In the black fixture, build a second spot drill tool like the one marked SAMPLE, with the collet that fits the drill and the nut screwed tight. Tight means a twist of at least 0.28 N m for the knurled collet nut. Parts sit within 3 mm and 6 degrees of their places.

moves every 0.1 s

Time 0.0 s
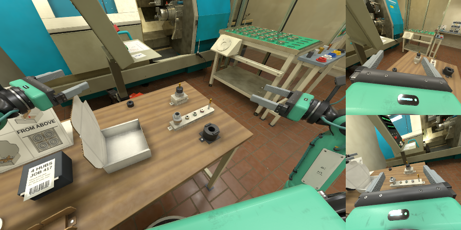C545 R575567345433507574575511566110e602648269 L418556347547508588587511453110e354609238

R500499499 L500499499
R500498499 L500498499
R501494499e500495500 L500494499e500495501
R501489499e499489499 L501489499e501489500
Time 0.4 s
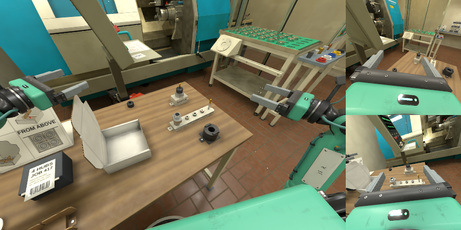C545 R575566345433508574575511566110e602648269 L418555347547508588588511453110e354610238

R501484499e498484499 L501483498e501484500
R500480498e499481500 L500479498e500481501
R500475498e503478503 L500476499e500478503
R500473499e505476505 L500473499e500477504
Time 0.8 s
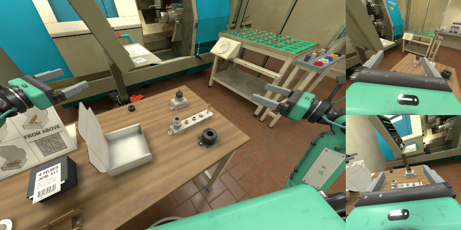C545 R575565345433508574575511566110e603648270 L418554347547508588587511453110e354610238

R500476499e502477503 L501475499e500478503
R501478499e500479501 L501478499e500479501
R501479499e500480500 L500479499e500480500
R500479499e500480501 L500478499e500480501
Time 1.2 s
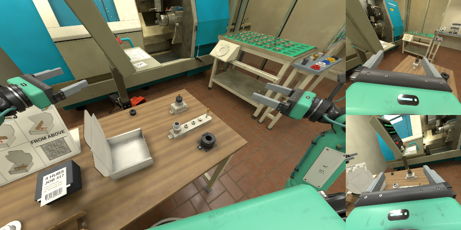C545 R575565345433508574575511566110e603648271 L418554347547508588588511453110e353609239

R500480499e499480500 L500480499e501481500
R500479499e499480500 L500480499e501481500
R501478499e500479500 L500478498e500480501
R501479498e500480500 L501479498e500480500
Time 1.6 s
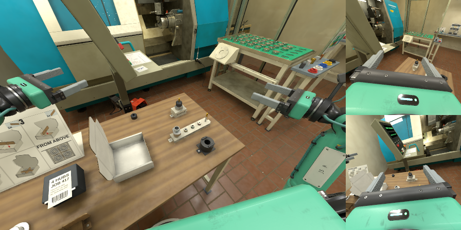C545 R575565345433508574575511566110e603648271 L418554347547508588588511453110e354610239

R500479498e499480500 L501479499e500480501
R500479499e499480500 L500479499e500480501
R500479499e500480500 L500478499e500480500
R500480499e499480500 L500479498e500480500
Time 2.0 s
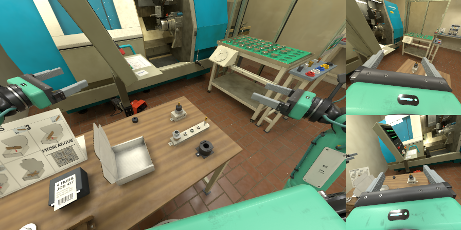C545 R574565345433508574575511566110e603648271 L418554347547508588588511453110e354609239

R501479499e500480500 L500479498e501480501
R501479499e500480500 L500479499e501480501
R500479498e499480500 L501479499e501480501
R500479498e499480500 L501479499e500480501
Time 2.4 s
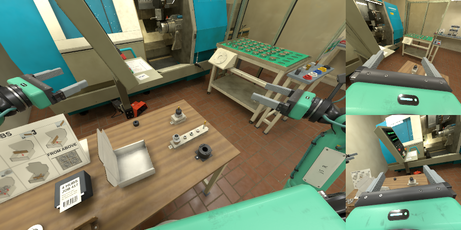C545 R574565345433508574575511566110e603648270 L418554347547508588587511453110e354610239

R501480499e499480499 L500480498e500480500
R501484499e496483496 L500484498e501482497
R500489498e495488496 L501489499e501487497
hold
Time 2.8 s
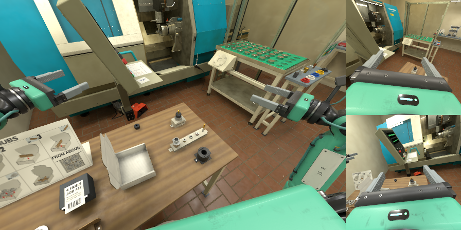C545 R575567345433508574575511566110e602648269 L419556347547508588587511453110e354609238

R500498499 L500498499
hold
hold
hold
hold
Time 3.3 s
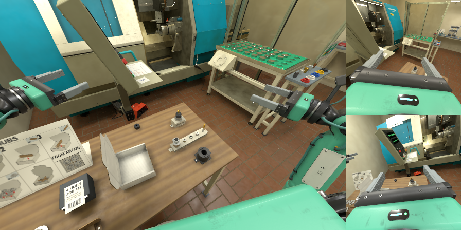C545 R575566345433508574575511566110e602648269 L418555347547508588588511453110e354609237

B500502506
B499505518
R499499499 B498509533
B497512546
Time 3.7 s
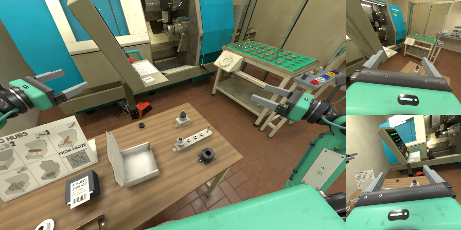C545 R574567345433507574574511566110e601648269 L418555347546508588588511453110e353609237

B497515557
B496517565
B495518570
B495519571
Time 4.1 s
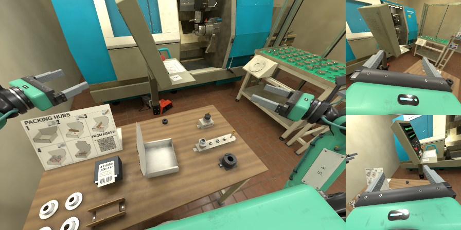C545 R575567345433508574575511566110e602648269 L418555347547508588588511453110e354609237

B496519569
B496517563
B497514555
B498511543
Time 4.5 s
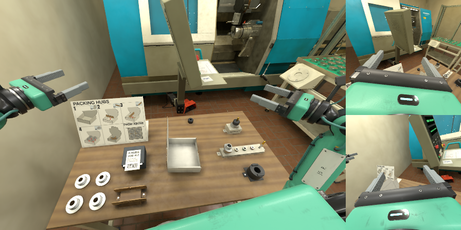C545 R575566345433508574575510566110e603648269 L419555347547508588587511453110e354609238

B498507528
B499503513
hold
hold
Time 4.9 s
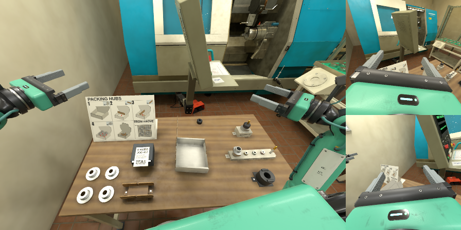C545 R575566345433508574575511566110e602648270 L419555347547508588587511453110e354609238

hold
hold
hold
hold
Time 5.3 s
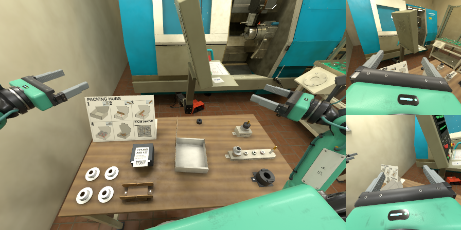C545 R575566345433508574575511566110e602648269 L418555347547508588588511453110e354609238

hold
hold
R501502499499501499492
R501504499496501498469
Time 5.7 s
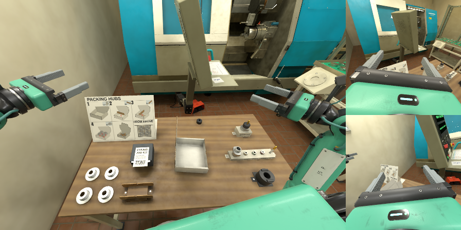C545 R575567345434508575575511565105e602648269 L418555347547508588588511453110e354609238

R503508499493502496500
R504512500490504494478
R505515500488505492500
R506517500486505491497
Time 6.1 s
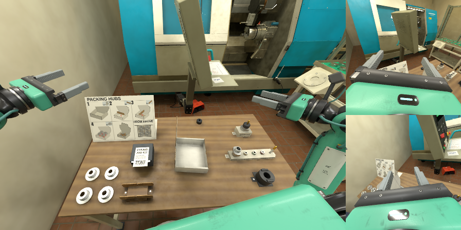C545 R576572345439525575579513560061e610644267 L418555347547508588587511453110e354609238

R506519500485505491500
R506519500485505491500
R506518499485505491500
R506518499486506491500
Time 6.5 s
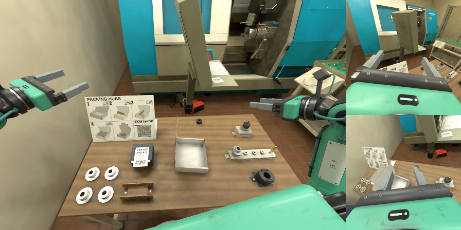C545 R579581346450549571585514550058e622636267 L418555347547508588587511453110e354609238

R506518499486506491500
R506517498485505491500e529472501
R506518498485505491500e535464495
R507521498486505491500e536461491
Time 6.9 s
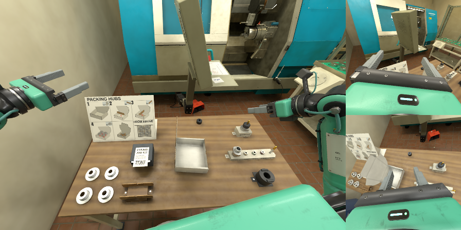C545 R581589346464570562591512540058e634624266 L418556347547508588587511453110e354609237

R507527499487504492500e529469488
R507534499489504494500e514483489
R508541500491503495500
R509547501492503495500
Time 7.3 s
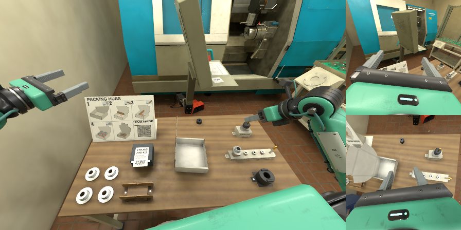C545 R584604346475583550594509532058e641616260 L418555347547508588587511453110e353609238

R509549501493503495500
R509550500493503495500
R509552500493502495500
R509551501493502496500
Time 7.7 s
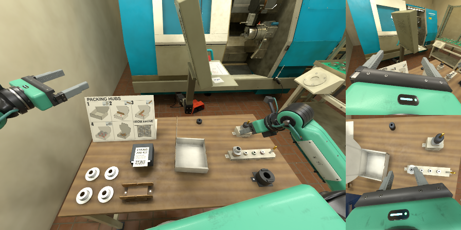C545 R588627347483590541596505528058e640619253 L418555347547508588587511453110e353609238

R509550501493503496500
R509550500493503495500
R508545500494503496500
R507537500495502497500
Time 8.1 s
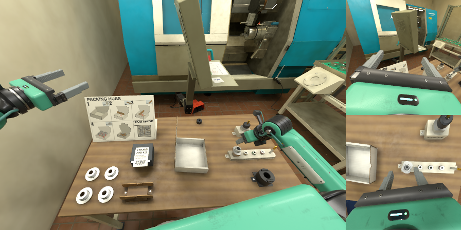C545 R592649348491594532597502524058e639621250 L418555347547508588588511453110e353609238

R505526500496501497500e495506502
R503516500498501498500e496505502
R501506499
hold
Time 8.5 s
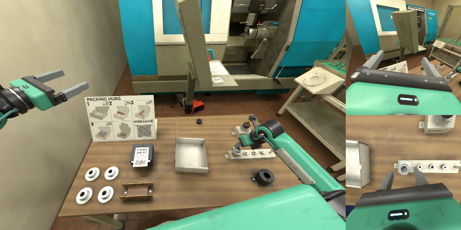C545 R594657348494596528597500522058e638623250 L418555347547508588588511453110e353609238

hold
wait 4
R500498499
hold
hold
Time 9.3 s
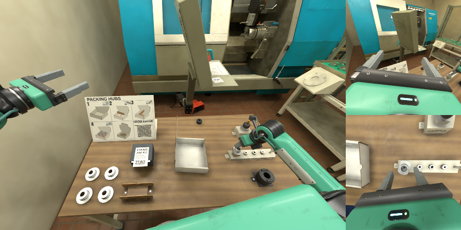C545 R594657348494596528598500522058e638623251 L418555347547508588588511453110e354609238

hold
R500503499
R500508499500500500497
R500515500
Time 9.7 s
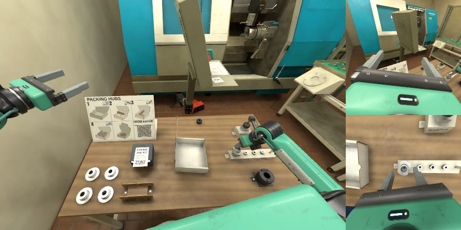C545 R594660348494596528598500522055e637623250 L418555347547508588587511453110e354609238

R500520500499500500492
R500521500
R501519500500500499495
R500514499
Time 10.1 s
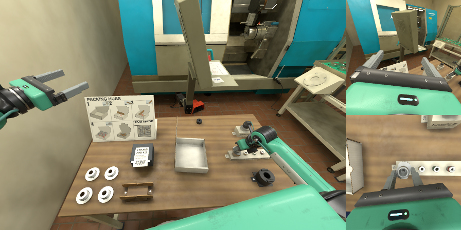C545 R594669349494596527598499522042e636625249 L418555347547508588588511453110e353609238

R500508499
R500503499
hold
hold
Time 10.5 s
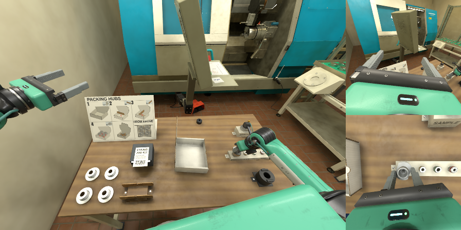C545 R594670349495596527598499522042e635626249 L418555347547508588587511453110e354609238

R500499499500500500460
R500499499500500500460
R500499499500500500469
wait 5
R500497499500502500500
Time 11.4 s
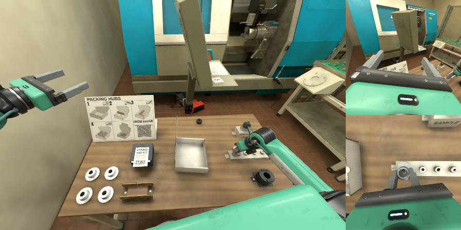C545 R594670349495596527598499522031e635626249 L418555347547508588587511453110e354609238

R500494499500505500500
R501488499500508500500
R501482499501511500500
R501478499501515500500
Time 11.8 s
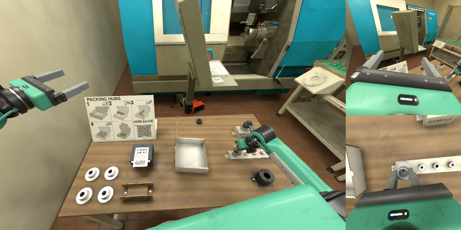C545 R594667348497596527599500511031e634627249 L418555347547508588587511453110e353609237

R502475498500517500500e492508507
R503476496500517500500
R505479493501518500500
R510483488501518500500e503497496
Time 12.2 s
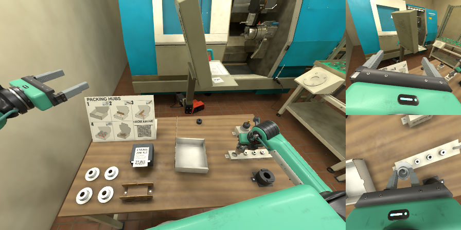C545 R596658347505596527599500484031e631630251 L418555347547508588588511453110e353609237

R515485482500517500500e513487490
R520488476500517500500e520478484
R522490473500518500500e515483478
R522491472500518499500e509488477
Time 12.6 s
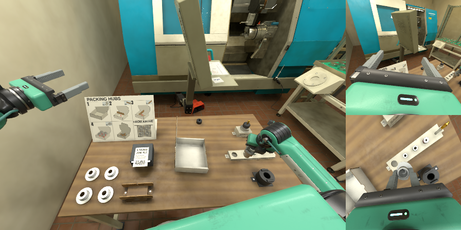C545 R604653338512596525591500458031e637623243 L418555347547508588587511453110e353609237

R521493472500518499500e509487476
R521495473500518500500e508486476
R520496474500517500500e508484477
R520497475500518500500e502490478
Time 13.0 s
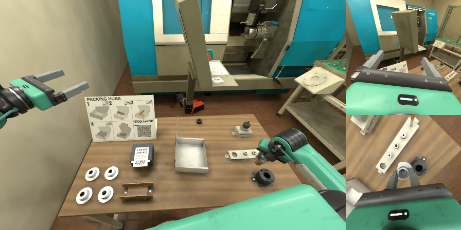C545 R613651327518596521576500435031e640617232 L418555347547508588587511453110e353609238

R519499476500518500500e501492480
R516501479500515499500e503489482
R513502482500513499500e500494485
R509503487500509500500e497500489
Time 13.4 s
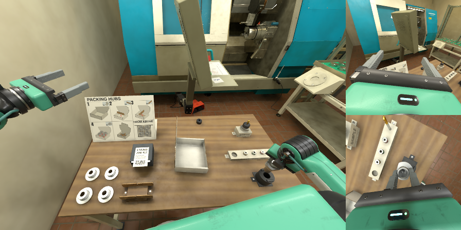C545 R621653318523596516558499419031e640614223 L418555347547508588587511453110e353609238

R506504491500506500500
R503502495
R500501497
hold
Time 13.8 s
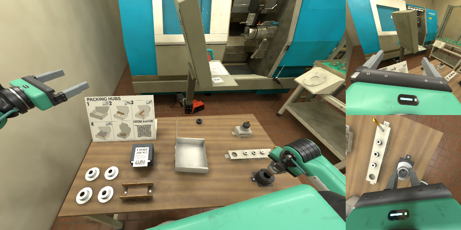C545 R623655316524596515554499416031e639615220 L418555347547508588587511453110e353609238

hold
hold
R499498499
R499500498500501500500
R498501497
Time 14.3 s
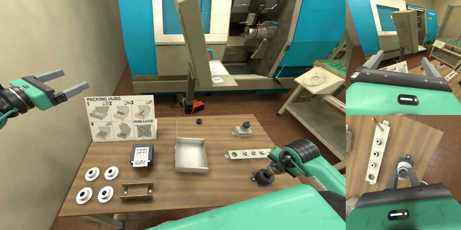C545 R622656315524596514553499415031e639615220 L418555347547508588587511453110e353609238

R498502498500501500500
R498502498
R499502498
R500503498
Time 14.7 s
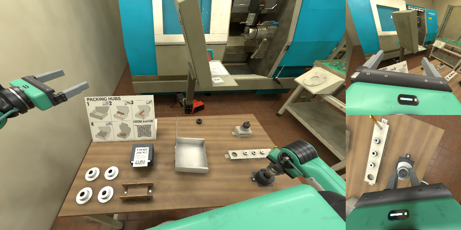C545 R622658315524596514553499415031e638616220 L418555347547508588587511453110e353609238

R500503499
R499503499
R499503499
R499503498
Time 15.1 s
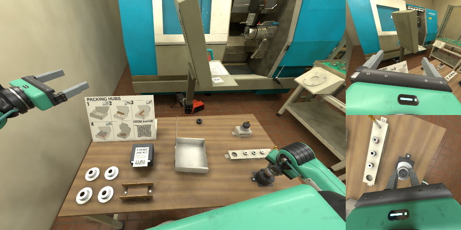C545 R622660315524596514553499415031e638616220 L418555347547508588587511453110e353609238

R500503498
R500502499
R500502499
R499503499
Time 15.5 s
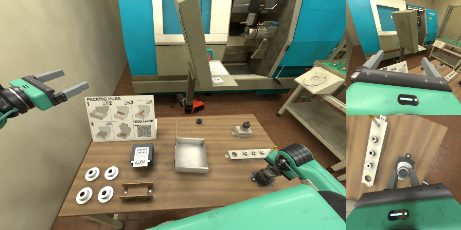C545 R622663315524596514553499415031e637617219 L418555347547508588587511453110e353609238

R500503499
R500503499
R500503499
R499503499
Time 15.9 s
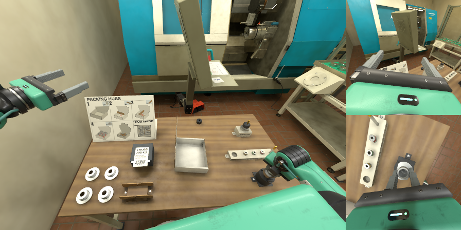C545 R622665315524596514553499415031e637617219 L418555347547508588587511453110e353609238

R499503499
R500503499
R500502498
R500502499
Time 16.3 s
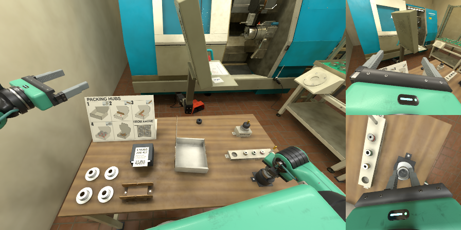C545 R622667315524596514553499415031e636618219 L418555347547508588587511453110e353609238

R500503499
R500503499
R500502499
R499501499
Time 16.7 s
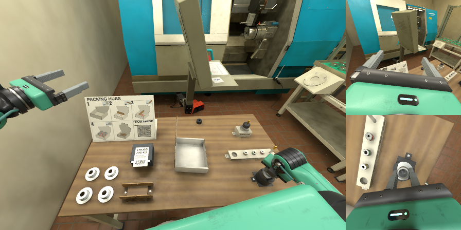C545 R622670315524596514553499415031e636618219 L418555347547508588587511453110e353609238

R499499499
hold
hold
R500500499500500501511
hold
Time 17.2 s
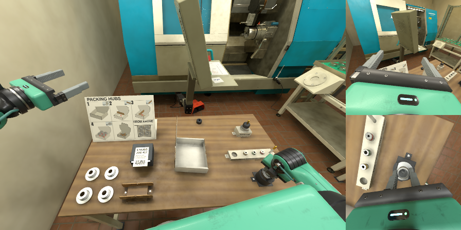C545 R622670315524596514553499415041e636618219 L418555347547508588587511453110e353609238

hold
hold
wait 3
R500495499500499500500
R500490499500497499500
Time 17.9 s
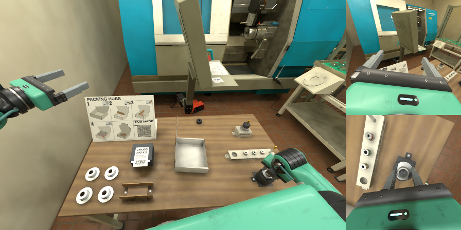C545 R622669315524596514553499415042e636618219 L418555347547508588587511453110e354609238

R500484501501495499500
R500480504501493500500
R500481513500490500500
R500486523500488499500
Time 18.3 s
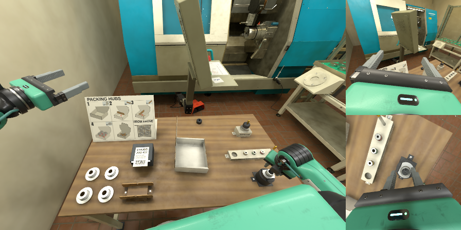C545 R622662318523596517562499422042e639615221 L418555347547508588587511453110e354609238

R501497534501488500500
R502507542501488500500e513494538
R502515544501488499500
R502520543501489499500
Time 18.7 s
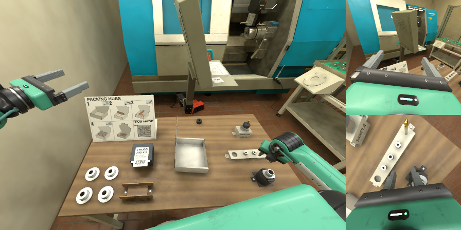C545 R623664336520596522576499434042e645612237 L418555347547508588588511453110e353609238

R501521537501490500500
R500519530501491500500
R500515521501494500500
R500508512501496500500
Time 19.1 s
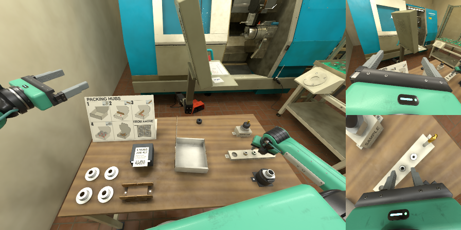C545 R623673349518595524583499444042e645613248 L418555347547508588588511453110e353609238

R500503504
hold
R499500499
hold
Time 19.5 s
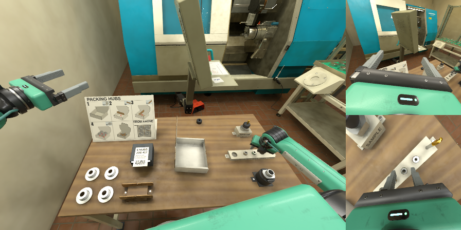C545 R623674351517595525584499446042e644613249 L418555347547508588587511453110e353609238

hold
R500502499
R501506499500500500494
R501510499
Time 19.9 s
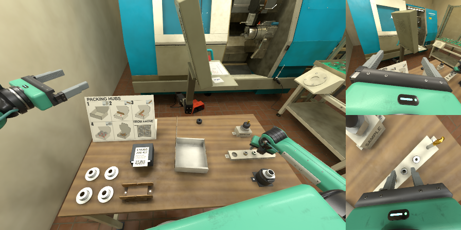C545 R623676351517595525584499446036e644614249 L418555347547508588587511453110e353609238

R501512499501500500497
R501510499
R500506498
R500502499
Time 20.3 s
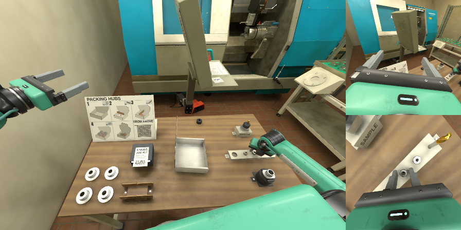C545 R624680351517595526584499446033e643616249 L418555347547508588587511453110e353609238

R500500499
hold
R500499499500500500467
hold
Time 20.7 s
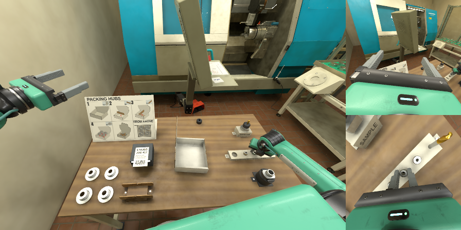C545 R624680351517595526584499446022e643616249 L418555347547508588587511453110e353609238

hold
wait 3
R500496499
R500492499
R500485499
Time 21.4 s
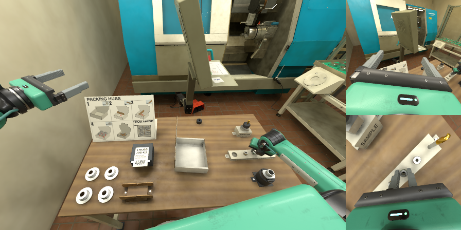C545 R624679351517595526584499446022e643615249 L418555347547508588587511453110e353609238

R499480498
R499474495
R500471491500501500500
R500470483500503500500
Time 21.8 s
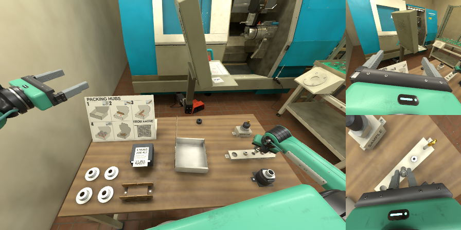C545 R624669349517595526584500445022e646611247 L418555347547508588587511453110e353609238

R499472474500504500500
R499473465499505500500
R499476459499506500500
R499482456500507500500
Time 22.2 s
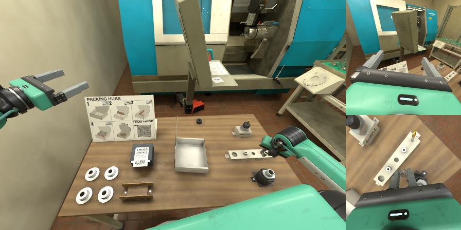C545 R623657336519595524580500440022e646609235 L418555347547508588587511453110e353609238

R499488457500507500500
R499495462499506500500
R499501469499505499500
R499505478500504499500
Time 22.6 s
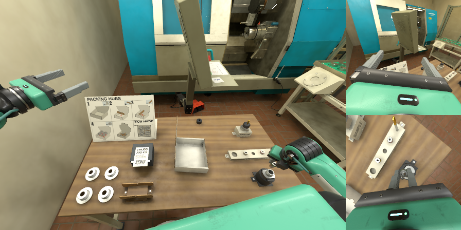C545 R623655320521595522574499433022e642610220 L418555347547508588587511453110e353609238

R500506486500503500500
R500505493
R500503498
hold
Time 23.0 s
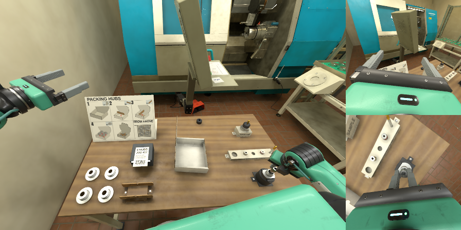C545 R623657316522595522572499431022e640611216 L418555347547508588587511453110e353609238

hold
hold
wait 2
R500500498
R500501498
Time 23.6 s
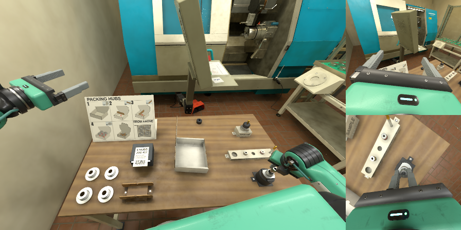C545 R623657316522595522572499431022e640611216 L418555347547508588587511453110e353609238

R500502499
R500504499
R500504499
R500504499
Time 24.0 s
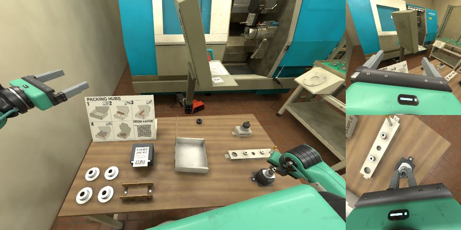C545 R623659316522595521572499431022e640611216 L418555347547508588587511453110e353609238

R500504499
R500505499
R500505499
R500504499
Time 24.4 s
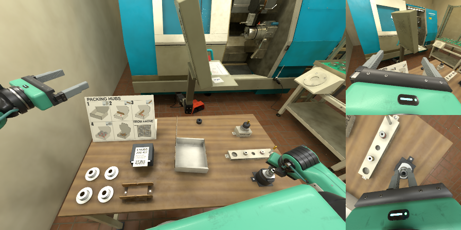C545 R623662316522595521572499431022e639612216 L418555347547508588587511453110e353609238

R500504499
R500504499
R500504499
R500503499
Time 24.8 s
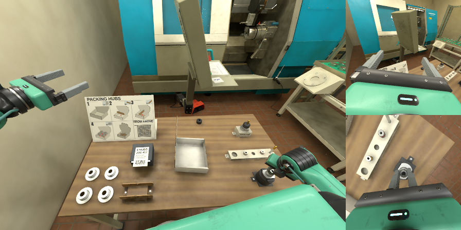C545 R623664316522595521572499431022e639613215 L418555347547508588588511453110e353609238

R500502499
R500501499
hold
R500499499
hold
R500499499501500500510
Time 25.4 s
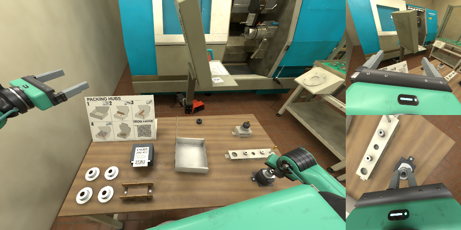C545 R623665316522595521572499431022e639613215 L418555347547508588587511453110e353609238

hold
R500499499500500500500
hold
hold
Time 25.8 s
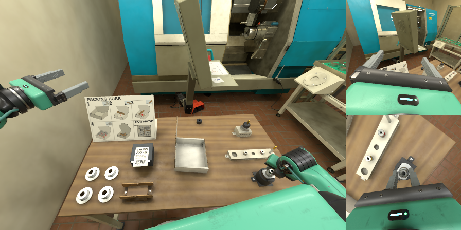C545 R623664316522595522572500431032e638613215 L418555347547508588587511453110e353609238

hold
R500496499
R501491500
R504487504e506494507
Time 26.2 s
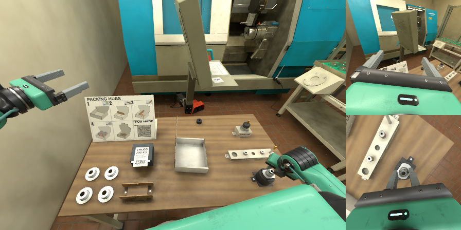C545 R623662317522595522572500431032e639613215 L418555347547508588588511453110e353609238

R508486510
R515488519500499500500
R521492528501499499500
R526497536501499499500
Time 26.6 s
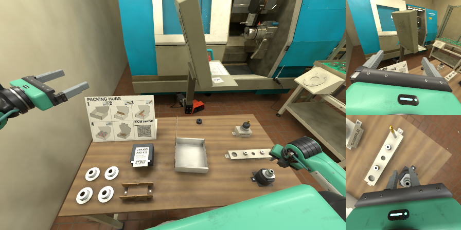C545 R631658327522595523573500431032e643611223 L418555347547508588588511453110e354609238

R529500539501498499500
R530501541
R529502539501499499500
R526501535
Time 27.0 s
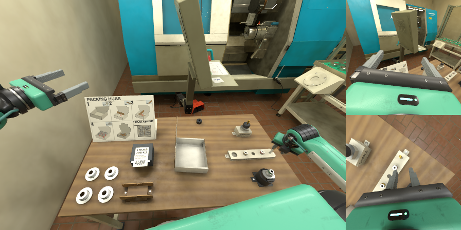C545 R643659345522595524574499433032e647608238 L418555347547508588588511453110e353609238

R522500530501499499500
R515500520
R509499511501499500500
R504499504
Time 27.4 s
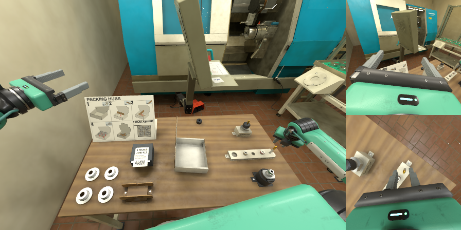C545 R649660353522594524575499434032e648606246 L418555347547508588588511453110e353609237

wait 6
R499499498
hold
R499499499
hold
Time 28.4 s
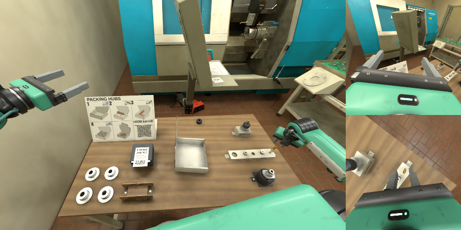C545 R649660353522594525575500434032e648606247 L418555347547508588587511453110e353609238

hold
R500502498
R500506498500500500497
R499512498e500500501
R499516498500500500495
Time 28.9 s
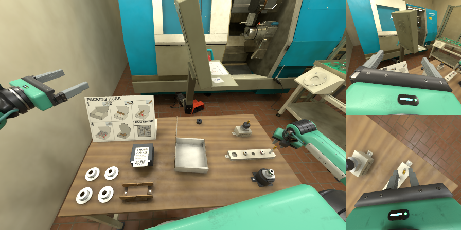C545 R649663353522594525575499434029e648607247 L418555347547508588587511453110e353609238

R500517498
R500516499
R499512499
R499507499
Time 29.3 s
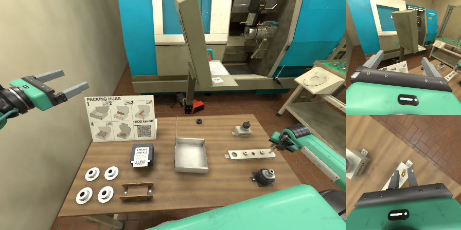C545 R649670353522594524575499434024e647608247 L418555347547508588587511453110e353609238

hold
R500500498
R500499499501500500476
hold
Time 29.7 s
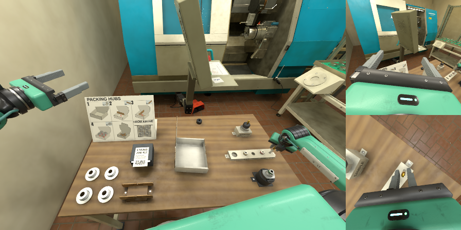C545 R649671352522594525575500434009e647609247 L418555347547508588587511453110e353609238

hold
hold
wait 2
R499495499
R499491499
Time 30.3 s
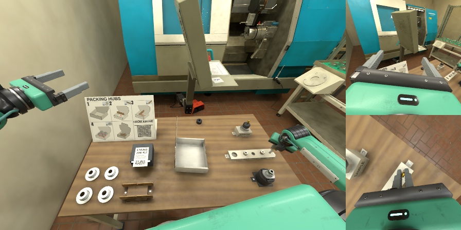C545 R649671352522594525575500434009e647609247 L418555347547508588587511453110e353609238

R500485499
R500480498
R497475496
R495472492
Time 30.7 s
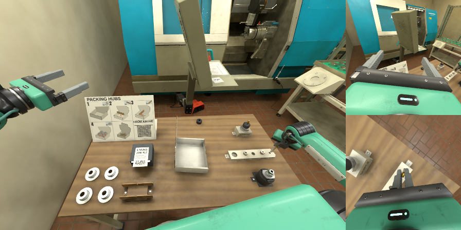C545 R649663352522594525575500434009e648606246 L418555347547508588587511453110e353609238

R490472485
R485474478499501500500
R479477471
R475478466500501500500
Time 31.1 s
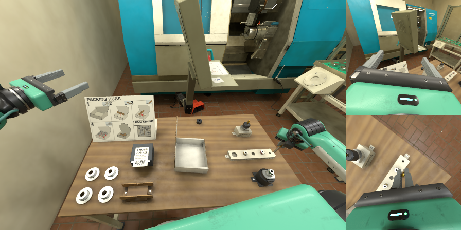C545 R643652343522594525575500433009e648606238 L418555347547508588587511453110e353609238

R474480464500502500500
R473482463
R473486463
R475491465499501500500
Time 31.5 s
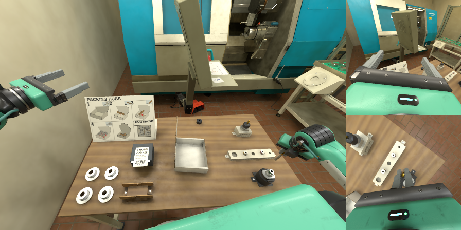C545 R631644328523594525573500432009e645608226 L418555347547508588587511453110e353609238

R479497470
R482502475500501500500
R487505482
R492506489
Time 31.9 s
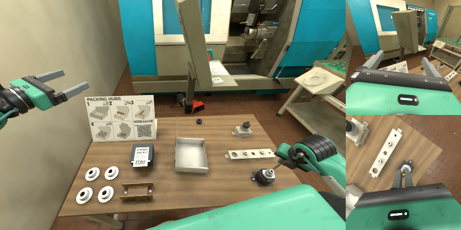C545 R624645317524594524572499431009e641610218 L418555347547508588587511453110e354609238

R496505495
R499503498
hold
hold
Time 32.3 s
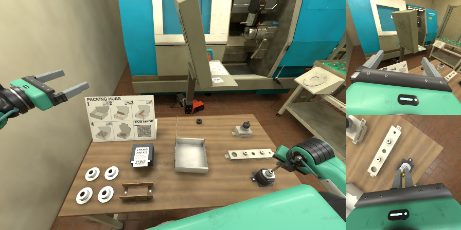C545 R623646316524594524572499431009e641611217 L418555347547508588587511453110e353609238

hold
hold
hold
R501499499
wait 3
R500500499
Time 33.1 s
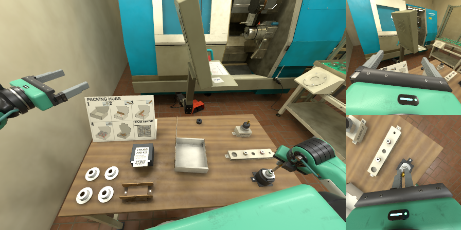C545 R623646316524594524572499431009e641611217 L418555347547508588587511453110e353609238

hold
R500501499
R500503499
R500504499
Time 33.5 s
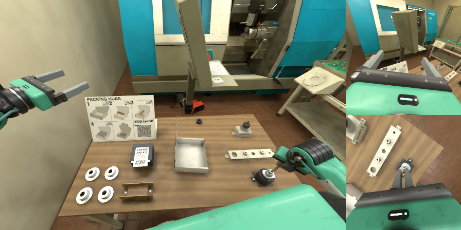C545 R623648316524594524572499431009e640611216 L418555347547508588587511453110e353609238

R499504499
R499505499
R500505499
R500504499
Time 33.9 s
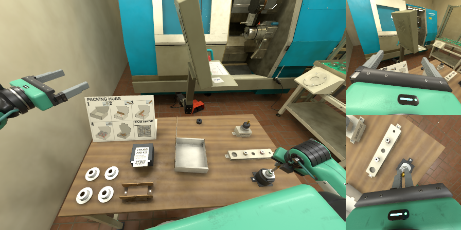C545 R623650316524594524572499431009e640611216 L418555347547508588588511453110e353609238

R500504499
R500505499
R500505499
R500505499e501498500
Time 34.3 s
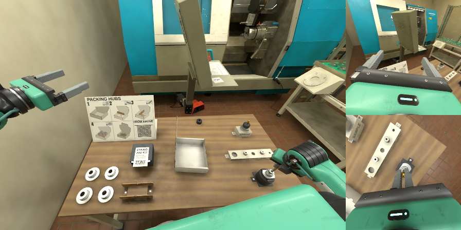C545 R623653316524594524572499431009e639612216 L418555347547508588588511453110e353609238

R500504499
R500504499
R500505499
R500505499
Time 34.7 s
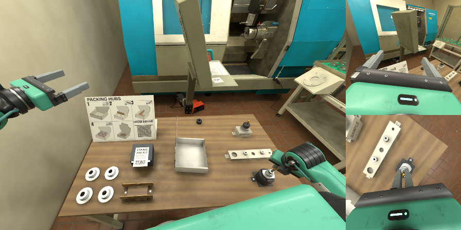C545 R623655316524594524572499431009e639612215 L418556347547508588587511453110e353609238

R500504499
R500504499
R500505499
R500505499
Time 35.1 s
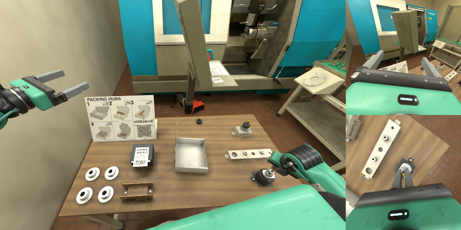C545 R623658316524594524572499431009e639612215 L418555347547508588587511453110e354609238

R500504499
R500504499
R500504499
R500504499
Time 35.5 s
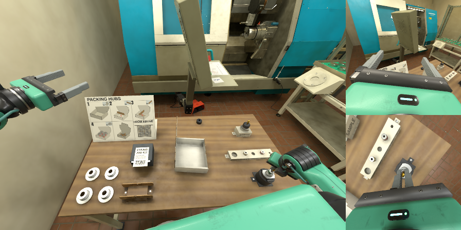C545 R623660316524594524572499431009e638613215 L418555347547508588588511453110e354609238

R500504499
R500503499
hold
hold
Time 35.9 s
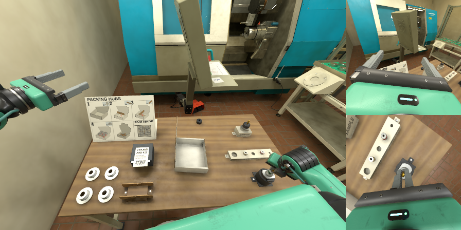C545 R623661316524594524573499431009e638613215 L418556347547508588587511453110e354609238

R500500499500501500515
hold
hold
hold
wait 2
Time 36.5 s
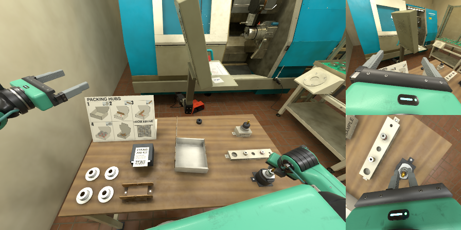C545 R623661316524594524572499431024e638613215 L418555347547508588588511453110e354609238

R500495499500500500507
R500489499500499500527
R499481499
R498475502500499500515
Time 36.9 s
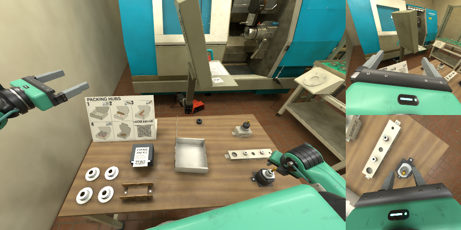C545 R623655316524594524573499431060e639612215 L418555347547508588587511453110e353609238

R493476509500498500500
R487480518501496500500e513495528
R480489528501494500500
R474497537500492500500
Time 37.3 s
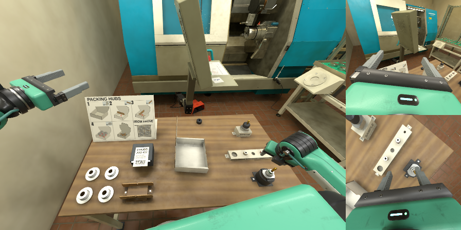C545 R616648327522594526577500437066e644610227 L418555347547508588588511453110e353609238

R470502542500491500500
R468503544501490500503
R468503544501490500500
R468504543501490500500
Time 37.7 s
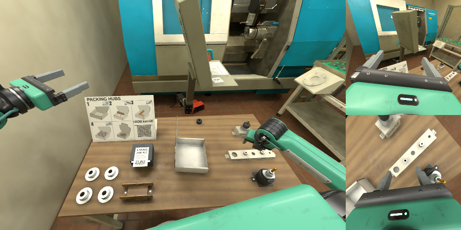C545 R602650346519594529586499449069e647608253 L418555347547508588588511453110e353609238

R467504545502489501500
R467504544502489501500
R467505544501490501500
R466507545501490501500
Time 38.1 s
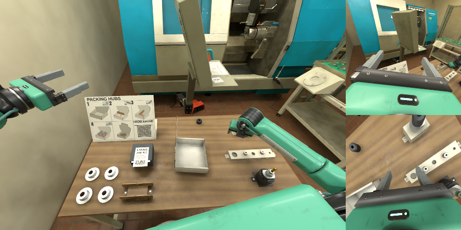C545 R588653366514594532593499462069e640614274 L418555347546508588588511453110e353609238

R466510544502489500500e465525538
R467513543502489500500
R468516542501490500500
R468518541501490501500
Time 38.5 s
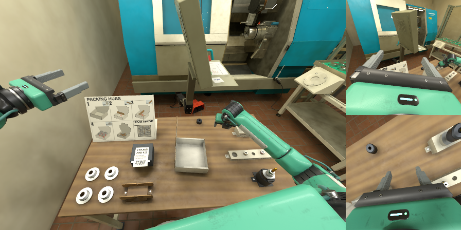C545 R574659385509593535597499477069e625622289 L418555347546508588588511453110e354609237

R468519541502490501500
R469519541502490500500
R469519540502489500500
R469518540502490500500
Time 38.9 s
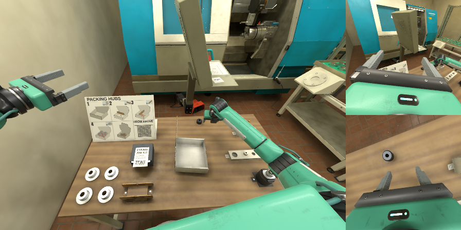C545 R561668403504593537600499492069e611626302 L418555347547508588588511453110e354609237

R471517536501491500500
R474515531501492500500
R481510522501494501500
R488506513501496501500
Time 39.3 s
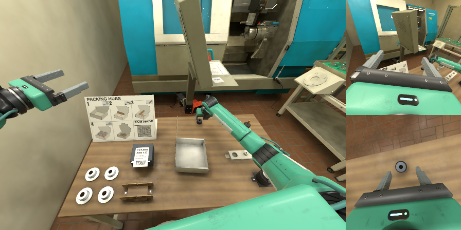C545 R552673415500593538600499502069e598625312 L419555347547508588588511453110e354609237

R495502505
R498500500501499500500
R500500499
hold
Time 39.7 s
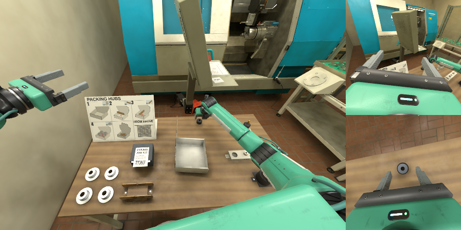C545 R551674416499592538600499503069e596625313 L419555347547508588588511453110e354609237

hold
hold
R500501499498500500500
R500503500495500500500
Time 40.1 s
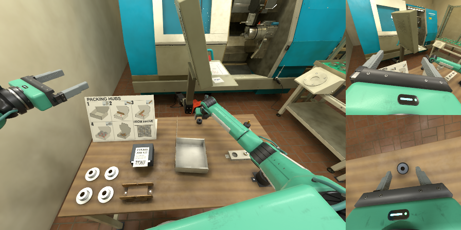C545 R551675416499593536600499503069e596625313 L419555347547508588588511453110e354609237

R499507502491500500500
R499511504487500500495
R498514503485500500500
R499515502485500499493
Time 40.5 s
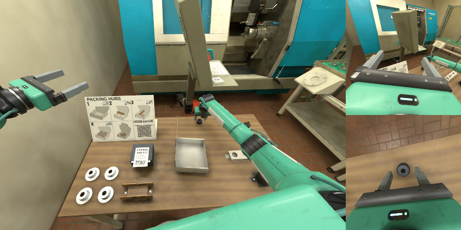C545 R551681418500599517600500503057e587621321 L419555347547508588588511453110e354609237

R500515500486500499500
R500513499488500499497
R500510499491500500500
R501506499495500500500
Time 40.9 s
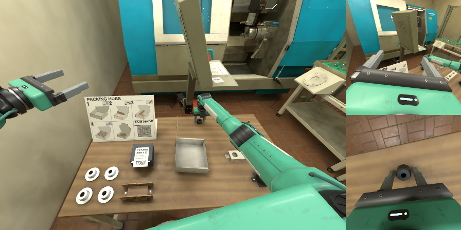C545 R550686418500600500600500503054e576615328 L419555346547508588588511453110e354609237

R501502498498500500500
hold
hold
R501499499500500500460
R501499499500500500460
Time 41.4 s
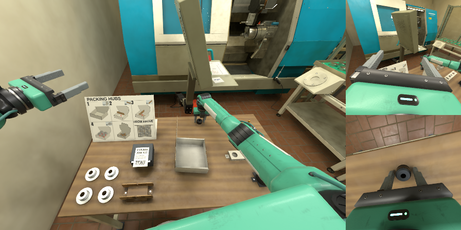C545 R550687418500600499600500503046e574614329 L419555346547508588588511453110e354609237

R500499499500500500460
R501499499500500500490
R501499499500500500490
R500499499500500500490
hold
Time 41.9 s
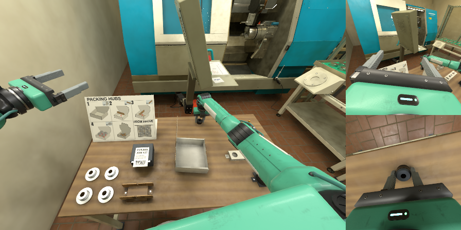C545 R550687418500600499600500503041e574613330 L419555346547508588588511453110e354609237

hold
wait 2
R501495498500498500500
R501491497500496500500
R504485494500493500500
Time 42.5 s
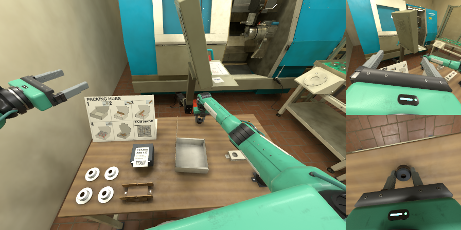C545 R550685417501600499600500508041e575613329 L419555346547508588587511453110e354609237

R508480489500490500500e517505492
R514478480500487500500
R520479471500485500500
R525481463500485501500
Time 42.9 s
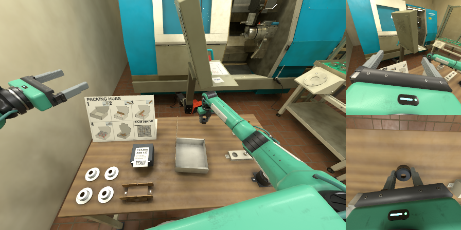C545 R557676408501600500596499528041e589618322 L419555346547508588587511453110e354609237

R528483458499485501500
R530484456499484500500e546504470
R530484457499484500500e543500470
R530485456499484500500
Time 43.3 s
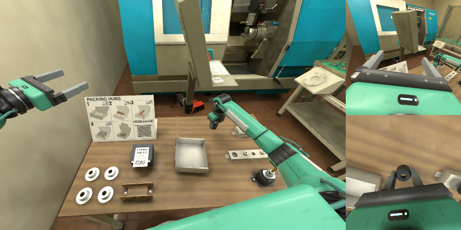C545 R570669390501600500587499550041e610620309 L418555347547508588587511453110e354609237

R530484456499485500500
R530484456499485500500
R530484457499485501500
R530485456499484501500
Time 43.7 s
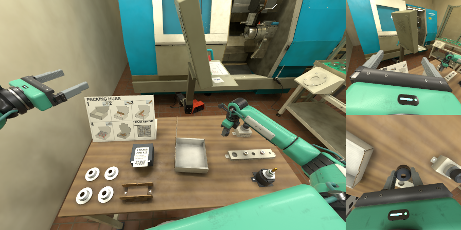C545 R583662371500600500573500569041e630612294 L418555347547508588587511453110e353609237

R530484456499484500500e539471466
R530484457499485500500
R530484457499485500500
R529484458499485500500
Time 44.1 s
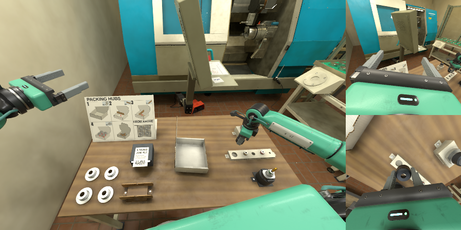C545 R596656353501600500554500584041e648595279 L418555347547508588587511453110e353609237

R528485460499486501500
R525486464500488501500
R520487469500489500500e507400500
R517488472499489500500e496416503
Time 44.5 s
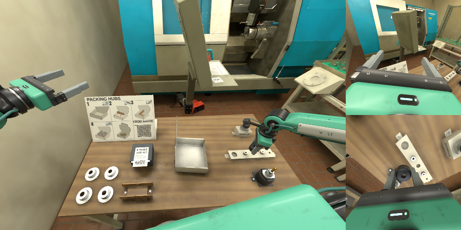C545 R605650339501600500537500593041e656555274 L418555347547508588587511453110e353609238

R522488469500489501500e490424497
R527488462500487501500
R528491461500486500500
R526496463500485500500
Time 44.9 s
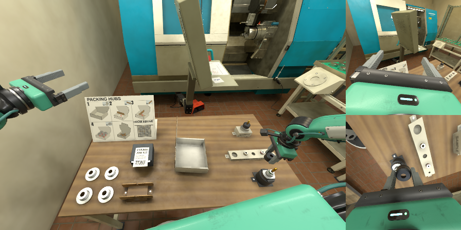C545 R617647323500600500517500598041e651525271 L418555347547508588587511453110e353609238

R520503470500485500500
R514509479500485500500
R509514487499486499500
R504515494499487499500
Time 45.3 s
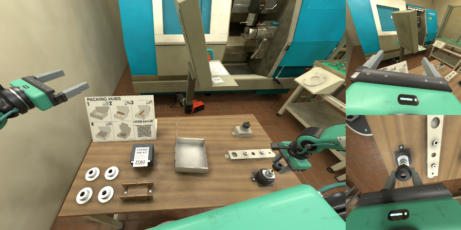C545 R622652315501600499495501600041e649520270 L418555347547508588587511453110e353609238

R501512497500491500500
R500507498501494500500
R500503499
R499500499500499500500
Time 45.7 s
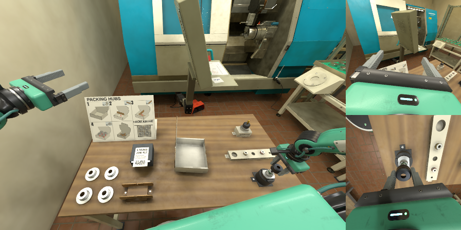C545 R622655315500600500487500599041e650523271 L418555347547508588587511453110e353609238

R499499499
hold
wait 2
R499500499
R499501499
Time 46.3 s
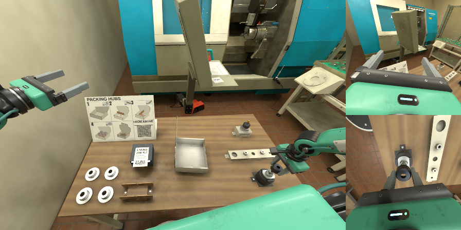C545 R622656315500600499487501599041e650524271 L418555347547508588587511453110e353609238

R500503500
R500503500501500499500
R499504499
R499504498500500500500
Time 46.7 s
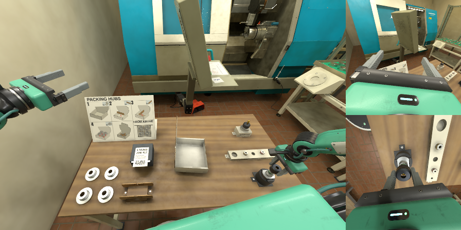C545 R622658315501600500487500599041e651526271 L418555347547508588587511453110e353609238

R500504499
R500504499
R499504499
R500504499
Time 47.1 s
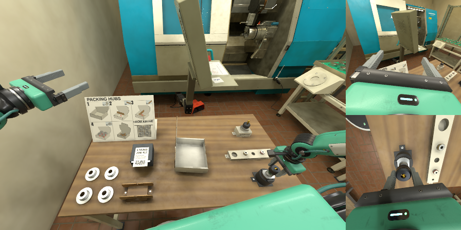C545 R622660315501600500487500599041e652528272 L418555347547508588587511453110e353609238

R500504499
R499504498
R499504498
R500504499
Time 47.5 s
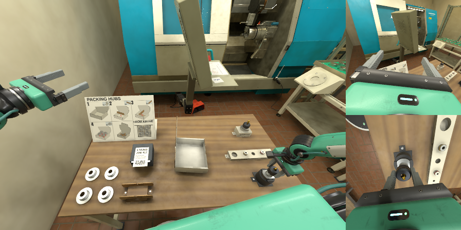C545 R622663315501600500487500599041e653531272 L418555347547508588587511453110e353609238

R500504499
R500504499
R499504499
R499504499
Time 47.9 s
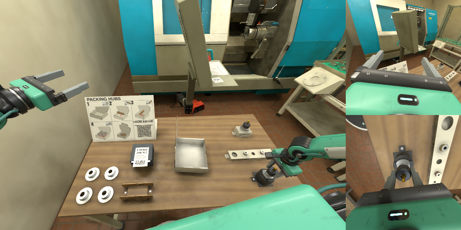C545 R622665315501600500487500599041e653533273 L418555347547508588587511453110e353609238

R500503499
R500501499
hold
hold
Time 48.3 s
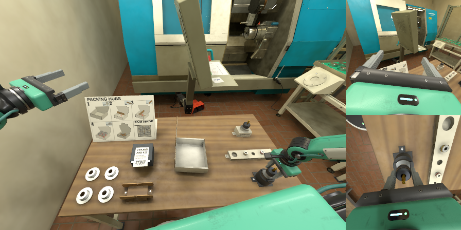C545 R622666316501600500487500599041e654535273 L418555347547508588587511453110e354609238

R501501499500521500500
R501501499500542500500
R501501499500550500500
R501501499500551500500
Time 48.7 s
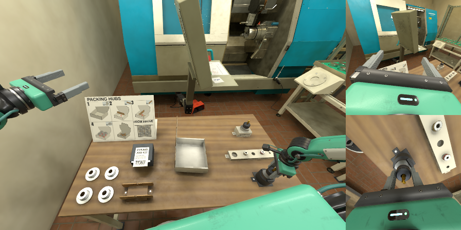C545 R622666316501600500544500590041e654535272 L418555347547508588587511453110e354609238

R501501499500551500500
R501501499500551500500
R501501499500551499500
R501501499500551499500
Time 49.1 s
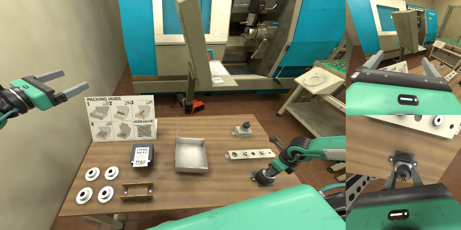C545 R622666316501600500594500535041e655537270 L418555347547508588587511453110e354609238

R501501499500550500500
R501501499501551499500
R501501499500551499500
R501501498500551500500
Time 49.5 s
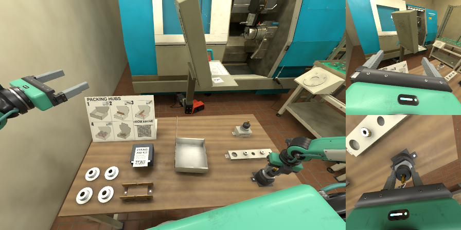C545 R622666316501600500592499461041e655538269 L418555347547508588587511453110e354609238

R501501498500551500500
R501501498500551499500
R501501498500551499500
R501501498500551500500
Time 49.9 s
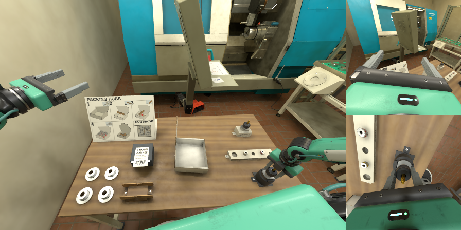C545 R622666316501600500539500408041e656539268 L418555347547508588587511453110e354609238

R500501498500551500500
R500501498500551500500
R500501498500551500500
R500501498500547500500
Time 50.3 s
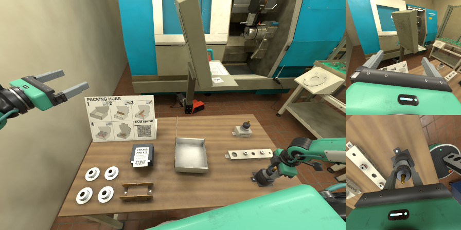C545 R622666315501600500466500406041e656539267 L418555347547508588587511453110e353609238

R500501498500529500500
R500501499500511500500
hold
hold
R500499499
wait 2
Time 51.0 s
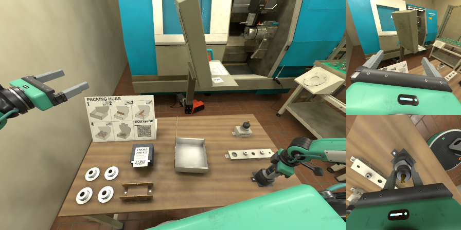C545 R622666315501600500450500414041e656540266 L418555347547508588587511453110e353609238

hold
R500499499500500500510
R500499499500500500508
hold
hold
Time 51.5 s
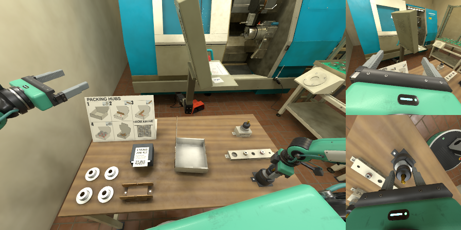C545 R622666315501600500450500414049e656540266 L418555347547508588587511453110e353609238

R500499499500499500500
R500500499500483500500
R499501498500462500500
R499500499500450500500
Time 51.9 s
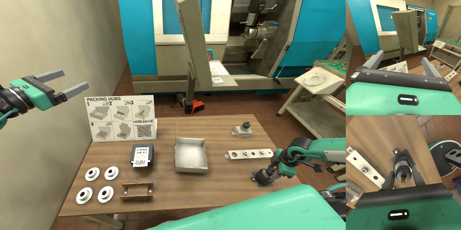C545 R622666315501600499475500403049e656540267 L418555347547508588587511453110e353609238

R500499499500448500500
R500499499500448500500
R499499499501448500500
R499499498500449500500
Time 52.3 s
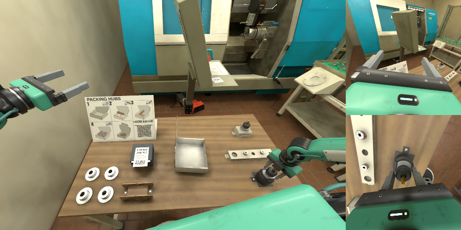C545 R622666315501600500552499415049e656539268 L418555347547508588588511453110e353609238

R500499499500449500500
R500499499500448500500
R500499499500448500500
R500499499500448500500
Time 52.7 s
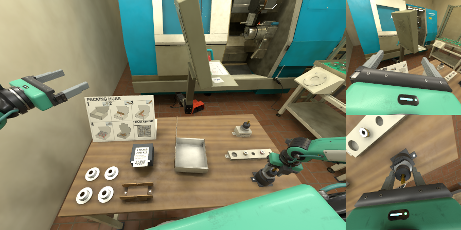C545 R622666315501600500597499477049e655538269 L418555347547508588588511453110e353609238

R500499499500449500500
R499499499500449500500
R499499499500448500500
R500499499500449500500
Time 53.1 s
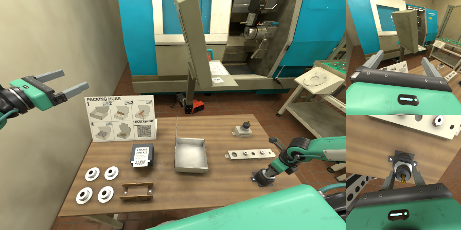C545 R622666315501600500585499553049e655537270 L418555347547508588588511453110e353609238

R500499498500449500500
R500499499500448500500
R499499499499448500500
R499499499499449500500
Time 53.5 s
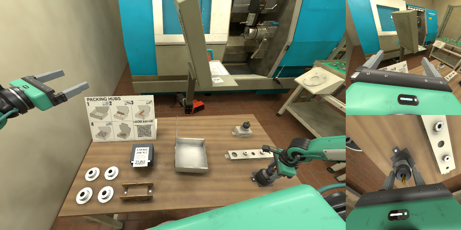C545 R622666315501600500523500597049e654536272 L418555347547508588588511453110e353609238

R500499499500448501500
R500499499500448501500
R500499499500448500500
R499499499500449500500
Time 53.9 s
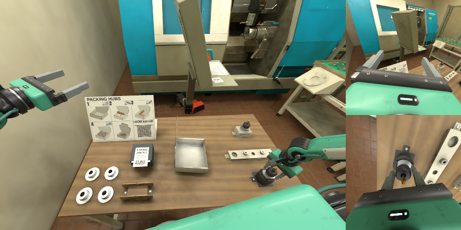C545 R622666315501600500447501585049e653534274 L418555347547508588588511453110e353609238

R499499499500448500500
R500499499500448500500
R500499498500448500500
R500499499500449500500
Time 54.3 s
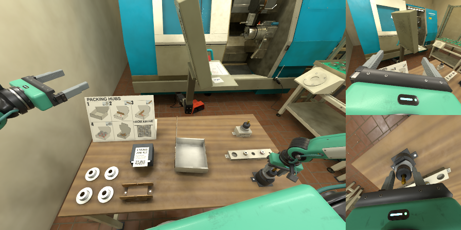C545 R622666315501600500402501522049e652532276 L418555347547508588588511453110e353609238

R500499499500450500500
R500499499500465500500
R499499499500486500500
hold
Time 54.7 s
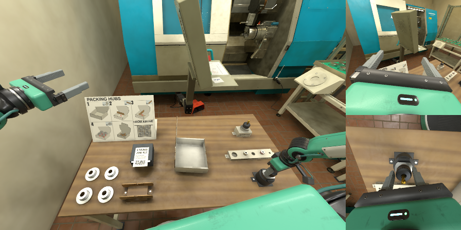C545 R622666315501600500404501472049e651531278 L418555347547508588588511453110e353609237

R500499498500500500460
R500499498500500500460
R500499499500501499490
R500499499500501499490
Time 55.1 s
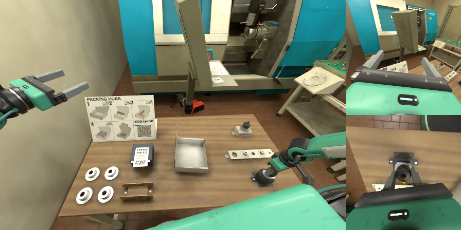C545 R622666315501600500404501472041e651531278 L418555347547508588587511453110e353609238

R500499499500501500490
R500499499500518500500
R500499499500539500500
R500499499500549500500
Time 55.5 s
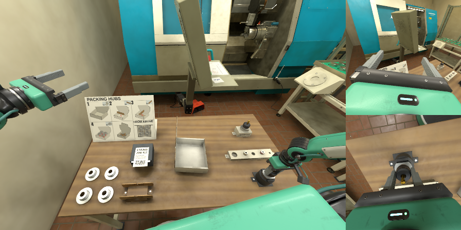C545 R622666315501600500400501501041e652532277 L418555347547508588587511453110e353609237

R500499499500552500500
R500499499501553499500
R500499499500552499500
R501499499500553500500
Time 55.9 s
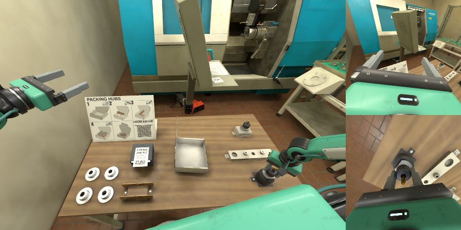C545 R622666315501600500431501572041e653534274 L418555347547508588587511453110e353609238

R501499499500552500500
R500499499500552499500
R500499499500553499500
R501499499500553500500
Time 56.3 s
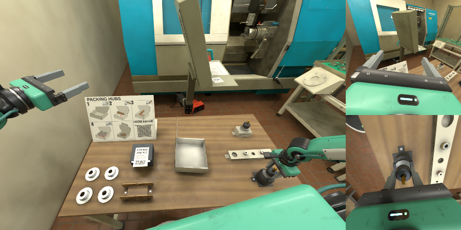C545 R622666315501600500503500600041e654536272 L418555347547508588587511453110e353609238

R501499499500553500500
R500499499500552499500
R500499499500552499500
R501499499500552500500
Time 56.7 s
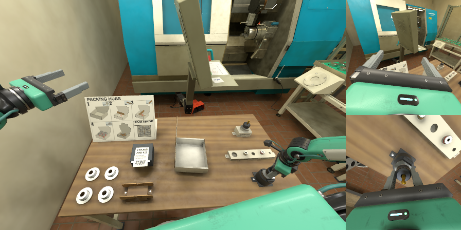C545 R622667315501600500574500568041e655537270 L418555347547508588587511453110e353609238

R501499499501552500500
R500499499501552499500
R500499499500552499500
R500499499500553500500
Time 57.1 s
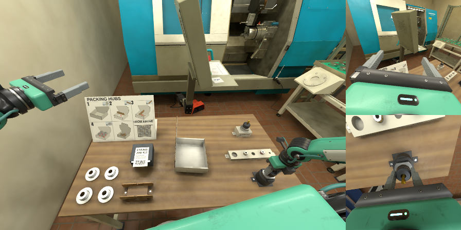C545 R622667315500600500600500495041e655538269 L418555347547508588587511453110e353609238

R500499499500553499500
R500499499500553499500
R500499499500552499500
R500499499500553499500
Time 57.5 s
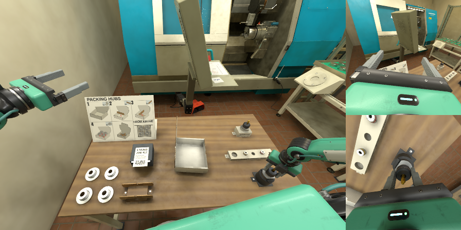C545 R622667316500600500566500425041e656539268 L418555347547508588587511453110e353609238

R500499499500552499500
R500499499500552499500
R500499499500552500500
R500499499500553500500
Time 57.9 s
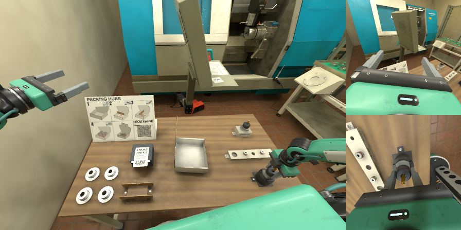C545 R622667315501600500493500400041e656540267 L418555347547508588587511453110e353609238

R500499499500551500500
R500499499500534500500
R500499499500514500500
hold
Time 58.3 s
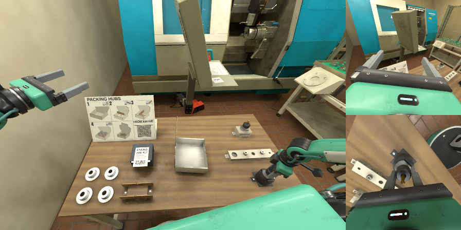C545 R622667316501600500445500416041e656540266 L418555347547508588587511453110e353609238

hold
R500499499500500500510
R500499499500500500508
hold
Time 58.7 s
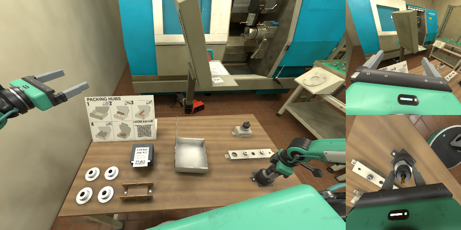C545 R622667316501600500445500417051e656540266 L418555347547508588587511453110e353609238

hold
R500499499500498500500
R500499498500482500500
R499499498500461500500
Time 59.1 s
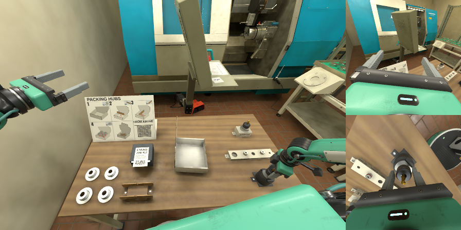C545 R622667315501600500454500411049e656540266 L418555347547508588587511453110e353609238

R499499499500450500500
R500499500500448500500
R500499499500448500500
R499499499500448500500
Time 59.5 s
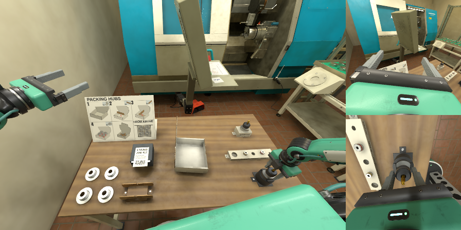C545 R622667315501600499530499405049e656539267 L418555347547508588587511453110e353609238

R499499499500447500500
R500499498500447500500
R500499499500448500500
R499499499500447500500
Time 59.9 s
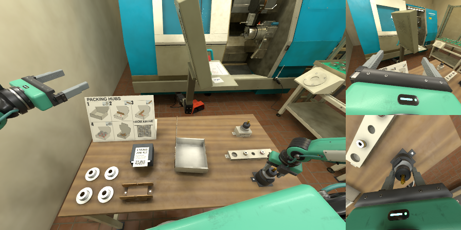C545 R622667315501600500589499455049e655539269 L418555347547508588588511453110e353609238

R499499499500448500500
R500499499500448500500
R500499499500448501500
R500499499500448501500
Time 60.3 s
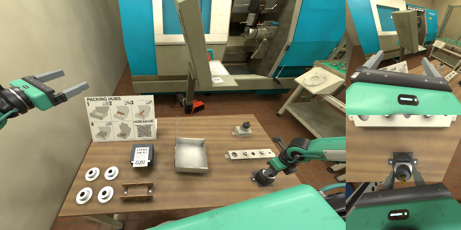C545 R622667315501600500594499533049e655538270 L418555347547508588588511453110e353609238

R500499499500448500500
R500499498500448500500
R500499499500447500500
R499499499500448500500
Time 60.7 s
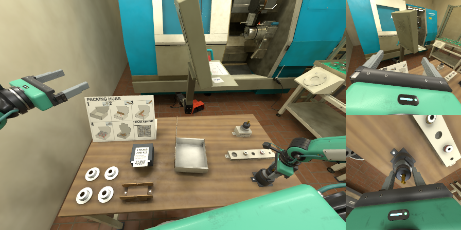C545 R622667315501600500543500590049e654536271 L418555347547508588588511453110e353609238

R499499499500448500500
R500499499500447500500
R500499499500447500500
R500499498500448500500
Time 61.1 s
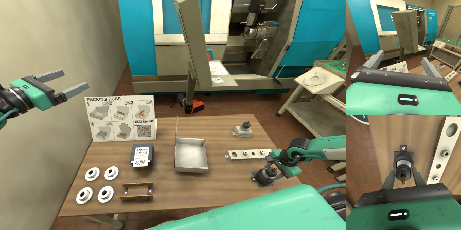C545 R622667315501600500465500594049e654535273 L418555347547508588588511453110e353609238

R499499499500448500500
R499499499499448500500
R500499499499448500500
R500499499500448500500
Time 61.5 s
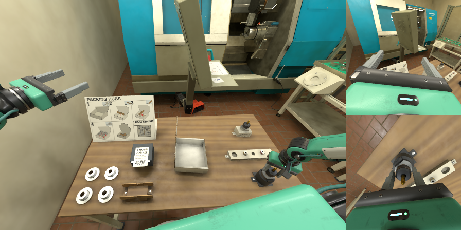C545 R622667315501600500409501541049e652534275 L418555347547508588588511453110e353609238

R500499499500447500500
R500499499500449500500e495495510
R500499499500466500500
R499499499500486500500
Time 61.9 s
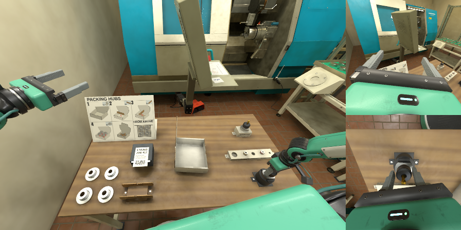C545 R622667315501600500404501473049e651531278 L418555347547508588588511453110e353609238

R499499499
R500499498500501500460
R500499499500501500460
R500499499500500500460
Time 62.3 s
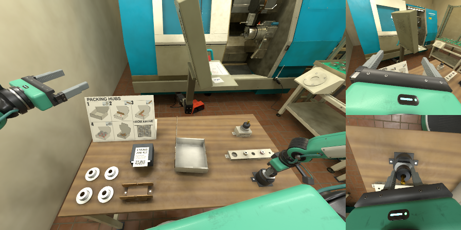C545 R622667315501600500404501471041e651531279 L418555347547508588587511453110e353609238

R500499499500500500490
R500499499500502500490
R500499499500518500490
R500499499500539500500
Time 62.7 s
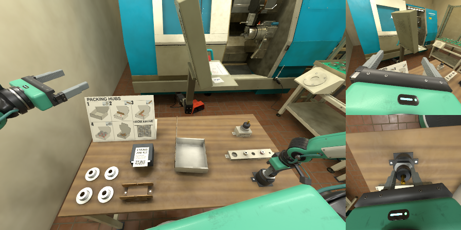C545 R622667315501600500400501490041e651532278 L418555347547508588587511453110e353609238

R500499499501549500500
R500499499501552500500
R500499499500553500500
R501499499500553500500
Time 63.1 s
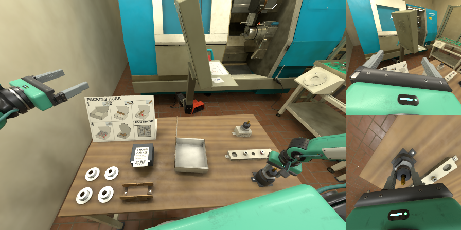C545 R622667315501600500423501564041e653534275 L418555347547508588587511453110e353609238

R501499499500552500500
R501499499500552499500
R501499499501553499500
R501499499501553499500
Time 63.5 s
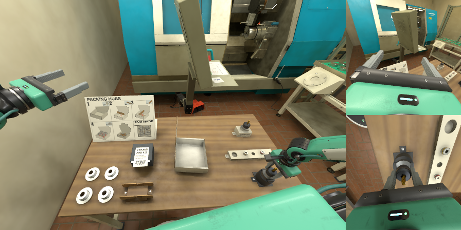C545 R622667315501600500492500600041e654535273 L418555347547508588587511453110e353609238

R501499499500553500500
R501499499500552500500
R501499499501552499500
R501499499501552499500
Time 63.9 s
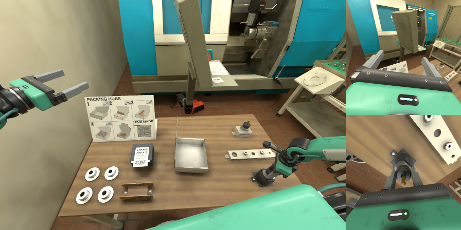C545 R622667315501600500565500576041e655537271 L418555347547508588587511453110e353609238

R501499499500553500500
R501499498500552499500
R501499498500552499500
R501499498500552499500
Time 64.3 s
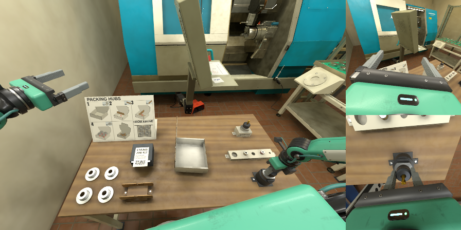C545 R622667315500600500600500506041e655538269 L418555347547508588587511453110e353609237

R500499498500552499500
R500499498500552499500
R500499498500552499500
R500499498500552499500
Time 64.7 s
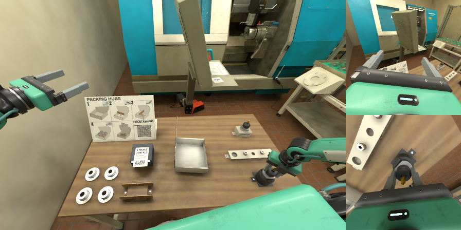C545 R622667315500600500574500433041e656539268 L418555347547508588587511453110e353609237

R500499498500553499500
R500499498500553499500
R500499498500553500500
R500499499500553500500
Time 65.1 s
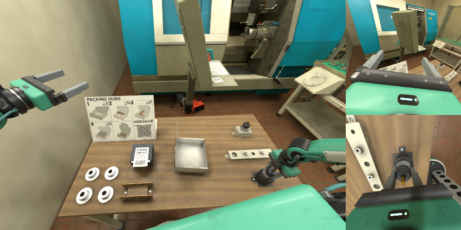C545 R622667315501600500504500400041e656540267 L418555347547508588587511453110e353609237

R500499499500552500500
R500499499500551500500
R500499499500534500500
R500499499500514500500
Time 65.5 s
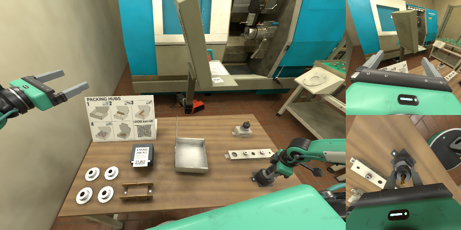C545 R622667315501600500447500415041e656541267 L418555347547508588587511453110e353609238

hold
hold
R500499499500500500510
R500499499500500500508
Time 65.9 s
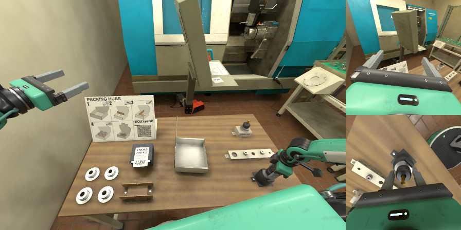C545 R622667315501600500446500416051e656541266 L418555347547508588587511453110e353609238

R500499499500498500500
R499499499500482500500
R499499499500461500500
R499499499500450500500
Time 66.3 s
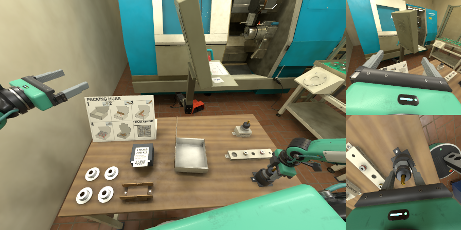C545 R622667315501600500482500402049e656541267 L418555347547508588587511453110e353609238

R500499499500448500500
R500499498500448500500
R500499499500448500500
R499499499500447500500
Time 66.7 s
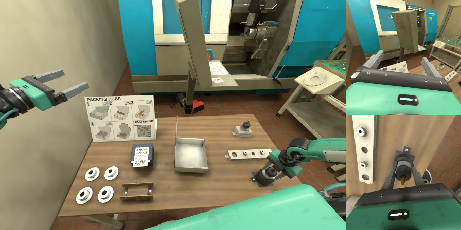C545 R622667315501600500557499418049e656540268 L418555347547508588587511453110e353609238

R499499499500448500500
R500499499500447500500
R500499499500448500500
R500499499500448500500
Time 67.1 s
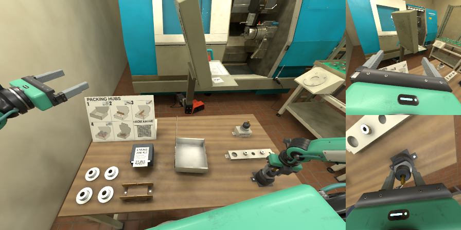C545 R622667315501600500599499484049e655539269 L418555347547508588588511453110e353609238

R499499499500448500500
R499499499500447501500
R500499498499448501500
R500499499500448500500
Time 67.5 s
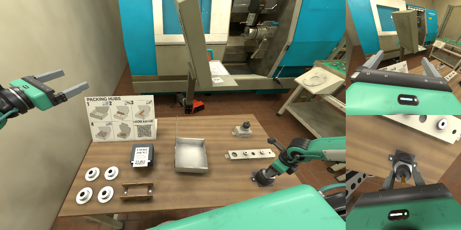C545 R622667315501600499580500560049e655537270 L418555347547508588588511453110e353609238

R500499499500448500500
R500499499500448500500
R500499499500448500500
R499499499500448500500
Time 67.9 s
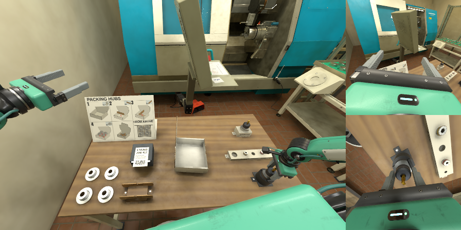C545 R622667315501600500514500599049e654536272 L418555347547508588588511453110e353609238

R499499499500448500500
R500499499500447500500
R500499498500448500500
R499499499500448500500
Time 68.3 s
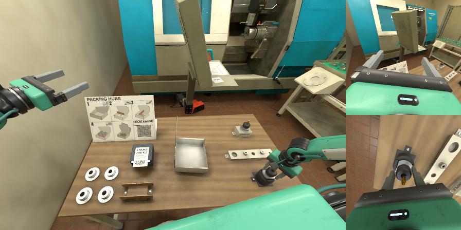C545 R622667315501600500439501579049e653535274 L418555347547508588588511453110e353609238

R499499499499447500500
R500499499499448500500
R500499499500448500500
R500499499500448500500
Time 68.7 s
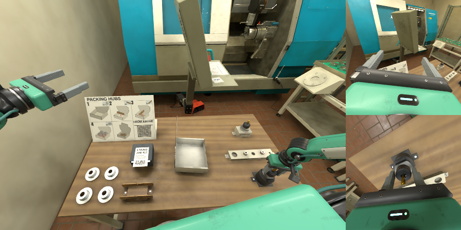C545 R622667315501600500401501511049e652533276 L418555347547508588588511453110e353609238

R500499498500448500500
R500499499500466500500
R500499499500487500500
hold
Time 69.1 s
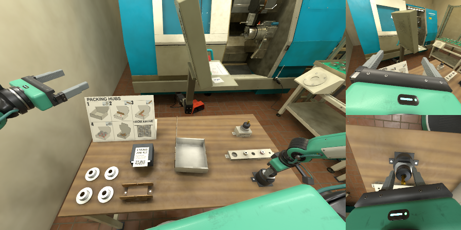C545 R622667315501600500405501470049e651532278 L418555347547508588588511453110e353609238

R500499498500500500460
R499499499500500500460
R500499499500500500460
R500499499500501500490
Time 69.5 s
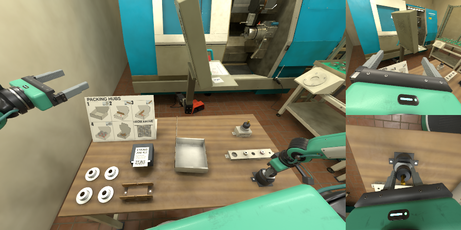C545 R622667315501600500404501470041e651532278 L418555347547508588587511453110e353609238

R500499499500502500490
R500499499500518500490
R500499499500539500500
R500499499500550500500
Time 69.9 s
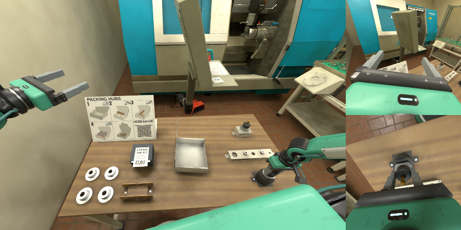C545 R622667315501600500400501510041e652533276 L418555347547508588587511453110e353609238

R500499499500551500500
R500499499501551500500
R501499499501552500500
R501499499500553500500
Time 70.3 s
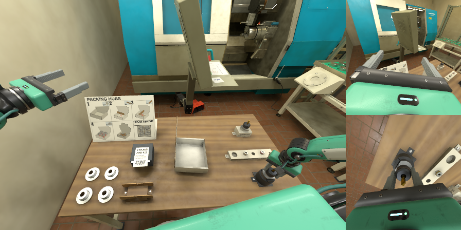C545 R622667315500600500436501577041e653535274 L418555347547508588587511453110e353609238

R501499499500552499500
R501499499501553499500
R501499499501553499500
R501499499500552500500
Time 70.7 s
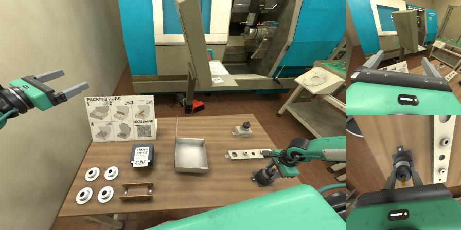C545 R622667315501600500511500599041e654536272 L418555347547508588587511453110e353609237

R501499499500552500500
R501499499501552499500
R501499499500552499500
R501499499500552499500
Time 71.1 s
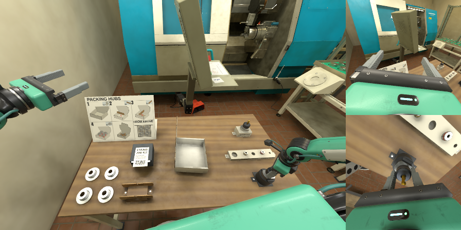C545 R622667315500600499578500562041e655538270 L418555347547508588587511453110e353609238

R501499498501553499500
R501499498501553499500
R501499498500552499500
R500499498500552499500
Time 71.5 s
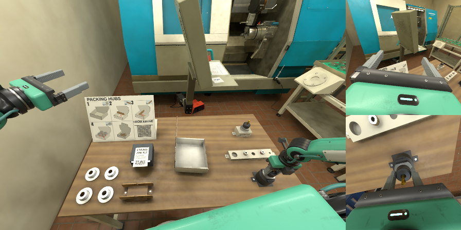C545 R622667315500600500599500487041e656539269 L418555347547508588587511453110e353609237

R500499498500552499500
R500499498500552499500
R500499498500552499500
R500499498500553499500
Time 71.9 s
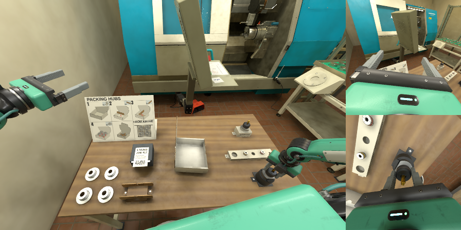C545 R622667315500600500560500420041e656540268 L418555347547508588587511453110e353609237

R500499498500553499500
R500499499500552499500
R500499499500553499500
R500499499500552500500
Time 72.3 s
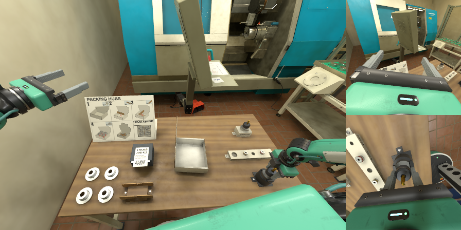C545 R622667315501600500484500401041e656541267 L418555347547508588587511453110e353609238

R500499499500551500500
R500499499500534500500
R500499499500513500500
R500499499500503500500
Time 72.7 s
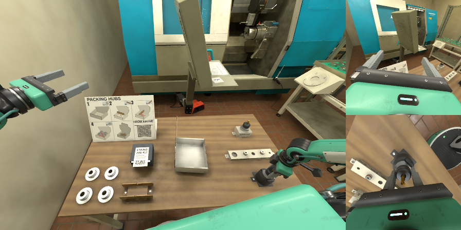C545 R622667315501600500447500415041e656541266 L418555347547508588587511453110e353609238

hold
R500499499500500500510
R500499499500500500508
hold
hold
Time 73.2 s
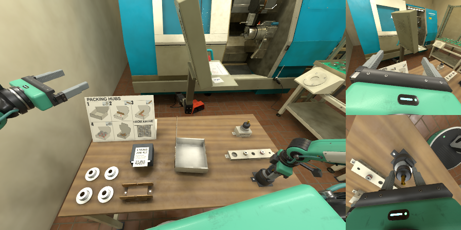C545 R622667315501600500446500416049e656541266 L418555347547508588587511453110e353609238

R499499499500499500500
R499499499500482500500
R500499499500461500500
R500499498500450500500
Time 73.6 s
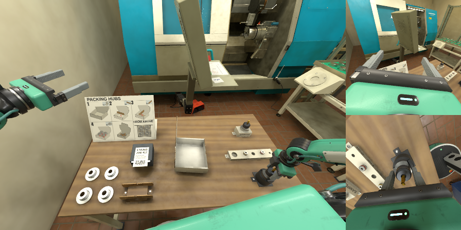C545 R622667315501600500482500402049e656541267 L418555347547508588587511453110e353609238

R500499499500448500500
R499499499500448500500
R499499499500448500500
R500499499500447500500
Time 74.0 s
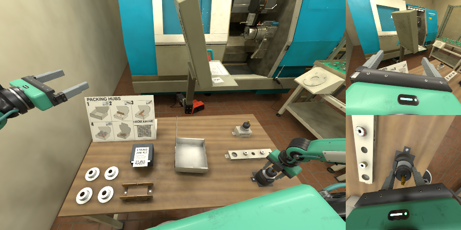C545 R622667315501600500558499419049e656540268 L418555347547508588588511453110e353609238

R500499499500447500500
R500499499500448500500
R499499499500448500500
R499499499500449500500
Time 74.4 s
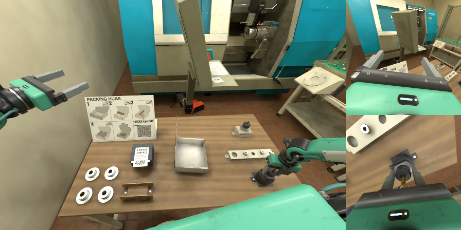C545 R622667315501600500599499485049e656539269 L418555347547508588588511453110e353609238

R500499499500448500500
R500499499500448500500
R500499498500448501500
R499499498500447501500
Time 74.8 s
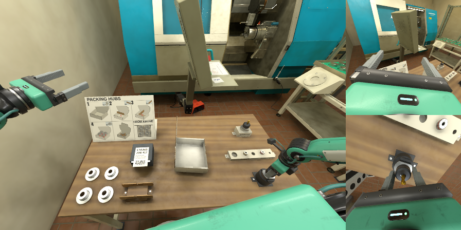C545 R622667315501600500580500560049e655538270 L418555347547508588588511453110e353609238

R500499499500448500500
R500499499500448500500
R500499500500449500500
R499499499500448500500
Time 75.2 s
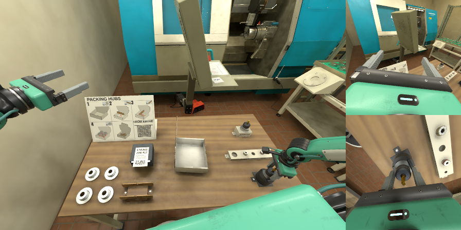C545 R622667316501600500514500599049e654537272 L418555347547508588588511453110e353609238

R500499499500447500500
R500499499500447500500
R500499498500448500500
R499499499500448500500
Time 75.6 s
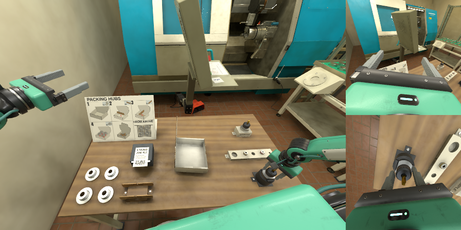C545 R622667315501600500439500579049e653535273 L418555347547508588588511453110e353609238

R499499499500447500500
R500499499500448500500
R500499499500448500500
R500499499500449500500
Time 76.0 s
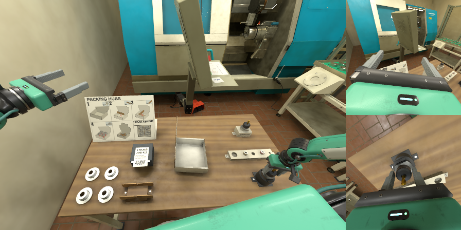C545 R622667315501600500401501512049e652534276 L418555347547508588588511453110e353609238

R499499499500450500500
R500499498500465499500
R500499498500487500500
hold
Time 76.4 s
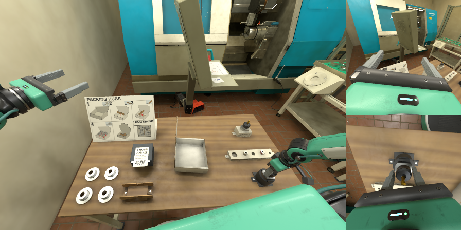C545 R622667315501600500404501471049e652533277 L418555347547508588588511453110e353609238

R500499499500500500460
R499499499500500500460
R500499500500500499460
hold
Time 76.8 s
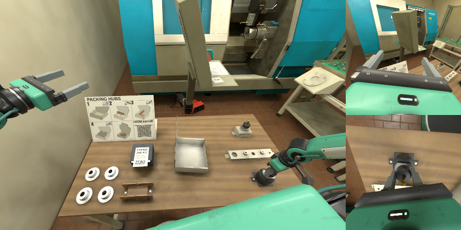C545 R622667315501600500404501471041e652533277 L418555347547508588587511453110e353609238

hold
hold
R500499500500523500500
R500499500500546500500
R500499500501553500500
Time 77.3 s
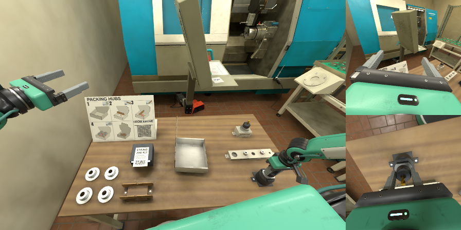C545 R622667315501600499400501504041e652534276 L418555347547508588587511453110e353609238

R501499500501553499500
R501499500500554499500
R501499500500554499500
R501499499501554499500
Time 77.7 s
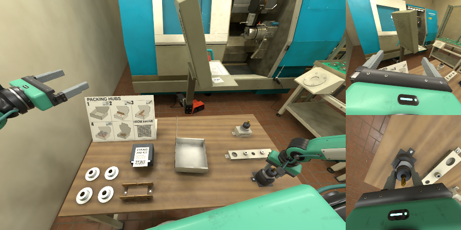C545 R622667315500600499433501575041e654536274 L418555347547508588587511453110e354609238

R501499499501555499500
R501499499500554499500
R501499499500554500500
R501499499500554499500
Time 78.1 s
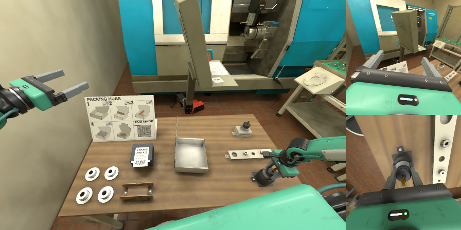C545 R622667315500600500509500600041e654537272 L418555347547508588587511453110e353609238

R501499499500554499500
R501499498500554500500
R501499498500554500500
R501499498500553499500
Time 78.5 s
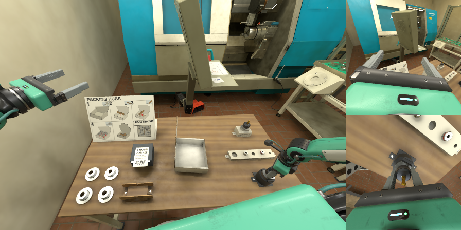C545 R622667315500600500579500562041e655538270 L418555347547508588587511453110e353609237

R501499498500554499500
R501499498500554499500
R501499498500553499500
R500499498500553499500
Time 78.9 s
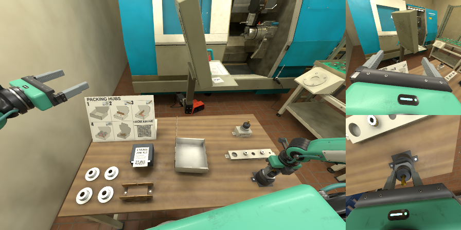C545 R622668316500600500599499485041e656539269 L418555347547508588587511453110e353609237

R500499498500553499500
R500499498500554499500
R500499498500551499500
R500499498500537499500
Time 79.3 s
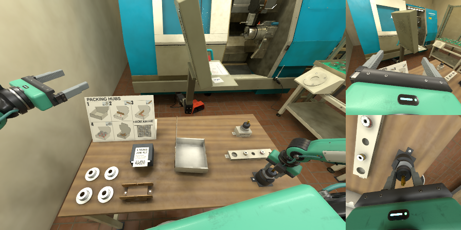C545 R622668316500600500558500419041e656540268 L418555347547508588587511453110e353609237

R500499498500523499500
R500499498500517500500
R499499498500517500500
R499499498500516500500
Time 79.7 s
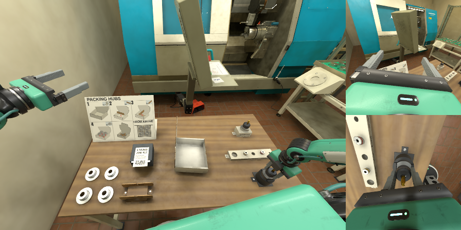C545 R622668315501600500530500405041e656540267 L418555347547508588587511453110e353609237

R500499499500516500500
R500499499500516500500
R500499499500516500500
R500499499500517500500
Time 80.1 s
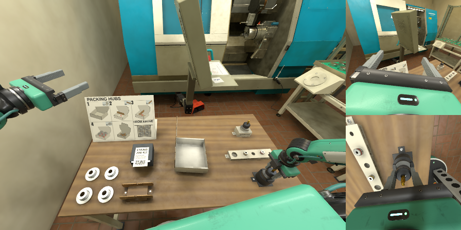C545 R622668315501600500507500400040e656541267 L418555347547508588587511453110e353609238

R500499499500516500500
R500499499500512500500
R500499499500498500500
hold
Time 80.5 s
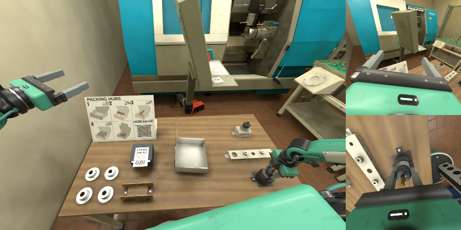C545 R622668315501600500496500400040e656541267 L418555347547508588587511453110e353609238

hold
hold
hold
R500499499500500500520
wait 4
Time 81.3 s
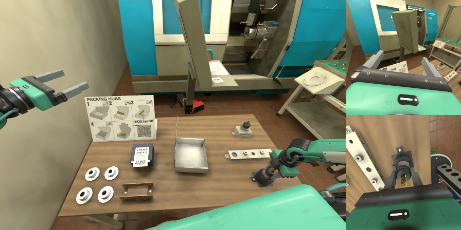C545 R622668315501600500498500400050e656541267 L418555347547508588587511453110e353609238

hold
R499499499
hold
R499498499
R499495499
R500490499
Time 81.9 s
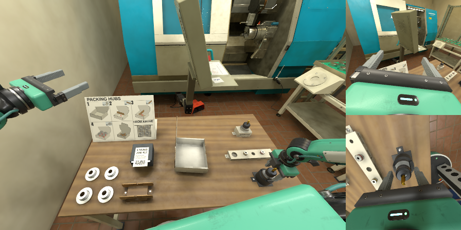C545 R622667315500600500498500400060e656540267 L418555347547508588587511453110e353609238

R500481499
R499472498
R499466497501498499500
R499463497502497498500
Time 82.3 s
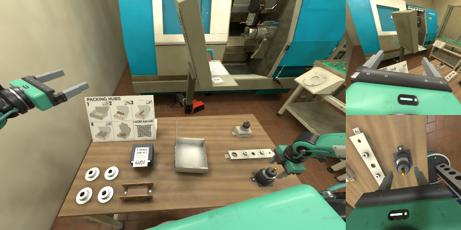C545 R622656315501600501499501400060e654531263 L418555347547508588588511453110e353609238

R497464496503495496500
R495468495505493494500
R495471494507491492500
R494473493508489491500
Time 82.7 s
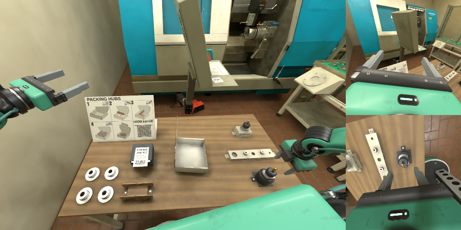C545 R621642314510599509509508401060e651518257 L418555347547508588588511453110e353609238

R494476493507489492500
R495480494506491493500
R497486495504494495500
R499492497503497497500
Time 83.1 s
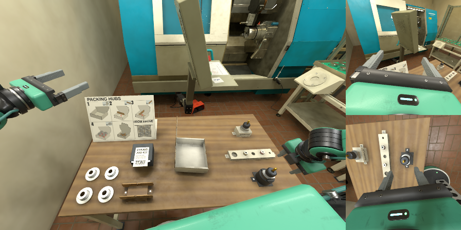C545 R619633312518596519524515404060e648511252 L418555347547508588588511453110e354609238

R499496499
R500498499500499500500
hold
hold
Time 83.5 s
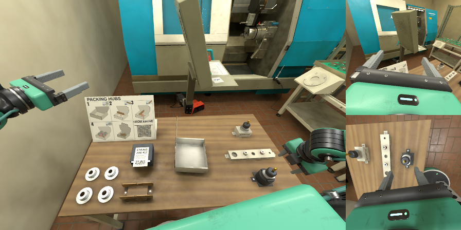C545 R618632312519596521526515405060e647510251 L418555347547508588587511453110e353609238

hold
hold
hold
hold
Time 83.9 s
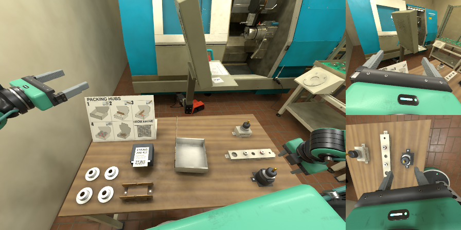C545 R619632312519596520526515405060e647510251 L418555347547508588587511453110e353609238

hold
hold
hold
hold
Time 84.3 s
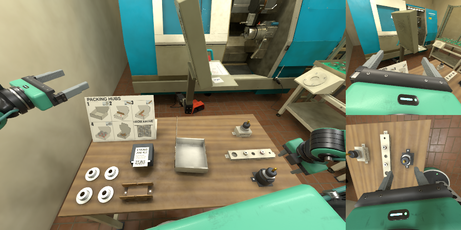C545 R619632312519596520525515405060e647510251 L418555347547508588587511453110e353609238

done
